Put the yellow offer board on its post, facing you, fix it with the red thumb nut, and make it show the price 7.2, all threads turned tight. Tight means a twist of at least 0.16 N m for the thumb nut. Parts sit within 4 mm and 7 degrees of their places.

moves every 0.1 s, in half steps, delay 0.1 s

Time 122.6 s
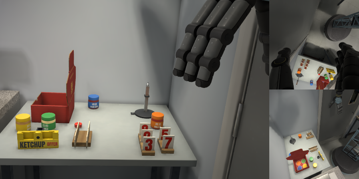C518 R549524360500600500409500458152t500408676i530590678m500590678r470590678e494352361

hold
B504500499
B514500495
B528500491
B542499486
B552499483
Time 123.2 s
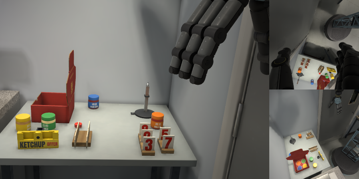C518 R547524364499600500409500459152t500408676i530590678m500590678r470590678e492352366

B559499482
B562499481
B562499480
R500500500 B558499481
B551499484
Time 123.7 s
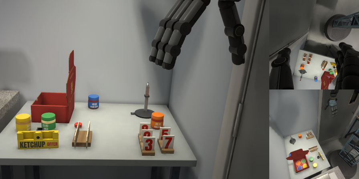C518 R539524386500600500406500466152t500408676i530590678m500590678r470590678e485352389

B540499487
B527500492
B513500497
hold
hold
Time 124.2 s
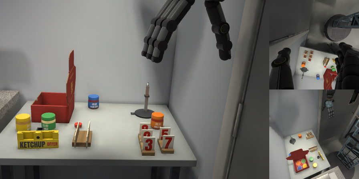C518 R536524396500600500405500469152t500408676i530590678m500590678r470590678e482353404

hold
hold
hold
hold
hold
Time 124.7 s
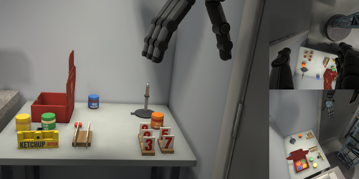C518 R537524396500600500405500469152t500408676i530590678m500590678r470590678e482353404

hold
R500498500e492504500
Re489506499
hold
Re490506501
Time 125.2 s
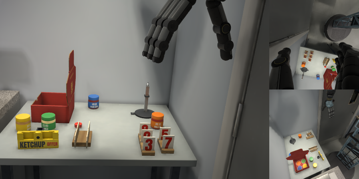C518 R537523395500600500405500469152t500408676i530590678m500590678r470590678e481353404

Re485508500
Re483510499
Re483508499
Re483510499
Re481512499
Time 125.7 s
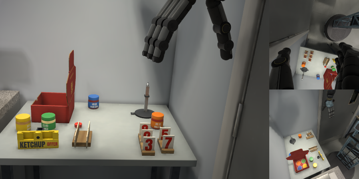C518 R537523395500600500405500469152t500408676i530590678m500590678r470590678e477355403

Re479512498
Re479512498
Re477514498
Re476516497
Re474516495
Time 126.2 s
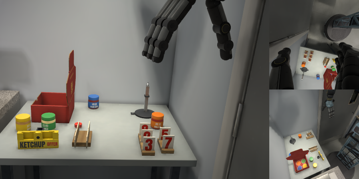C518 R537523395500600500405500469152t500408676i530590678m500590678r470590678e471359403

Re474518495
Re473520493
Re472520491
Re472522491
R500498500e471522492
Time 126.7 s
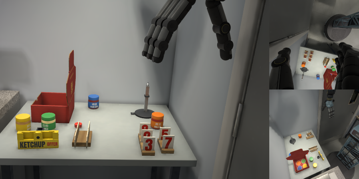C518 R537523395500600500405500469152t500408676i530590678m500590678r470590678e465363401

Re471524492
Re472524489
Re474524489
Re474524489
Re474526489
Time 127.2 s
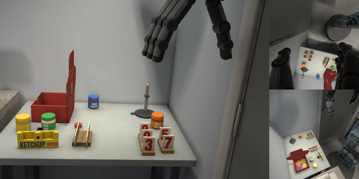C518 R537523395500600500405500469152t500408676i530590678m500590678r470590678e456371398

Re473526487
Re475526486
Re477526486
Re477526486
Re477528486
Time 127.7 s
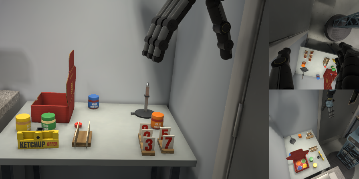C518 R537523395500600500405500469152t500408676i530590678m500590678r470590678e450378394

R500500500e477528486
Re479528485
Re479528485
Re479530485
Re481530485
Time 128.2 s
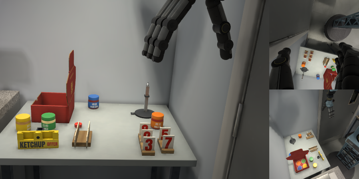C518 R537523395500600500405500469152t500408676i530590678m500590678r470590678e444385390

Re480530483
Re480530483
Re483532484
Re483532484
Re483532484
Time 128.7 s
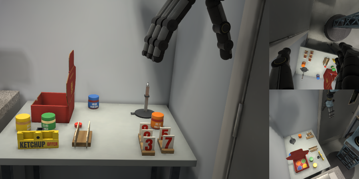C518 R537523395500600500405500469152t500408676i530590678m500590678r470590678e440392386

Re485532484
Re485532484
Re485534484
R500502500e485536484
Re485536484
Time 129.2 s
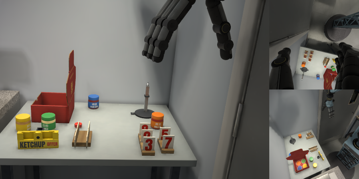C518 R537523395500600500405500469152t500408676i530590678m500590678r470590678e435400381

Re487534485
Re490528486
Re491524490
Re493522492
Re493522492
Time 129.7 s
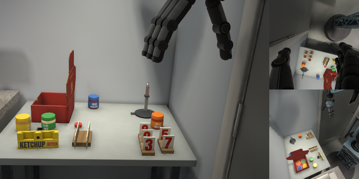C518 R537523395500600500405500469152t500408676i530590678m500590678r470590678e432409377

Re493520492
Re494518493
Re494516495
hold
Re497512497
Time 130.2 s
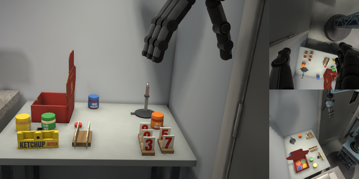C518 R537523395500600500405500469152t500408676i530590678m500590678r470590678e430414375

hold
Re497510497
R500502500
hold
hold
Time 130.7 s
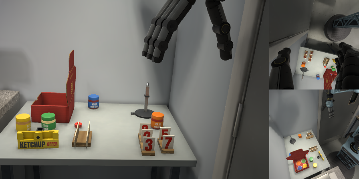C518 R537524395500600500405500469152t500408676i530590678m500590678r470590678e430416375

hold
R482512509500496500500t500503500i500497500m500497500r500497500
R462524521500488500500t500506500i500494500m500494500r500494500
R444534531500468500500t500509500i500491500m500491500r500491500
R437540533500448500500t500510500i500490500m500490500r500490500
R433542536500430500500t500510499i500490499m500490499r500490499
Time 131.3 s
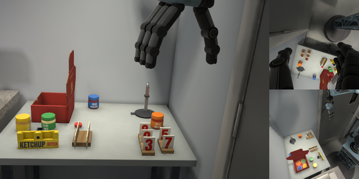C518 R530528399500600500409500458147t500414676i530584679m500584679r470584679e426415372

R433540536500418500500t500508499i500490499m500490499r500490499
R433540536500412500500t500507500i500490500m500490500r500490500
R435540536500410500500t500506500i500489500m500489500r500489500
R435540536500410500500t500507500i500489500m500489500r500489500
R436538537501412502500t500508500i500488500m500488500r500488500
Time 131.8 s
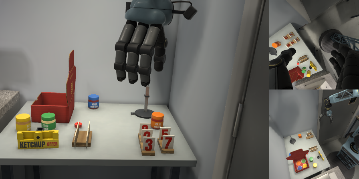C518 R512539409500600499462500408118t500426676i530567678m500567678r470567678e421413366

R435538536501412502500t500508499i500495500m500495500r500495500
R435540536500412500500t500509499i500495500m500495500r500495500
R433540536500412500500t500509500i500497500m500497500r500497500
R433538536500412500500t500499500i500499500m500499500r500499500
R436538537501412502500t500506501i500494500m500494500r500494500
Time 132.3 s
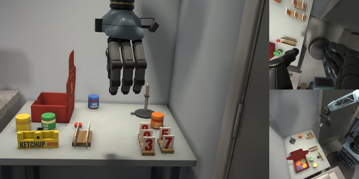C518 R495550419501600499542499409096t500437676i530556678m500556678r470556678e418413365

R435538536501412502500t500501500i500499500m500499500r500499500
R435540536501412502500t500505500i500499500m500499500r500499500
R433540536502412499500t500506500i500498500m500498500r500498500
R435540536502412499500t500516499i500492500m500492500r500492500
R435538536501412502500t500502500i500501500m500501500r500501500
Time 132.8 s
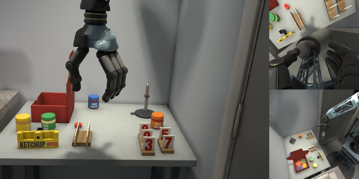C518 R478560429501600500595499469089t500441676i530554678m500554678r470554678e417413368

R435540536501412502500
R435540536500410500500
R435540534500410500500
R435540536501412502500
R437542535501412502500
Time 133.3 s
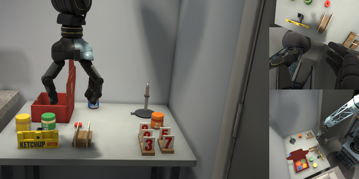C518 R460571438501600500587499550087t500444676i530554678m500554678r470554678e417414376

R437542535501412502500
R437542535500412500500
R439544534500414500500e512516540
R439546534501420502500e515518544
R443544533502430501500e512518549
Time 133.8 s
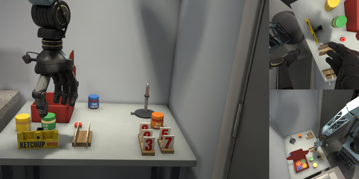C518 R444583447501600499523501597087t500444676i530554678m500554678r470554678e418418388

R450542527502452501500
R460538520501472502500
R475534514501486502500
R484526511500494500500
R493516504
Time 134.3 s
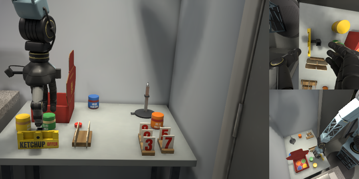C518 R432594454500600500482500598087t500444676i530554678m500554678r470554678e420423402

R498504501
hold
hold
R498516499t500501500i500498500m500498500r500498500
R496532495t500504500i500495500m500495500r500495500
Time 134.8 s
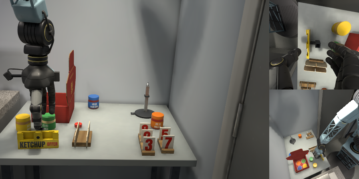C518 R431596455500600500482500598087t500444676i530554678m500554678r470554678e420424404

R496544493501498502500
R494546495502498501500t500504500i500496500m500496500r500496500
R497544497t500503500
R498538499t500513499i500493500m500493500r500493500
R500528500t500502500i500499500m500499500r500499500
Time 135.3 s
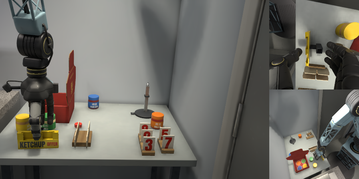C518 R430606454500600500481500598078t500448676i530549678m500550678r470550678e422429412

R500518500
R500508500
hold
hold
hold
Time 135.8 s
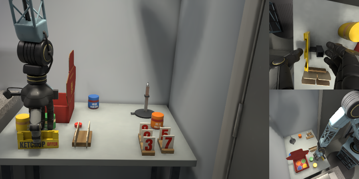C518 R430611454500600500481500598075t500450676i530548678m500548678r470548678e423432417

Rt500504500i500496500m500496500r500496500
Rt500507500i500493500m500493500r500493500
Rt500510500i500490500m500490500r500490500
Rt500512500i500489500m500489500r500489500
Rt500503500i500499500m500499500r500499500
Rt500504499i500499500m500498500r500499500
Rt500511497i500497499m500494499r500497499
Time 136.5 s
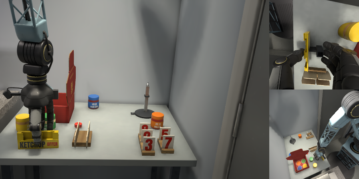C518 R430610454500600500481500598058t500459676i530537678m500540678r470537678e423432416

Rt500518495i500492498m500489498r500492498
R500490500
R502468499t500518496i500492499m500483497r500492499
R509444502i500494499m500479496r500494499
R520426505i500495500m500478496r500495500
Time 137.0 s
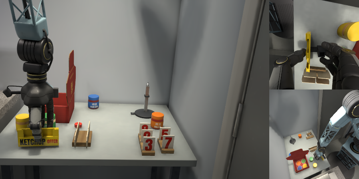C518 R430606454500600500481499598055t500465675i530530676m500544679r470530676e422428410

R539420513500502500500i500496500m500476496r500496500
R559418522t500515496
R577424528500502500500
R589434534500504500500
R595444541500504500500
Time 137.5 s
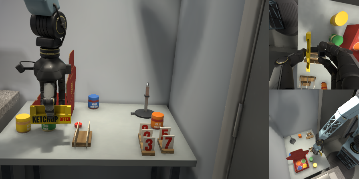C518 R442587458500600501482499598055t500466675i530525676m500544679r470525676e424421396

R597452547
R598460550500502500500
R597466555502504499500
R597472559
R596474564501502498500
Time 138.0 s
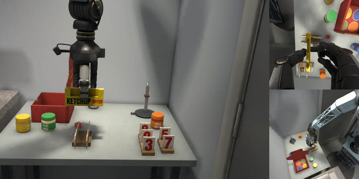C518 R468575470499600501485498599055t500466675i530525676m500544679r470525676e432423397

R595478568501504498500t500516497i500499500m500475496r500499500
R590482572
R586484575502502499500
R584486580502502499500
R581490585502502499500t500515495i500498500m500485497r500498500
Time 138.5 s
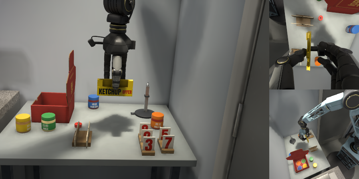C518 R493569488499600502487498599044t500470675i530524676m500537678r470524676e443432408

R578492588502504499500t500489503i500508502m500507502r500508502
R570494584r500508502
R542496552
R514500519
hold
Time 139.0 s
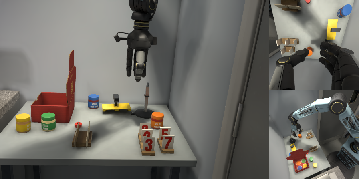C518 R511568509498600502489498599038t500469676i530531678m500530678r470531678e454445422

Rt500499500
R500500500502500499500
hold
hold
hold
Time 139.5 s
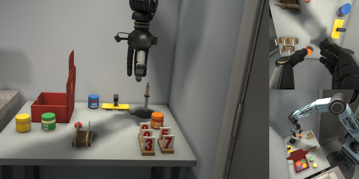C518 R511567509499600503489497599041t500466676i530531678m500531678r470531678e454445421

R485514506500508506500t500498500i500502500m500503500r500503500
R472528512502518514500t500496500i500504500m500505500r500505500
R462542519504536528500t500496500i500504500r500504500
R458550521510554541500
R459554524516564547500
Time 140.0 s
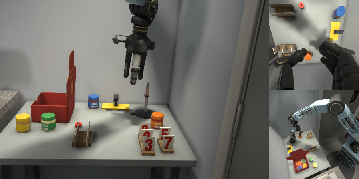C518 R506572511489599505504495600048t500464676i530535678m500535678r470535678e456448423

R462554528520566548500
R465554531527566544500
R468556532533564540500
R475548528532556532500
R483540526530548525500
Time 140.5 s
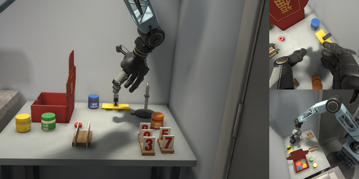C518 R495587520464585539561490579050t500462676i530536678m500536678r470536678e472454418

R484534523528542519500
R488526516520532513500
R494516508512520507500
R496506507509510504500
R497506505507508504500
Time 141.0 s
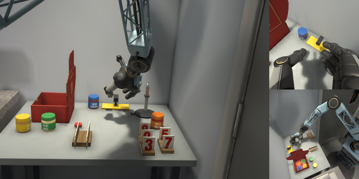C518 R492594526470569565584488552050t500462676i530536678m500536678r470536678e488460407

R499506504507508502500
R497508505507508502500
R497508505507508502500
R497508505507508502500
R495506506505508503500
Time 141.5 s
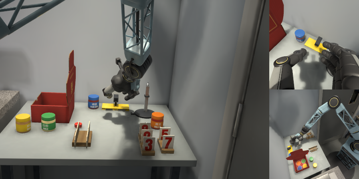C518 R491596528474564572589486544050t500462676i530536678m500536678r470536678e498468400

R497506505505508503500
R498508507507508502500
R497508505507508502500
R497504503507508504500e545550462
R495502504507508504500
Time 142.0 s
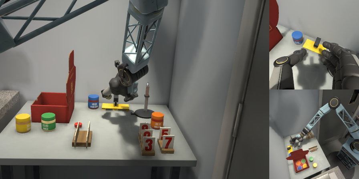C518 R491598530478560577592486537050t500462676i530536678m500536678r470536678e508477393

R495506506505508503500e510516499
R496510507507510502500e492498521
R494516514511514503500
R495518520513518502500
R496518522515520502500
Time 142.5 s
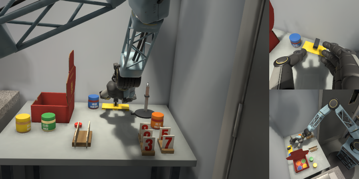C518 R489600532483554582595487528050t500462676i530536678m500536678r470536678e508479395

R499520517513518500500
R499518519508512500500
R498512515e481504535
R500506506e487498518
Re494498508
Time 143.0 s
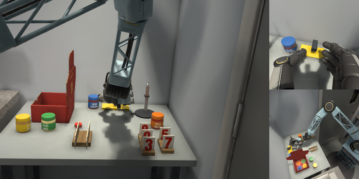C518 R489605537493546588598486515050t500462676i530536678m500536678r470536678e500478410

R500500500500502500500
R500500500
hold
hold
hold
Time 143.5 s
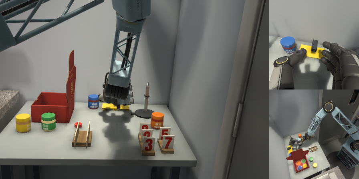C518 R489605537494546588598486514050t500462676i530536678m500536678r470536678e499477411

R500504513t500502500i500498500m500498500r500498500
R499510525t500505500i500495500m500495500r500495500
R496514530501498502500
R496514528t500501500i500501500m500500501r500501500e506526513
R500510521500500500500t500506499i500498500m500498500r500498500e503518510
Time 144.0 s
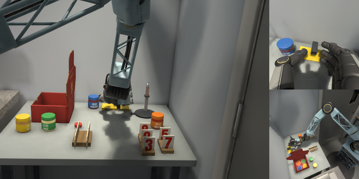C518 R489607542493546588598487515042t500466676i530532678m500532678r470532678e499480414

R498506515t500502500i500499500r500499500
R498504507t500505499i500497500m500497499r500497500
Rt500511497i500494499m500493499r500494499
R500500500t500499500i500499500m500499500r500499500
hold
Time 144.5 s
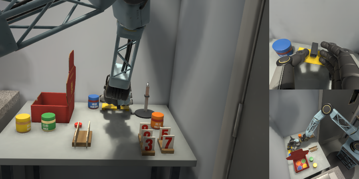C518 R489609545493546588598487515031t500473674i530528678m500528678r470528678e499483416

Rt500498502i500500501m500500501r500500501
Rt500504501i500495500m500495500r500495500
Rt500509500i500492500m500491500r500491500
Rt500511500i500489500m500489500r500489500
Rt500504500i500493500m500494500r500493500
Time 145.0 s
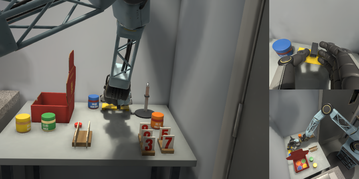C518 R489609545493546588598487515024t500475676i530524678m500523678r470523678e499483416

Rt500504498i500499499m500499499r500500499
Rt500510495i500498498m500495497r500498498
Rt500517492i500495497m500492496r500495497
R500496500t500515494m500490497
R499486498t500513495i500495499m500487496r500494499
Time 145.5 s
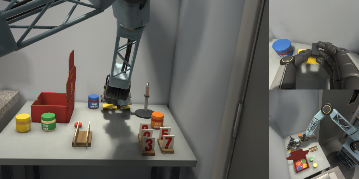C518 R489609545493546588598487515018t500483673i530516676m500524678r470516676e499483416

R501474496501498498500m500484495
R502468493508488491500t500510497i500497500m500482495
R505466490516478483500m500481494e531508462
R510468485520472477500r500498500
R511468480521468473500t500512496i500498500m500481494
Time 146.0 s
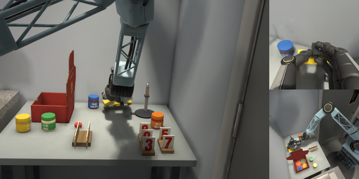C518 R489602543487540591594477524017t500484674i530512675m500524679r470512675e501482411

R509472474517468474500
R511476472512470478500
R509478468505474482500i500498499m500479493r500498499
R507482467499476484500
R509484466492480488500
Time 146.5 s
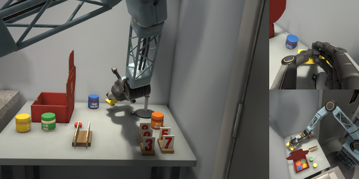C518 R491595536471535589578455543017t500485674i530510675m500525679r470509675e506481402

R509488466485484490500
R505490467479486492500
R503494468472488491500
R504496470464492492500
R504498472458494491500
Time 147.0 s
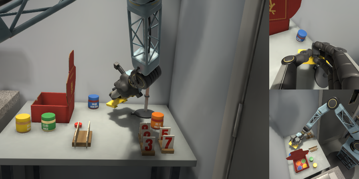C518 R493593526464556575567460563017t500484674i530509674m500525679r470509674e494465405

R501498475456496492500e416446547
R502502479455496490500m500478492e424460545
R504504478453498489500e423470552
R501504483450500485500e421478558
R500508485449500482500e422488562
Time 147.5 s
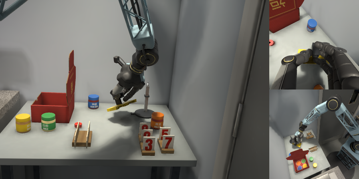C518 R494595519467581548562481576017t500484674i530509674m500525679r470508674e478456414

R502510485450500479500e429498563
R502512487449502475500e435508563
R501514489448504471500e439518564
R500516492449506469500e441526567
R500518494452508464500e439534570
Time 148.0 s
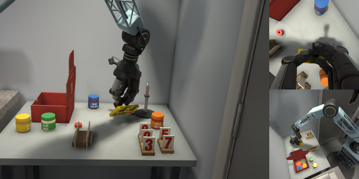C518 R495598514486599507562503578017t500484674i530509674m500525679r470508674e462456429

R499520496456508463500e431540572
R496520499460508462500e422548577
R494520500464508463500
R492518502468508461500
R494514502474506468500
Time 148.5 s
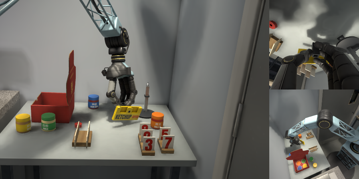C518 R496603512516594471570509570017t500484674i530509674m500525679r470508674e445467447

hold
hold
R499500498499500498500t500511496m500477491
hold
hold
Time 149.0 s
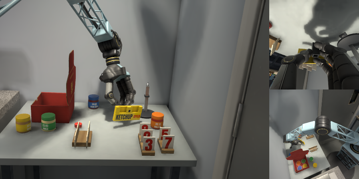C518 R496604512526589463573507568017t500484675i530509674m500524679r470508674e436474455

hold
R497506497502500493500
R493512496506498486500
R488516495508498483500
R492516494508498483500
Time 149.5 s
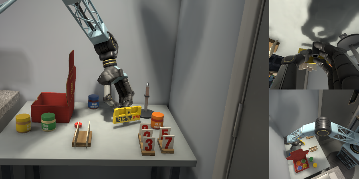C518 R495606512532588465573501569017t500484675i530509674m500524679r470508674e433473455

R494518495505498488500
R498516499
R500514500
R500510500
R500506500
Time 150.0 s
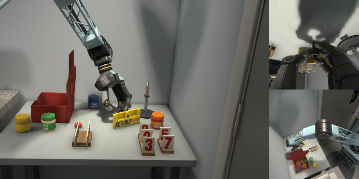C518 R495611511538587468572494569017t500484675i530509674m500524679r470508674e427474457

hold
R500500500
hold
hold
Rt500506498m500488496
Rt500501500m500499500
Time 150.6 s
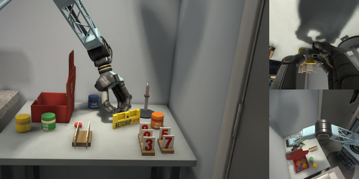C518 R494611511538587468572494569017t500484675i530509674m500524679r470508674e427474457

Rt500499500i500501500m500501500r500501500
hold
Rt500499499i500502500m500500499r500502500
Rt500498499i500502500m500500499r500502500
Rt500494500i500506501m500504500r500506501
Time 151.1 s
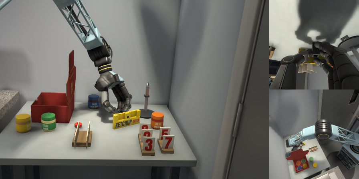C518 R494611511538587468572494569022t500482675i530510674m500527679r470510674e427474457

Rt500488500i500513502m500508499r500513502
Rt500487501i500517503m500509500r500517503
Rt500489501i500515503r500516503
Ri500510502m500502500
Rm500499500
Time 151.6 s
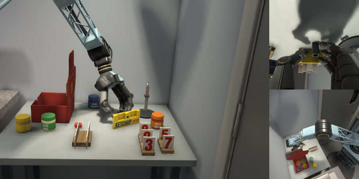C518 R494611511538587468572494569043t500469676i530528678m500535679r470528678e427474457

Ri500503500
Rm500497500
Rr500501500
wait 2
R498494501t500496500i500503500m500503500r500504500
R495488504t500493500i500507500m500506500r500507500
R492480507t500490500i500510500m500509500r500510500
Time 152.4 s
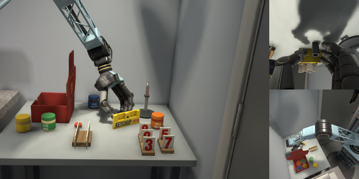C518 R494610511538587468572494569047t500464676i530534678m500535678r470534678e427473457

R490478509t500489500i500511500m500511500r500511500
R488474510t500488500i500511500m500512500r500512500
R488474508501496502500t500489500i500510500m500510500r500510500
R492472502507476508500
R499472496508452514500
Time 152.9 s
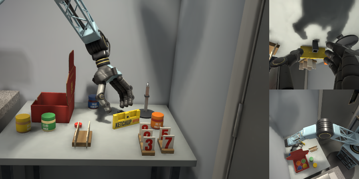C518 R491604514538587470570494572075t500450676i530549678m500549679r470549678e425470455

R505470490510438520500i500501500
R507476490509432524500
R514482490507436523500
R515486487504442522500
R514492490502446520500e591476440
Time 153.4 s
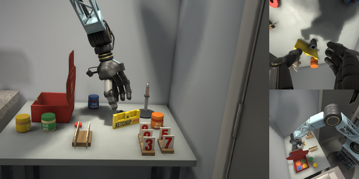C518 R493598512530595497521497598079t500447676i530550678m500550678r470550678e436453439

R516494489498448521500e594490443
R517498487495448520500e591500448
R517500487495446520500e590508453
R519500486494444521500
R519500488491444519500
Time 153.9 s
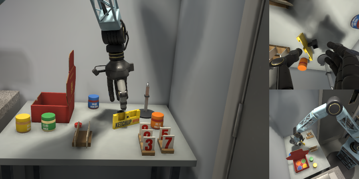C518 R496597509512599504472499596079t500447676i530550678m500550678r470550678e458451426

R518498489490450517500
R514496490491462513500
R510496493494480508500
hold
R498500501
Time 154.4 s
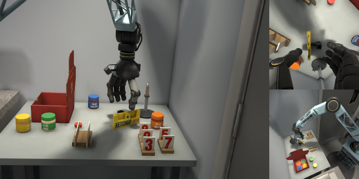C518 R500597507500600500441500581079t500447676i530550678m500550678r470550678e473456419

hold
hold
R498516501t500501500i500499500m500499500r500499500
R498530501500498500500t500503500
R499542502t500509500i500496500m500496500r500496500
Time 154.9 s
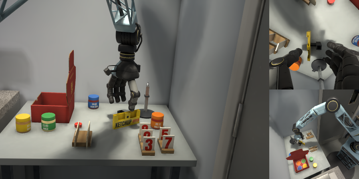C518 R499600507500600500441500581078t500448676i530550678m500550678r470550678e474458421

R499544502502498499500t500502500i500499500m500499500r500499500
R498540501502498499500t500499500
R499534498
R502526499
R500518500
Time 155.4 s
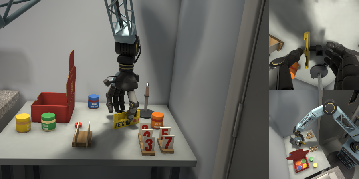C518 R499609507500600500440500580075t500450676i530549678m500548678r470549678e476462424

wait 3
R500500500
Rt500502500i500498500m500498500r500498500
Rt500505500i500495500m500495500r500495500
Rt500509500i500491500m500491500r500491500
Rt500511500i500489500m500489500r500489500
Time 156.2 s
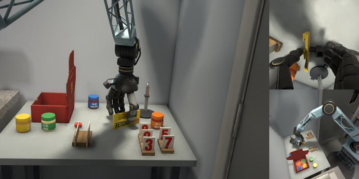C518 R499611507500600500440500580073t500451676i530547678m500547678r470547678e476464425

Rt500512500i500488500m500488500r500489500
Rt500502500i500499500m500498500r500499500
Rt500507498i500499499m500496498r500498499
Rt500514496i500496498m500491497r500496498
R500498500t500519495i500493498m500488497r500492498
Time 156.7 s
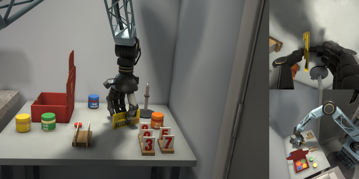C518 R499611507500600500440500580057t500460676i530537678m500540678r470537678e476464424

R500480500t500516496
R502460501500502500500t500516496i500494499m500481497r500493499
R508440506500510500500t500515497i500495500m500479497
R515430514500518500500i500495500m500478497r500496500
R523420522501526502500t500515497m500476496r500497500e491480484
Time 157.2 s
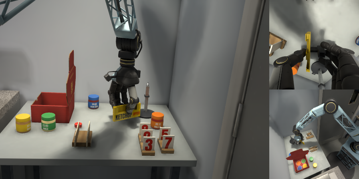C518 R500602508500600501444500583055t500465675i530528676m500544679r470527676e475460422

R534414530502530501500e494484487
R544412535502532501500e494492495
R545418541502532501500t500516496i500498500m500475495r500498500e495500506
R545428545500530500500e498508513
R546436543502528499500e499512517
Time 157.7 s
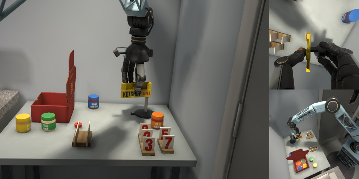C518 R510580517499600502469497595055t500465675i530525676m500544679r470524676e472456420

R543448540502524499500
R539458534502522499500
R535468534502518499500
R531478528502512499500
R528488523500506500500
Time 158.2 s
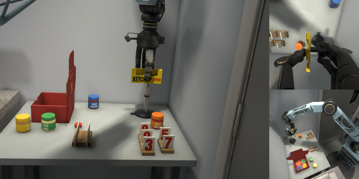C518 R521568527500600504489496599055t500465675i530524676m500544679r470523676e473461425

R520494517
R509498510
hold
hold
hold
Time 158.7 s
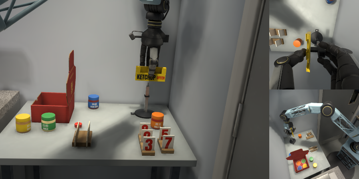C518 R525567530500600503490497599055t500465675i530524676m500544679r470523676e474466428

R498508501502502499500
R498516501
R498524501
R500530500
R500530500
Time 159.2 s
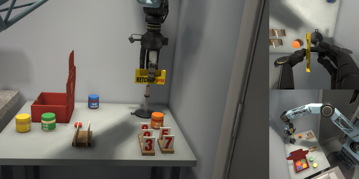C518 R524571530500600504491496600055t500465675i530524676m500544679r470523676e474466429

R499528498
R499526498
R500528500
R500530500
R500532500
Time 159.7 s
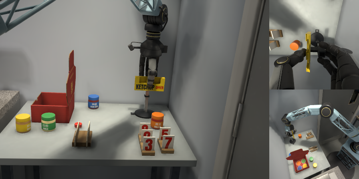C518 R525579530500600504491496600055t500465675i530524676m500544679r470523676e476469430

R500530500
R500528500
R498522501
R499516498
R500510500
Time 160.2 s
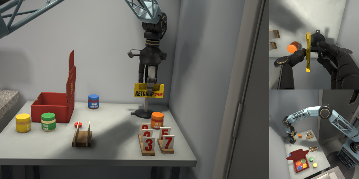C518 R524587530500600504491496600055t500465675i530524676m500544679r470523676e477472432

R500506500
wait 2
R500500500
hold
Rt500514497i500501500m500477496r500501500
Rt500506501i500515505m500484499r500513504
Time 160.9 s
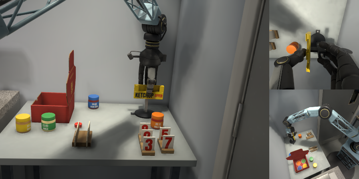C518 R524587530500600504491496600055t500465675i530524676m500544679r470523676e477473432

Rt500482507i500546506m500503503r500547506
Rt500457505i500580493m500527503r500581492
Rt500447499i500581478m500545498r500583478
Rt500457494i500554476m500540496
Rt500478495r500523486
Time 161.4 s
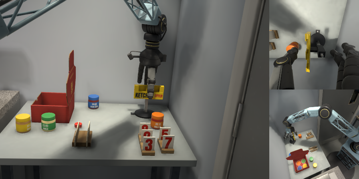C518 R525588530500600504491496600129t500424681i530608669m500576681r470608669e477473432

Rt500490497i500510492r500510492
Rt500495498i500505496
R500496500t500499499m500499500
R500480500t500503499i500502499m500495500
R499460496500498500500t500507499m500492500
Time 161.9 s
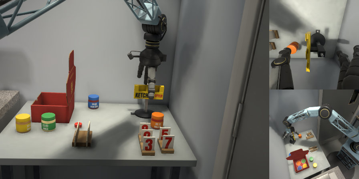C518 R525586530500600504491496600152t500410677i530624657m500588679r470624657e477472432

R494444481499488498500t500509499m500490499
R491440461499476498500t500510499m500490499e499448454
R484456438501456496500t500509500m500490500
R479476423501438496500t500508500m500490500
R470494419501428496500t500507500m500489500
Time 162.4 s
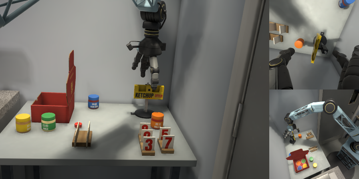C518 R522575520501600505467496594127t500423676i530625657m500573678r470625657e476462423

R464504421501426496500t500506500m500488500
R459514424501426496500t500507500m500488500
R455520430501428496500t500507499m500489500
R448524436503428497500t500508499m500489500
R443528442503428497500t500509499m500489500e517482443
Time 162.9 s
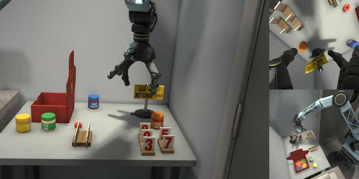C518 R511578501502600508415498552100t500432676i530625657m500556678r470625657e476448404

R438532451503428497500t500509500m500488500
R432534461504428499500t500509500m500488500
R427536471504428501500t500510500m500488500
R427538478504428501500t500510500m500495500
R426538488505428503500t500509500m500495500
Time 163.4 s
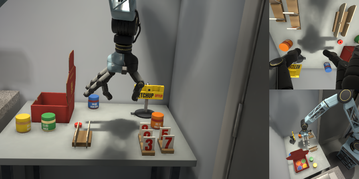C518 R494586490497599512401499487071t500445676i530625657m500539678r470625657e480445393

R426538497505428503500t500510500
R426538503506428505500t500511500
R425540507506428505500t500503500
R431538512506432505500t500504499i500498501m500491498r500498502
R437536514505442503500t500501500i500499500m500499500r500501500
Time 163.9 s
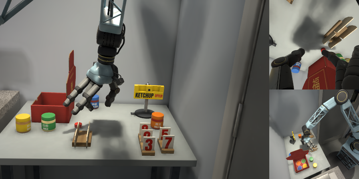C518 R474597490486598512431499428056t500456676i530625657m500536678r470625657e490454392

R446532514503458503500t500505500i500501499m500501500
R454528513501474502500m500504501e518536526
R467524510501486502500t500505500e511526522
R481522506t500505499i500497503m500491498r500498501e503516518
R490512501t500501500i500499501m500501500r500500499
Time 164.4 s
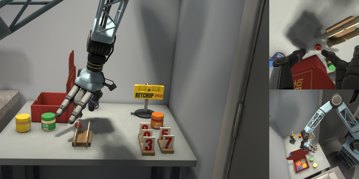C518 R462604493481598509455500411050t500461676i530625656m500535678r470624657e496464399

R496504501r500502498
Rt500500501i500501499
hold
R499500498m500498500r500503497
R492510494t500504500m500496500
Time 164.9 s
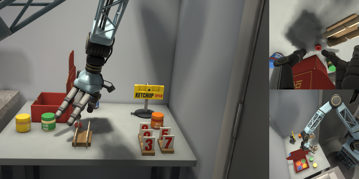C518 R461606493481598509455500411049t500462676i530625657m500535678r470622659e496465400

R483520490500498500500t500505499i500498501m500493499r500501499
R476528488t500501500i500500499m500499500r500503497
R476530488t500503499i500501500m500497499
R483532490t500501500m500501500r500505496
R493532498
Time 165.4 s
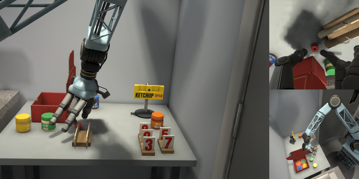C518 R456612491481598509456500410041t500466675i530625657m500530677r470621661e495466403

R500526500m500501501
R500518500m500501501r500501499
R500508500
R500502500
hold
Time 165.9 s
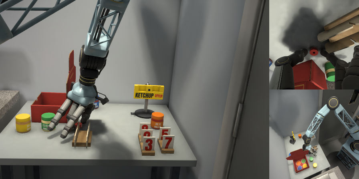C518 R456617491481598509456500410042t500466675i530625657m500531678r470625657e496469406

hold
Rt500503500m500497500
Rt500506500m500493500
Rt500509500m500490500
Rt500501500m500499500
Rt500504499i500497502m500494498r500497502
Rt500507499i500493506m500490497r500493506
R500490500t500507499i500493506m500489497r500493506
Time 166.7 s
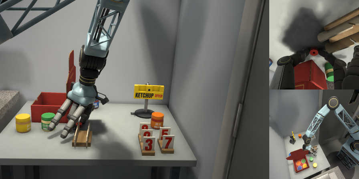C518 R456617491481598509456500410029t500472675i530624657m500525678r470624658e496469406

R500470500i500492506r500492506
R504448501t500505499i500492506m500494499r500492506
R511432501i500492506r500492506
R525420501500502500500i500492505m500493498r500492505
R540412501500506500500t500506498i500492505m500490497r500492505
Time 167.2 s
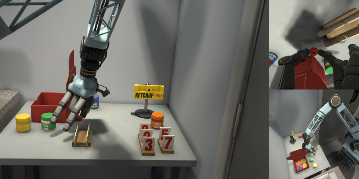C518 R457605491481598509456500410025t500474676i530611667m500523678r470611667e494461398

R556410505500506500500t500507498i500492505m500488496r500492505
R570418511498506501500t500508497i500492505m500487495r500492505
R582428518498506501500t500509497i500492504m500485495r500493504
R590438522500506500500t500510496m500484494r500496502e520510469
R592448529500506500500i500496502r500498501e524518483
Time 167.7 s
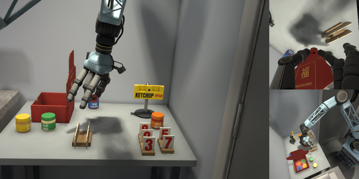C518 R472585493482598510451500413024t500475675i530600674m500522677r470601674e495457388

R596456536500506500500t500511496i500497501m500483494r500498501e522524498
R595464547500506500500t500511497e518528513
R593472554500506500500
R589478562500506500500
R581484570500506500500
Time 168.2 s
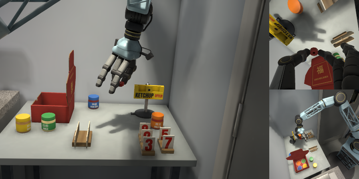C518 R498573503482598511447499415023t500475675i530595676m500522677r470598675e501464389

R574488576501506498500
R566494577501506498500
R554498572501506498500
R544502566501506498500
R534504559
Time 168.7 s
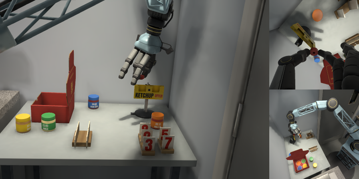C518 R517570522482598511442499418023t500475675i530595676m500522677r470598676e502477405

R526506553
R521508542
R513510532
R508508519t500509497m500486495r500499500
R502504508t500505498i500499501m500491497
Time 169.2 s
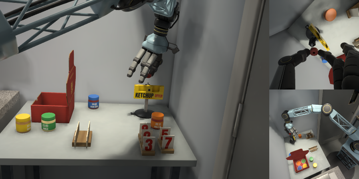C518 R524572535483598512441499419023t500475675i530595676m500522677r470598676e500488418

Rt500504499i500501500m500493498r500499500
hold
Ri500502499
R500504500r500501499
R501510502
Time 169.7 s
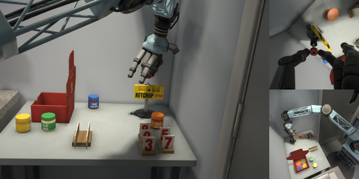C518 R524573536483598512441500419025t500474676i530596676m500522678r470596676e500488419

R501516502
R501520502
R500520500
R498518501
R498516501
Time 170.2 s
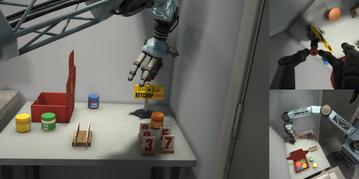C518 R525577536483598512441500419025t500474676i530597675m500522678r470597675e500490419

R499512498
R499508498501502502500
R500502500501506502500
R500500500500516500500e504498493
R498500499500530500500
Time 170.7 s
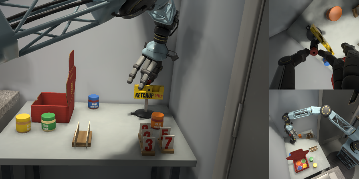C518 R524580536482598513440499420025t500474676i530597675m500522678r470597675e501491419

R498500499500548500500
R498500499500564500500t500505499m500492498
R496500499500574500500t500507498m500490497r500499501
R496500499500578500500t500508497i500499500m500488496
R496500501500580500500t500509497m500486495r500498501
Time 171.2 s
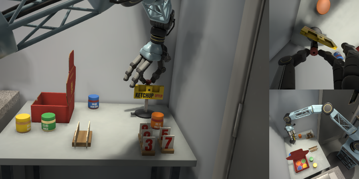C518 R524580536490598519410499457024t500475676i530597675m500522678r470597675e499483416

R496500501500580500500t500511497i500499501m500484495
R494500502500578500500t500511496i500499501m500483494
R496500501500578500500e454464522
R497500503500578500500
R497500503500578500500
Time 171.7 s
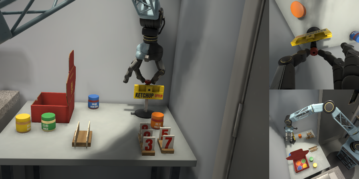C518 R524580536505598520404499528023t500475675i530595676m500522677r470595676e487470419

R495500506500580500500
R497498505500580500500
R497500505499582498500
R499500504499584498500e453508547
R500498506500586500500
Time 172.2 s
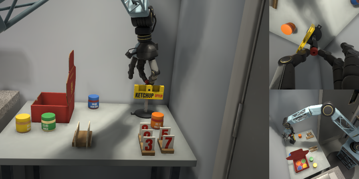C518 R523580536519598510456499590023t500475675i530595676m500521677r470595676e471467432

R500500506500590500500
R500500506500592500500
R502500506498592501500
R504500505498594501500
R504500505499596498500
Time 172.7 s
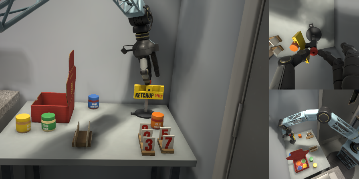C518 R524580537519598493537500593023t500474675i530595676m500521677r470595676e463476444

R503500503499596498500e501562537
R505500503500596500500
R505500503501598502500
R504500501500598500500
R504500501500596500500
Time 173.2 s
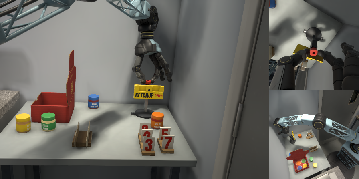C518 R524580537509598481593499537023t500474675i530595676m500520677r470595676e464489451

R504500499501594502500
R504500499501592502500
R503500497501592502500e518530505
R503500497501592502500e507514502
R503500497500592500500
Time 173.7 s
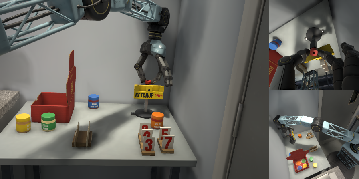C518 R525580537491598481588499453023t500474675i530595676m500521677r470595676e468501453

R501500498500594500500
R501500496501594502500
R501500496501596502500
R501500496501598502500
R499500496502600499500
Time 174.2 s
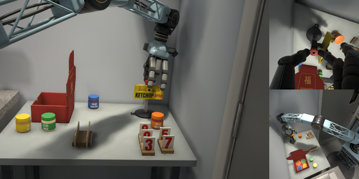C518 R525580537480598494521499402023t500475675i530595676m500521677r470595676e468494450

R499500496502596499500
R497500497500584500500
R497500497500568500500
R498498499500548500500
R499498498500528500500
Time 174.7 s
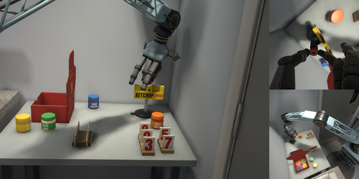C518 R524580536482598511444499417023t500475675i530595676m500521677r470595676e461479447

R500500500500512500500
Rt500510497i500499500m500486495r500499500
Rt500506498m500491497r500499501
Rt500505499m500494498
Rt500503499i500501500m500496499r500501500
R500498500t500501500m500499500r500500499
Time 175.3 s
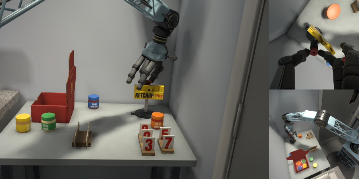C518 R524580536484598514433499425024t500474675i530594676m500522678r470594677e459477447

R498496501499498498500t500500499m500499500
R498490501496496495500t500499500i500499500m500500499
R496484501495488491500
R498482501497474488500t500499500m500501500
R500486500498456486500t500497500i500502499m500504500r500502500
R500490500498438486500i500515492m500505501r500512494
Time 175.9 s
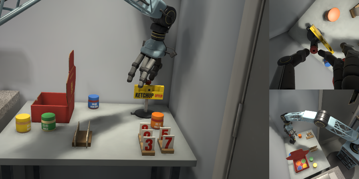C518 R524577536488599510441501419026t500473675i530594677m500523677r470594676e457476448

R498494501498424486500t500497500i500517491r500521488
R498496501498414486500i500517490r500517490
R499498502499408488500i500515490r500514491
R499500502497406488500i500513490m500501500r500510493
R500500500495406491500i500510492r500509493
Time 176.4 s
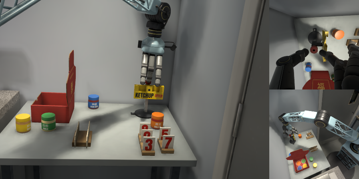C518 R524576536496600503509503400034t500470675i530614665m500527678r470615665e457476448

R497500497496408495500i500506495r500506495
R496500493499410496500
R496498493499410498500
R494498493500410500500r500501499e523486479
R496500495501410502500
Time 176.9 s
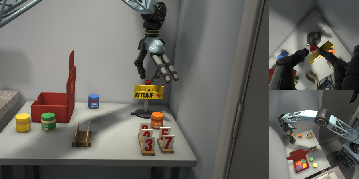C518 R524576535500600500582499442035t500470675i530625657m500528678r470624658e459474445

R497500497501410502500
R498500501500410500500
R499500502500410500500
R500500500500410500500
R500498500500412500500
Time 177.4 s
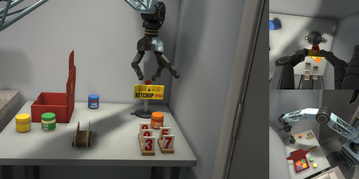C518 R523576535500600500597500522035t500470675i530625657m500528678r470624657e465473441

R500498500500412500500
R500500500500410500500
R499502498500410500500
R498500501500410500500e527506484
R498500501500410500500
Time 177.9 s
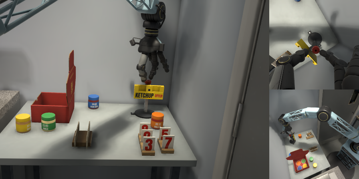C518 R523576535500600500549500587035t500470675i530625657m500528678r470624657e470473438

R500500500500410500500
R498500499500410500500
R498498499500410500500
R500498500500410500500
R501500504500410500500
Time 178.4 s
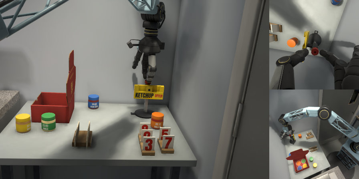C518 R523576535500600500467500595035t500470675i530625657m500528678r470624657e476475434

R504500505499412498500
R504500505499412498500e524518495
R504500505500412500500
R506500505500412500500
R503500503500412500500
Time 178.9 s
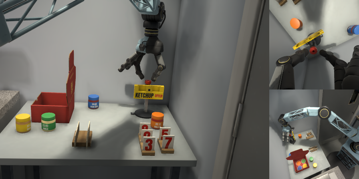C518 R524576536500600500405500532035t500470675i530625657m500528678r470624657e483479432

R500500500500412500500
R499500498500412500500
R499500498500414500500
R500506500500418500500
R500514500500424500500e519520494
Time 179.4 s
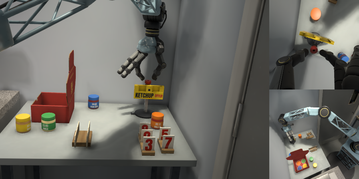C518 R524576536500600500408500460035t500470675i530625657m500528678r470624657e486482430

R500518500500440500500e517520495
R499516498500458500500e513514496
R499510498500474500500
R500508500499486498500
R500504500500494500500
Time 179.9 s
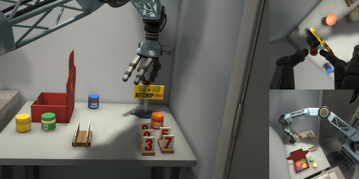C518 R524580536500600500439500421035t500470675i530625657m500528678r470624657e490486429

hold
hold
hold
Rt500501500m500498500
Rt500505500m500495500
R500500500500504500500t500508500m500491500
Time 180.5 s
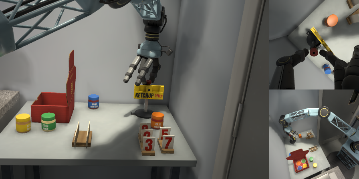C518 R524580536500600500441500419035t500470675i530625657m500528678r470624657e490486429

R500500500500508500500t500510500m500495500
R498498501500520500500t500499500m500499500
R498500501500534500500t500504498i500498502m500490496r500498502
R498500499500554500500t500511495i500493506m500480492r500493506
R500500500500572500500t500517494m500474489r500493506
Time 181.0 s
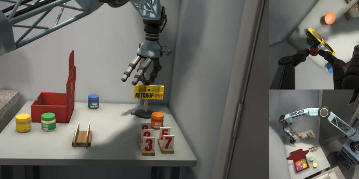C518 R524580536500600500430500429026t500474676i530624657m500523678r470624657e489485429

R500498500500582500500i500492506m500476490r500492506
R500498500500586500500i500492506m500476490r500492506
R500498500500588500500t500516494i500492506r500492506e486490508
R501498502500590500500i500492505r500492505
R501498502500590500500i500492505r500492505
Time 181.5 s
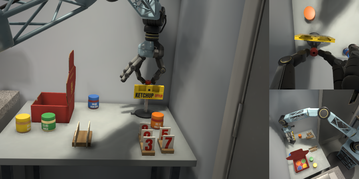C518 R524580537500600500400500495022t500475675i530613667m500521677r470613666e485482432

R499498502500588500500i500492505r500492505
R501498502500588500500i500492505r500492505
R501498502500588500500i500493504r500492504
R501498502500588500500e484494509
R501498502500588500500
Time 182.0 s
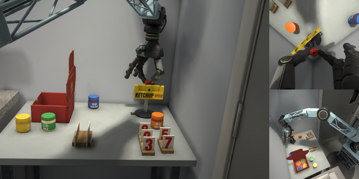C518 R524580537499600500429500571022t500475675i530601674m500521677r470601674e480480435

R501498502500590500500i500498500r500496501
R501498502499590498500
R501496502499588498500i500498501r500498501
R501496502500588500500i500497501
R501496502502588499500
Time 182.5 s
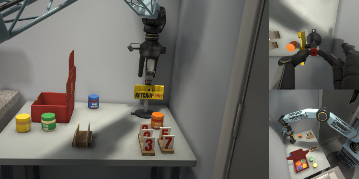C518 R524581537500600499504501600022t500475675i530597675m500521677r470594676e474478438

R502496501502588499500e486494508
R500498500500590500500
R502498499500590500500
R500496500500588500500
R500496500500588500500
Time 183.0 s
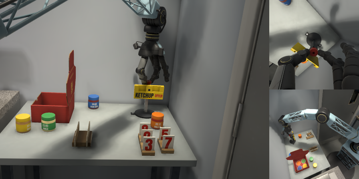C518 R524581537500600500576500565022t500475675i530594676m500520677r470595676e469477441

R500498500500588500500
R500496500500588500500
R500496500500590500500
R500496500500590500500
R500496500499588498500e484500509
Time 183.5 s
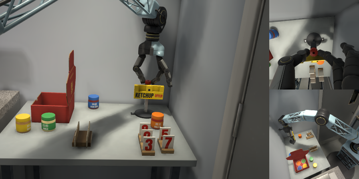C518 R524581537499600500598501480022t500475675i530594676m500520677r470595676e463477445

R500496500499588498500
R500496500502590499500
R500496500502590499500
R500496500500588500500
R500496500500588500500
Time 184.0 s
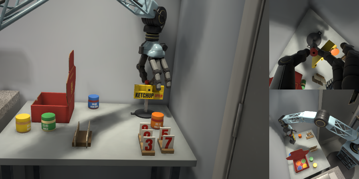C518 R524581536500600500558500419022t500475675i530594676m500521677r470595676e459477447

R500496500500588500500
R500496500500588500500
R500496500500590500500
R500496500500586500500
R500496500500578500500
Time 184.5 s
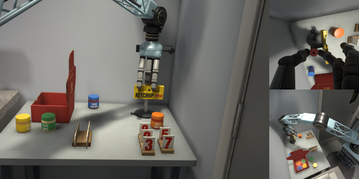C518 R524581536500600500480500402022t500475675i530594676m500521677r470595676e453478451

R500498500500564500500e474512518
R499498498500542500500e457524531
R499498498499526498500e444532537
R500496500499514498500
Re484512511
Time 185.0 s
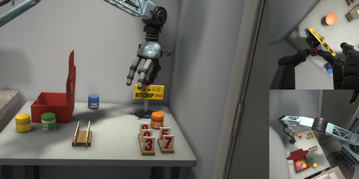C518 R524581536500600500434500425022t500475675i530594676m500521677r470595676e444483457

hold
hold
Rt500513495m500481493
R500494500t500505499m500493498
R500488500500496500500t500499500m500501500
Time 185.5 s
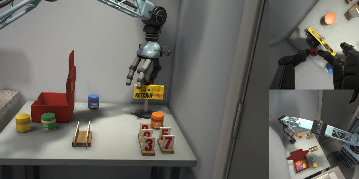C518 R524581536500600500433500426022t500475675i530594676m500521677r470595676e442485459

R499482498500490500500
R499480498500476500500
R499482498500462500500t500499500m500500499
R500490500500444500500t500495500i500513494m500505500r500512494
R502494499500428500500i500517491r500517491
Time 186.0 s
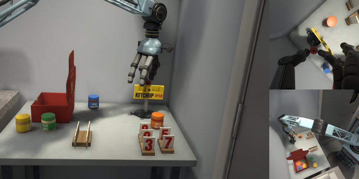C518 R524577536500600500446500416025t500474675i530594676m500522677r470595676e443483458

R500498500500416500500i500517490r500520488
R500498500500412500500i500516489m500502500r500516489
R500498500500410500500i500513490r500513490
R502498499500410500500i500511492m500501500r500509493
R499500498500410500500
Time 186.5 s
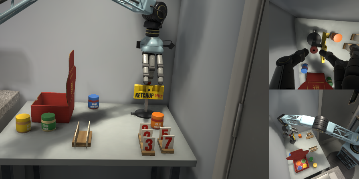C518 R524576536500600500519500402035t500470675i530618662m500528678r470619662e447480454

R496500495500412500500i500503497r500502498
R494498493500414500500i500501499r500501499
R494498493500412500500
R496500493500410500500r500503497
R497500497500410500500
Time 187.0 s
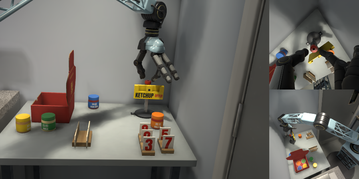C518 R524576535500600500585500448035t500469675i530625657m500528678r470622659e451476451

R499498498500412500500
R500498500500410500500
R500500500500410500500
R498500501500410500500
R498500501500410500500r500504496
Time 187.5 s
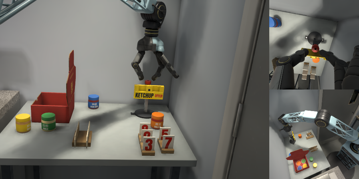C518 R523576535500600500593500536035t500469675i530625657m500528678r470622659e457473446

R500500500500410500500
R500500500500410500500
R498498501500410500500
R498498501500410500500
R498498501500410500500
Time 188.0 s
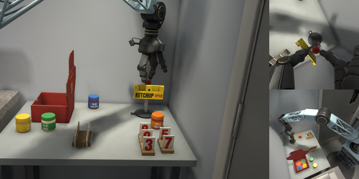C518 R523576535500600500543500590035t500469675i530625657m500528678r470622659e461472443

R500500500500410500500
R500500500500410500500
R500500500500412500500
R500500500499412498500
R501500502499410498500
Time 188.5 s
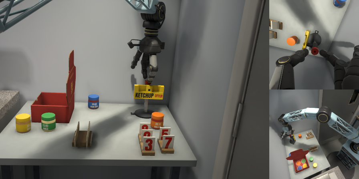C518 R523576535500600500461500592035t500469675i530625657m500528678r470622659e467473439

R504500505498410501500
R506500507498410501500
R506502505500410500500
R501498504500410500500
R502498499500410500500
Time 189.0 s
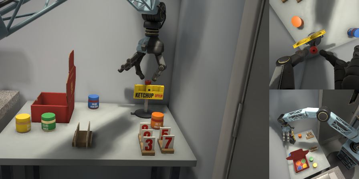C518 R524576537500600500403500525035t500469675i530625657m500528678r470622659e474476437

R500500500500410500500
R499500498500410500500
R499504498500414500500
R500512500500418500500
R502518499500432500500
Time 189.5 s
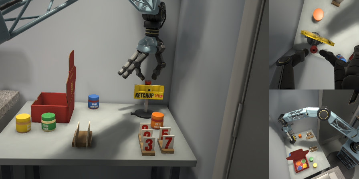C518 R524577536500600500416500446035t500469675i530625657m500528678r470622659e479478434

R500518500500450500500
R499514498500468500500
R499510498500482500500
R498506501500492500500
hold
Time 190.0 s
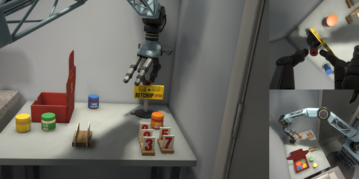C518 R524580536500600500440500420035t500469675i530625657m500528678r470622659e481480433

hold
hold
hold
Rr500503498
Rt500503500m500497500
R500498500500504500500t500507500m500493500
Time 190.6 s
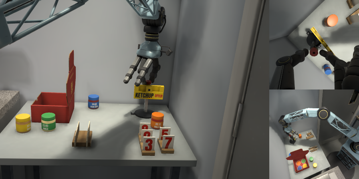C518 R524581536500600500441500419035t500469675i530625657m500528678r470623658e481480434

R500498500500508500500t500510500m500490500
R500500500500520500500t500501500i500499501m500497500
R500500500500534500500t500506498i500495504m500490496r500496504
R498500501500554500500t500512495i500493506m500480491r500493506
R500500500500570500500t500516494i500493506m500476490r500493506
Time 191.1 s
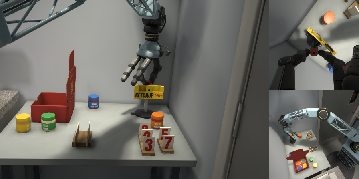C518 R524581537500600499422500438023t500475675i530621660m500522677r470622660e479480435

R500498500500582500500i500492506r500492506
R498498501502588499500t500516494i500492506m500476490r500492506
R498498501502588499500i500492506r500492506
R498498501500588500500i500492505r500492505
R501498502500588500500i500492505r500492505
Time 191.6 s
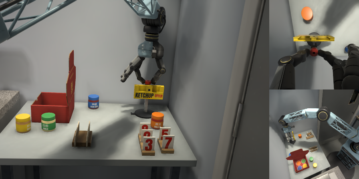C518 R524581537500600500400500504022t500475675i530611668m500521677r470611668e475478437

R501498502500588500500i500492505r500492505
R500498500500590500500i500492504m500476491r500492505
R501498502500590500500e486498510
R501498502500588500500
R501498502500588500500i500495502r500499500
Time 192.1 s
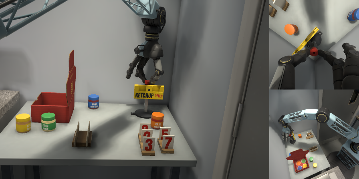C518 R524581537500600500435500576022t500475675i530599674m500521677r470600675e470477440

R501498502500588500500
R501498502500588500500
R501498502500590500500r500498501
R501498502500590500500
R500498500500588500500
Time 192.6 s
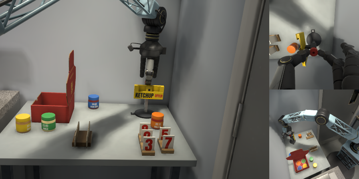C518 R524581537499600500512500599022t500475675i530595676m500520677r470598675e465477444

R500498500499588498500
R500498500499588498500
R500498500500588500500
R502498499500590500500
R502498499500590500500
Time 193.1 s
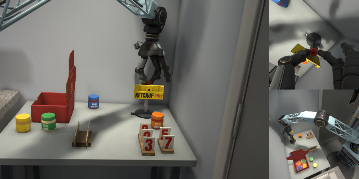C518 R524581537500600500581501559022t500475675i530595676m500520677r470597676e460477447

R500498500500588500500
R500498500500588500500
R500498500500588500500
R500498500500590500500
R500498500500590500500
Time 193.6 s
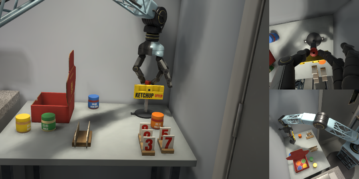C518 R524581536499600500596501472022t500475675i530595676m500521677r470597676e454479451

R500498500499588498500
R500498500500588500500
R500498500502590499500
R500498500500590500500
R500498500500588500500
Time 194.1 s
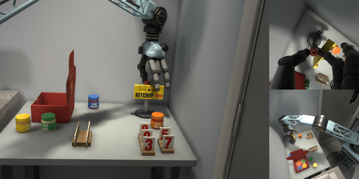C518 R524581536500600500544500410022t500475675i530595676m500521678r470597676e448481454

R500498500500588500500
R499496498500588500500
R500498500500588500500
R500498500500586500500
R500498500500578500500
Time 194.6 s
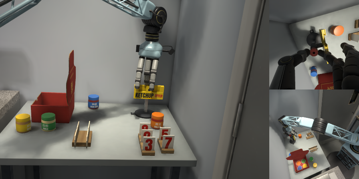C518 R524581536500600500472500404022t500475675i530595676m500521678r470597676e445483457

R500498500500564500500
R500496500500546500500
R500496500500528500500
R500498500499512498500
hold
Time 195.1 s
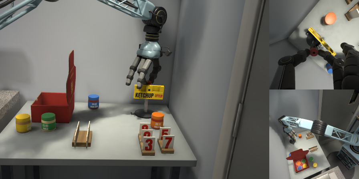C518 R524581537499600500433499426022t500475675i530595676m500521678r470597676e442485459

hold
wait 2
R499496498t500509497m500486495r500499500
R499494498t500501500m500499500r500499500
R500488500502496499500t500499500m500501500r500501500
R500482500502490499500r500501500
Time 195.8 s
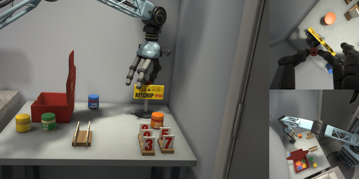C518 R524581536500600499433499426024t500474675i530595676m500522678r470596676e442485459

R499480498500476500500t500499499m500500499
R500482500500462500500
R500488500500444500500t500495500i500513493m500506500r500512493
R501492498500428500500t500496501i500517491r500516491
R501496498500418500500i500517490r500516490
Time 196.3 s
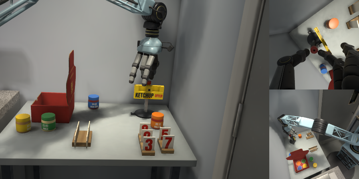C518 R524576536500600500457500410028t500473675i530597675m500524678r470599675e443482457

R502498499500412500500i500515490r500512491
R500498500500410500500i500513490
R500500500498410501500i500510492r500507494
R498500501498410501500i500506495
R497500497500412500500
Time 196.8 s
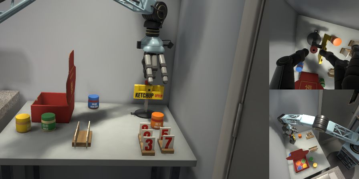C518 R524576536500600499543499410035t500470676i530622659m500528678r470614666e449479453

R496498493502414499500
R493498492500412500500i500501499
R494500493500410500500
R497500497500410500500
R499498498500410500500
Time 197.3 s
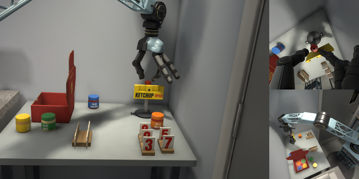C518 R523576535500600500593500463035t500470676i530624657m500528678r470614666e451475450

R500498500500410500500
R500500500498410501500
R500500500498410501500
R498500501500410500500
R498500501500410500500
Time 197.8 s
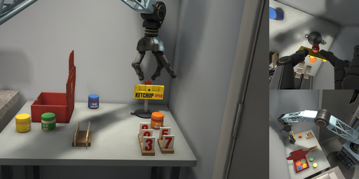C518 R523576535500600500590500544035t500470676i530625657m500528678r470614666e457473446

R498498501500410500500
R500500500500410500500
R500500500500410500500
R500500500500412500500
R498498501500410500500
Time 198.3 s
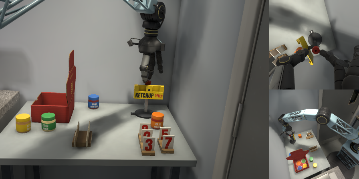C518 R523576535500600500527500596035t500470676i530625657m500528678r470614666e462472442

R498500499500410500500
R498498501500410500500
R501498502500410500500
R503500503498410501500
R505500503498410501500
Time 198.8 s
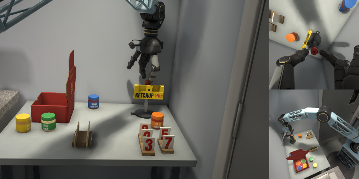C518 R523576536500600500446500584035t500470676i530625657m500528678r470614666e468472439

R504502505500410500500
R506500505500410500500
R503498503500410500500
R502500501500410500500
R500500500500410500500
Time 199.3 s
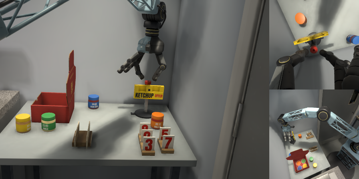C518 R524576537500600500401500516035t500470676i530625657m500528678r470614666e474476437

R500500500500412500500
R500506500500414500500
R499512498500418500500
R499516498500432500500
R500518500500450500500
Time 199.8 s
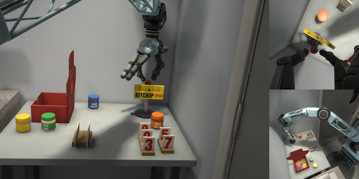C518 R524577536500600500420500439035t500470676i530625657m500528678r470614666e479478434

R500516500500468500500
R500512500500482500500
R498506499500492500500
hold
R500500500
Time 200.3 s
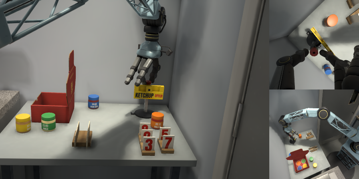C518 R524581536500600499441499419035t500470676i530625657m500528678r470614666e481480434

hold
Rr500510491
Rt500504500m500496500
Rt500507500m500493500
R500498500500502500500t500510500m500490500
R500498500500506500500t500503499i500499501m500495499r500506495
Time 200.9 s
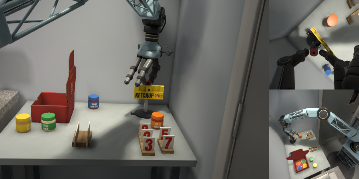C518 R524581536500600499441500420030t500472676i530625657m500525678r470618662e481480434

R499500498500516500500t500510496i500495504m500485494r500503497
R499500498500528500500t500518492i500493506m500472487r500499501
R500498500502548499500t500522490i500492506m500468484r500493506
R500498500502568499500i500492506r500492506
R498498501500580500500t500523491i500492506m500467485r500492506
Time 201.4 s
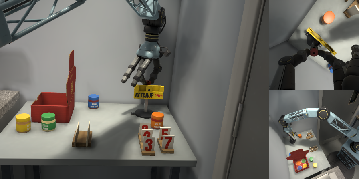C518 R524581536500600500420500440022t500476675i530617663m500521677r470617663e479479435

R498496501500584500500i500492505r500492505
R498496501500588500500i500492505r500492505
R498496501500588500500i500492505r500492505
R499498502500588500500i500492505r500492505
R499498502500590500500i500492504r500493504
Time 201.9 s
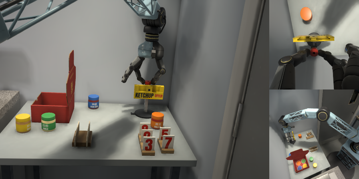C518 R524581537500600500400500507022t500476675i530607670m500521677r470606671e475478438

R499496502500592500500i500491504
R499498502500592500500
R501498502500592500500
R501496502499592498500i500498502r500498501
R501498502499592498500
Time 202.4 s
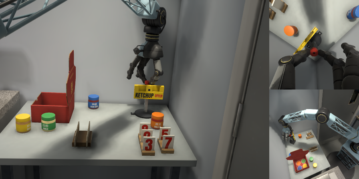C518 R524581537499600500439500579022t500476675i530596675m500521677r470600674e469477441

R501498502502592499500
R501496502502592499500
R501496502500592500500
R501498502500592500500e484504511
R502498501500592500500
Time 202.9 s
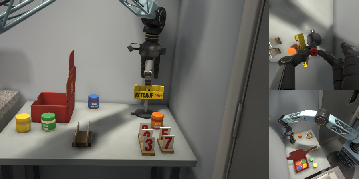C518 R524581537500600500520500598022t500476675i530595677m500521677r470598675e463477445

R502496501500592500500
R502498501500592500500
R502498499499592498500
R502496499499592498500
R502496499500592500500
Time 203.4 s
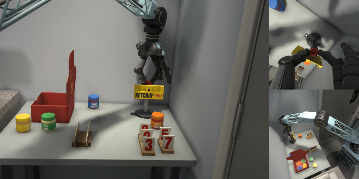C518 R524581537500600500587501549022t500475676i530595677m500521677r470598675e458478448

R502498499502592499500
R502498499502592499500
R500496500500590500500
R502496499500588500500
R500496500499588498500
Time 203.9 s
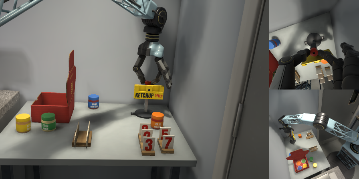C518 R524581537499600500594501467022t500476676i530595677m500521677r470598675e453479451

R499496498499588498500
R502498499500588500500
R501496498500588500500
R499496498500584500500
R499496498500576500500
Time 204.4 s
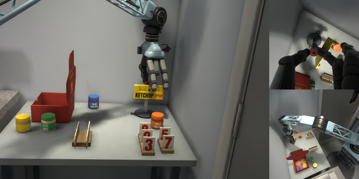C518 R524581536500600500540500408022t500476675i530595677m500521677r470598675e448481455

R499496498500566500500
R500496500500556500500
R499496498500546500500
R499496498500540500500
R499496498500538500500
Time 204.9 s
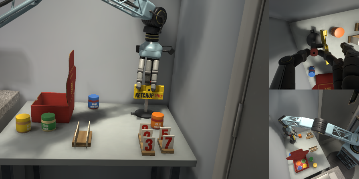C518 R524581536500600500483500402022t500476675i530595677m500521677r470598675e445483457

R499496498500536500500
R500496500500536500500
R500496500500538500500
R499496498502538499500
R499496498502538499500
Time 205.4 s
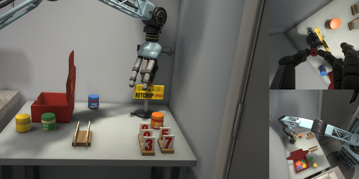C518 R524581537500600499450499413022t500476675i530595677m500521678r470598675e443485458

R499496498500534500500e486510508
R499498498498526501500e474526518
R498498501500520500500e464536525
hold
R499498498500494500500e510488493
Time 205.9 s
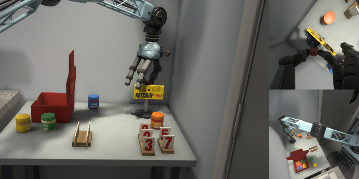C518 R524581536500600500429500430022t500476675i530595677m500521678r470598675e438489462

Re519482488
R499498498500498500500
hold
hold
Rt500514495m500479492
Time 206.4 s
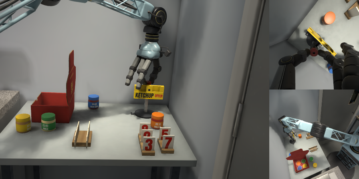C518 R524581536500600500431500428022t500476675i530595677m500521678r470598675e439488461

R500496500t500502499m500496499
Rt500499500m500501500
R499494498
R498492499t500499500
R499486498m500500499
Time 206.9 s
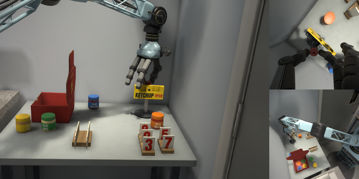C518 R524580536500600500431499428026t500474676i530595677m500523678r470598675e439488461

R499470498t500497500m500503500
R498458492500496500500
R489462468500478500500i500514493m500503500r500512493
R483480440499456502500i500520488m500502500r500516490
R481492435499438502500i500520487r500516490
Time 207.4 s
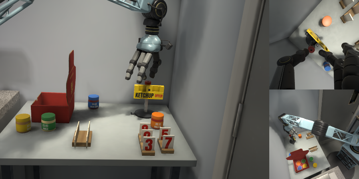C518 R523573532500600500439500421032t500471676i530602674m500526678r470604672e437482459

R487498441498428501500i500517488m500501500r500514490
R489502447498422501500i500512491r500511491
R491504446496418501500r500508493
R494506443496416501500i500503497
R495508441496416501500
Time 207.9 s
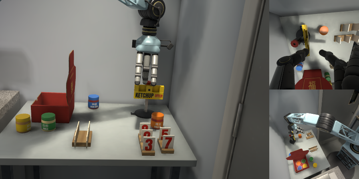C518 R519573516499600498505498400033t500470676i530624658m500527678r470623659e434466450

R495508441496416501500i500501499
R498508442496414501500r500501499
R502510443498414501500
R506510442498414501500i500504496
R508510441498414499500i500503497
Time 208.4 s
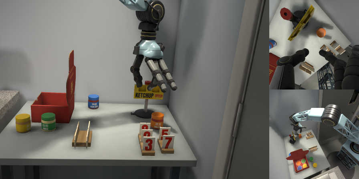C518 R519576501501600496575497434033t500470676i530622659m500527678r470624657e437455440

R508512443498416499500
R511512445498416499500i500504497
R515512444498414499500
R517514445497414497500i500502498
R520514446497416497500
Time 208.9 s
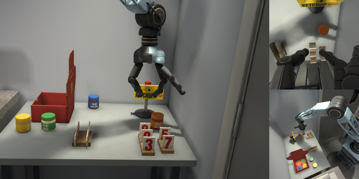C518 R523580484506600497599494515033t500470676i530625657m500527678r470625657e445444426

R520516448498416499500
R524516447499414498500
R525518449499416498500
R525518451499418498500
R526520455499418498500
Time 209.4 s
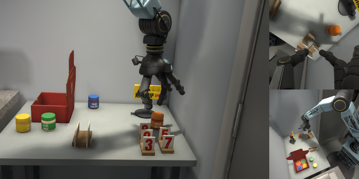C518 R528584472509600501565493576033t500470676i530625657m500527678r470625657e453440415

R531520456501418498500
R531522456502420499500
R531524457502420499500
R532528459502426499500
R529530464502442499500
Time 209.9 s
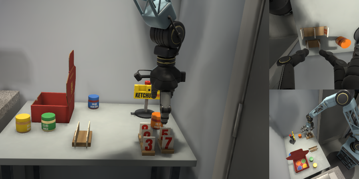C518 R537591460506599509489492599033t500470676i530625657m500527678r470625657e471441398

R523532470500462500500
R516530483500480500500
R508522491
R503512497500498500500
R499502498
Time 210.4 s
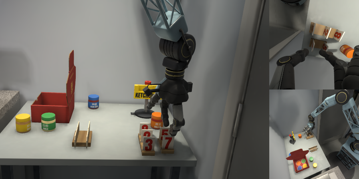C518 R540597455504599510470491595033t500470676i530625657m500527678r470625657e479444394

hold
hold
hold
R500514500500514500500t500502500m500499500
R500528500500526500500t500505500m500496500
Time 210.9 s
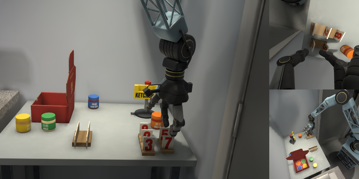C518 R541598455504599510471491595033t500470676i530625657m500527678r470625657e479444394

R498536501500528500500t500505500
R499534498501522498500t500505500m500496500
R499526498502512499500t500504500m500496500
R500518500500504500500t500503499i500499501m500497499r500500501
Rt500510497i500495504m500486495r500495504
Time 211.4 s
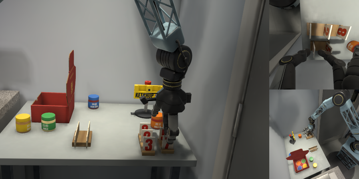C518 R540606455506599510489491599022t500477676i530625657m500522678r470625657e480448400

Rt500501500i500499500m500498500r500499500
R500500500t500506498i500498501m500492498r500499501
Rt500497501i500503497m500505503r500503497
Rt500499501m500503502r500505495
Rt500502501m500501502
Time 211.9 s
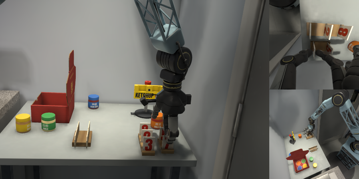C518 R541607455506599509489491599013t500481675i530623657m500517677r470622660e480449401

Rt500503501m500497501r500503497
Rt500504500i500501500m500495500
Rt500504500m500495500
Rt500504500m500495500
Rt500504500m500495500
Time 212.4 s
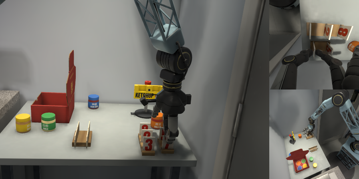C518 R540607455506599509489491599005t500485675i530626656m500513678r470624657e480449401

Rt500504500m500495500
Rt500501499m500497498
Rt500505497i500497503m500490495r500497503
Rt500509496i500493506m500484492r500494505
Rt500510495i500491508m500483492r500493506
R500496500t500510496i500492506r500492506
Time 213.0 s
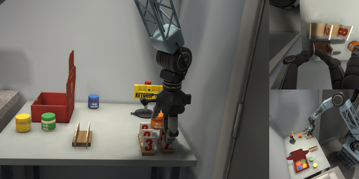C518 R540607455506599509489491599000t500487675i530622659m500509677r470622659e480449401

R500478500i500492506r500492506
R499458502i500492506r500492506
R494440516i500492505r500492505
R489432534501500502500i500493505r500492505
R481430558499500504500i500496502r500492505
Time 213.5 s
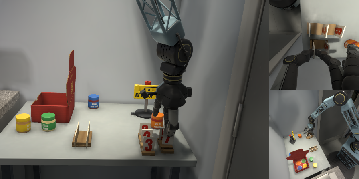C518 R540599456506599510489491599000t500487675i530610669m500509677r470610668e476445399

R476432574498500507500i500496502r500492505
R472436589i500500499r500492504
R471442594500500506500r500493503
R470448596500500506500
R470454598500502506500r500497502
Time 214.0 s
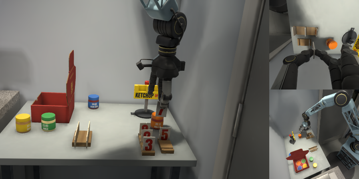C518 R534581476502600509490491599000t500487675i530600675m500509677r470598675e469442404

R468458603500502506500
R467462601500500506500
R470466596500500506500
R472470589502500506500
R475476580501500504500
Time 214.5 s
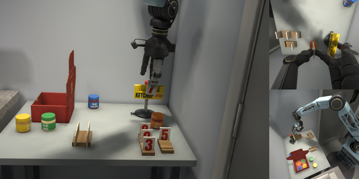C518 R526570503496600508491492599000t500487675i530601675m500509677r470595677e466448416

R477480571501500504500
R481486562
R484490551501500502500
R488496537
R491500528
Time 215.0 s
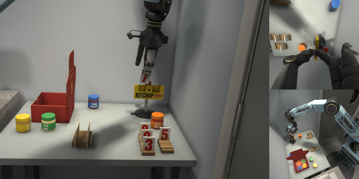C518 R520566521493599508491492599000t500487675i530601674m500509677r470595677e466455425

R496502514
hold
hold
hold
R498506501502500499500e508500493
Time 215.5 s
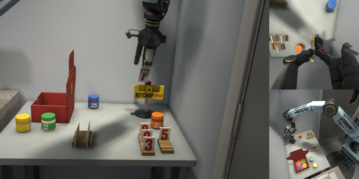C518 R519566525493599508491491599000t500487675i530601674m500509677r470595677e465457427

R498512501e508502493
R501516498502498499500e506502498
R502514499
R502514501
R502516499501500496500
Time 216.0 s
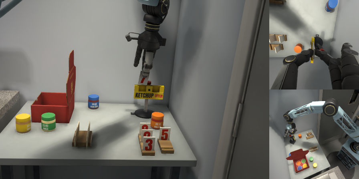C518 R519569525493599509490490599000t500487675i530601674m500509677r470595677e467458427

R496518499501500489500
R489516499501502483500
R487516500501502483500
R489516499502500485500
R496512499
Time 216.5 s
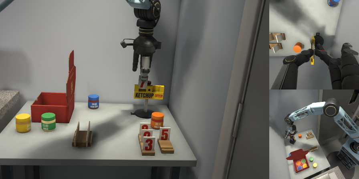C518 R518574525504599510490490599000t500487675i530601674m500509677r470595677e462456428

R498510499
R500510500
R500508500
hold
hold
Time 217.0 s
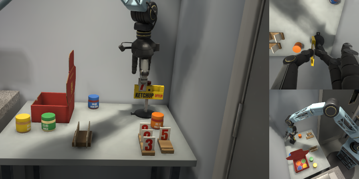C518 R517576525506599510490490599000t500487675i530601674m500509677r470595677e460455429

Rt500508497i500506497m500488495
Rt500503499i500502499m500496498
Rt500499500i500499500m500501500
hold
Rt500499500i500498501
Rt500499500m500500499
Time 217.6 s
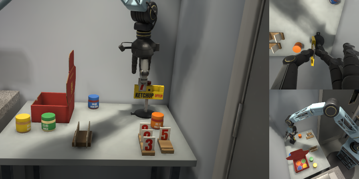C518 R517576525506599510490490599002t500486675i530601674m500511678r470595677e460455429

Rt500496500i500505498m500504500r500505497
Rt500491500i500510494m500509500r500513493
Ri500513492m500509500r500517490
Rt500495500i500515489m500505500r500516490
R500496500t500499501r500516489
R499478498i500506495r500513490
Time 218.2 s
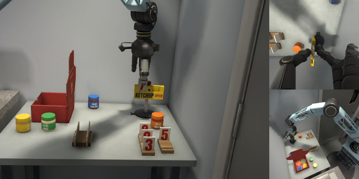C518 R517576525506599510490490599018t500478675i530613667m500519677r470611668e460455429

R498458494i500505496
R501448475i500505496r500503497
R504456449i500508493r500504496
R507482419i500505495
R508512398
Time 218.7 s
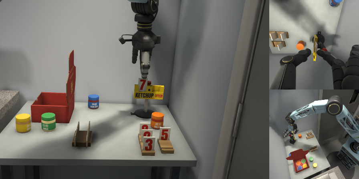C518 R518567519506599511490490599018t500478676i530622659m500519678r470621661e458449423

R510534391i500501499
R508546393498500501500
R507552396
R508556398
R507556404
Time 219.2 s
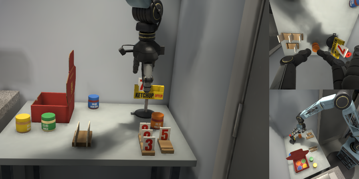C518 R520576492506599510490490599018t500478676i530625656m500519678r470621660e459439409

R508556412498502501500
R505554426
R504550436
R503544447
R504538457
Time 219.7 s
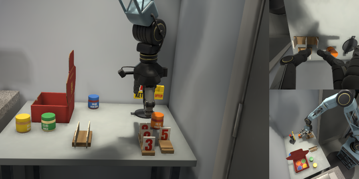C518 R521590470506599510491491599018t500478676i530625657m500519678r470621660e463438403

R502532472
R499526484
R500514492
hold
hold
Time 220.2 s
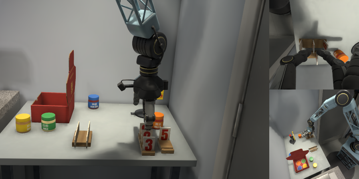C518 R522598463506599510491491599018t500478676i530625657m500519678r470621660e467440402

hold
R501514502
R501528504498498501500
R501534504
R501530502
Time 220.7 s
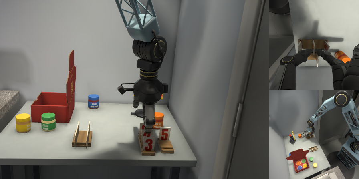C518 R522602463506599509490492599018t500478676i530625657m500519678r470621660e468442404

R499522498
R500516500
R500508500
R500502500
hold
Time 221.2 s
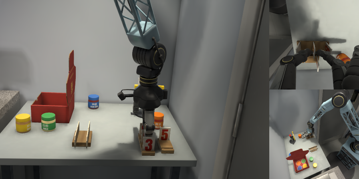C518 R522607463506599509490492599018t500478676i530625657m500519678r470621660e470445407

hold
Rt500504500m500498501r500504496
Rt500506500m500496501
hold
Rt500506500m500494500r500504496
Rt500506500m500494500
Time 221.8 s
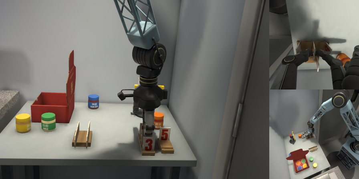C518 R522607463506599509490492599008t500484676i530625657m500515679r470620661e470445407

Rt500506500m500494500
Rt500506500m500494500
Rt500503499i500499501m500495498
Rt500506496i500495504m500489494r500502498
Rt500510494i500493506m500483491r500498502
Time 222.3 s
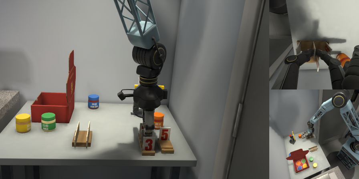C518 R522607463506599509490492599000t500488677i530625657m500511679r470620661e470445407

R500490500t500511494i500493506m500482491r500495504
R500470500t500511495i500492506r500493505
R501448504i500492506r500493505
R501432510i500492506r500493505
R503424524501500502500i500492505r500493504
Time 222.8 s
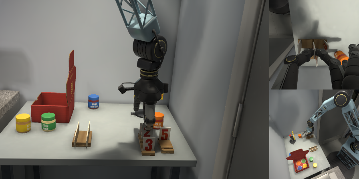C518 R522599464506599509490492599000t500489675i530613666m500510678r470611668e468442404

R506418542500500506500i500492505r500495503
R512420561498500507500i500493504
R516428577498500507500i500493504r500495502
R516438589500502506500
R517448595500502506500i500495502r500495502
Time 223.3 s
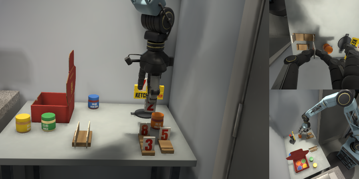C518 R525578479501600508490492599000t500489675i530602673m500510678r470602673e463438403

R518456597500500506500r500494503
R519462601500500506500i500497501r500494503
R518468599500502506500i500496502
R517476593502500506500
R514484583501500504500
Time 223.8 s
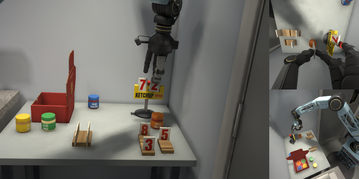C518 R530567507495600508492492599000t500489675i530595676m500510678r470595676e469452418

R513488573501500504500
R511492566
R510496555
R508500541501502502500
R505506532
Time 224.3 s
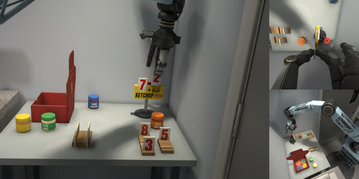C518 R533565523492599507492492599000t500489675i530594677m500510678r470595676e473464428

R504506520502500499500
R500502508
hold
hold
hold
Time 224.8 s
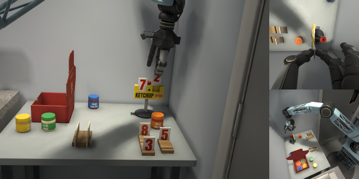C518 R534566526492599508492491599000t500489675i530594677m500510678r470595676e473467430

R502506499502500499500
R502510499504498501500
R502514499
R502512499502500499500
R502514499501500498500
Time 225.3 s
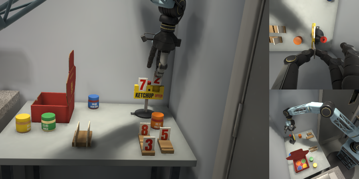C518 R534569526492599510491489599000t500489675i530594677m500510678r470595676e474467429

R502516499501500496500
R498518501501500489500
R490516501501500483500
R485514498501500483500e472472498
R489514497502500485500
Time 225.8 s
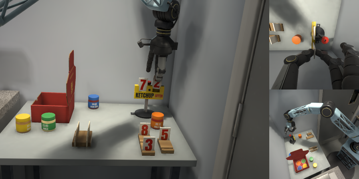C518 R533573526501599511491489599000t500489675i530594677m500510678r470595676e471464430

R496516499502500491500
R498512501
R502506499
R501504498
hold
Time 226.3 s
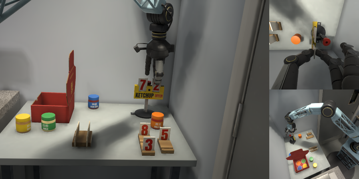C518 R533576526506599512490489599000t500489675i530594677m500510678r470595676e468462430

hold
R500502500
hold
Rt500508497m500487495
Rt500503499m500495498
Rt500499500m500501500
hold
Rt500499500
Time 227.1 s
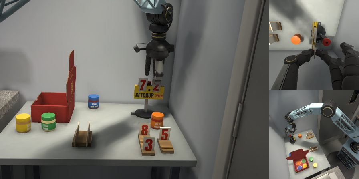C518 R533576526506599512490489599000t500488676i530594677m500512678r470595676e468462430

Rt500499500m500500499
Rt500497500m500502500
Rt500492500i500510495m500507500r500510495
Rt500488500i500517491m500511500r500517491
Ri500523486r500517490
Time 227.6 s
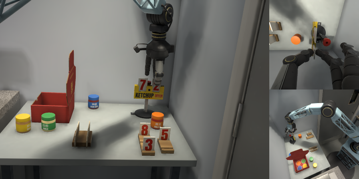C518 R533577526506599512490489599007t500485676i530596676m500515678r470596676e468462430

Rr500516489
Ri500512490r500514489
R500496500i500508493r500511491
R500480500i500506495r500507494
R499462496i500504497
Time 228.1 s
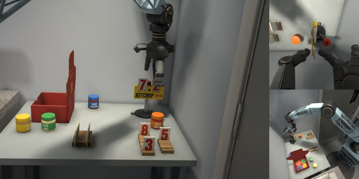C518 R533576526506599511490489599026t500475676i530622659m500524678r470622659e468462429

R496452478496500501500
R492454459494500502500r500501499
R491460440493500504500
R487466429491500505500
R488472431489500505500
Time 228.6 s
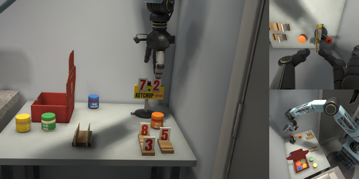C518 R531565516504600508490493599026t500475676i530625657m500524678r470624657e465452422

R488478439489500505500
R489482449491500505500
R491484457493500504500
R494486466
R495490474
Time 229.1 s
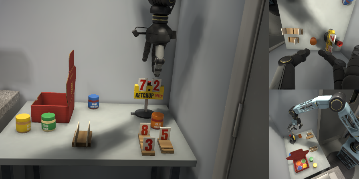C518 R528559501501600501490499600026t500474676i530625657m500524678r470624657e462445415

R496494487
hold
R500500500
hold
hold
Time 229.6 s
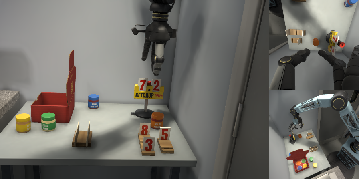C518 R528558499500600500490500600026t500474676i530625657m500524678r470624657e462444414

hold
hold
hold
hold
hold
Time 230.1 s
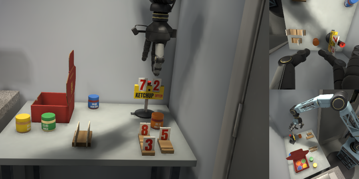C518 R528558499500600500490500600026t500474676i530625657m500524678r470624657e462444414

hold
hold
hold
hold
hold
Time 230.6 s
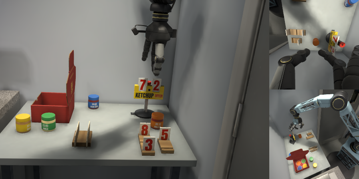C518 R528558499500600500490500600026t500474676i530625657m500524678r470624657e462444414

done
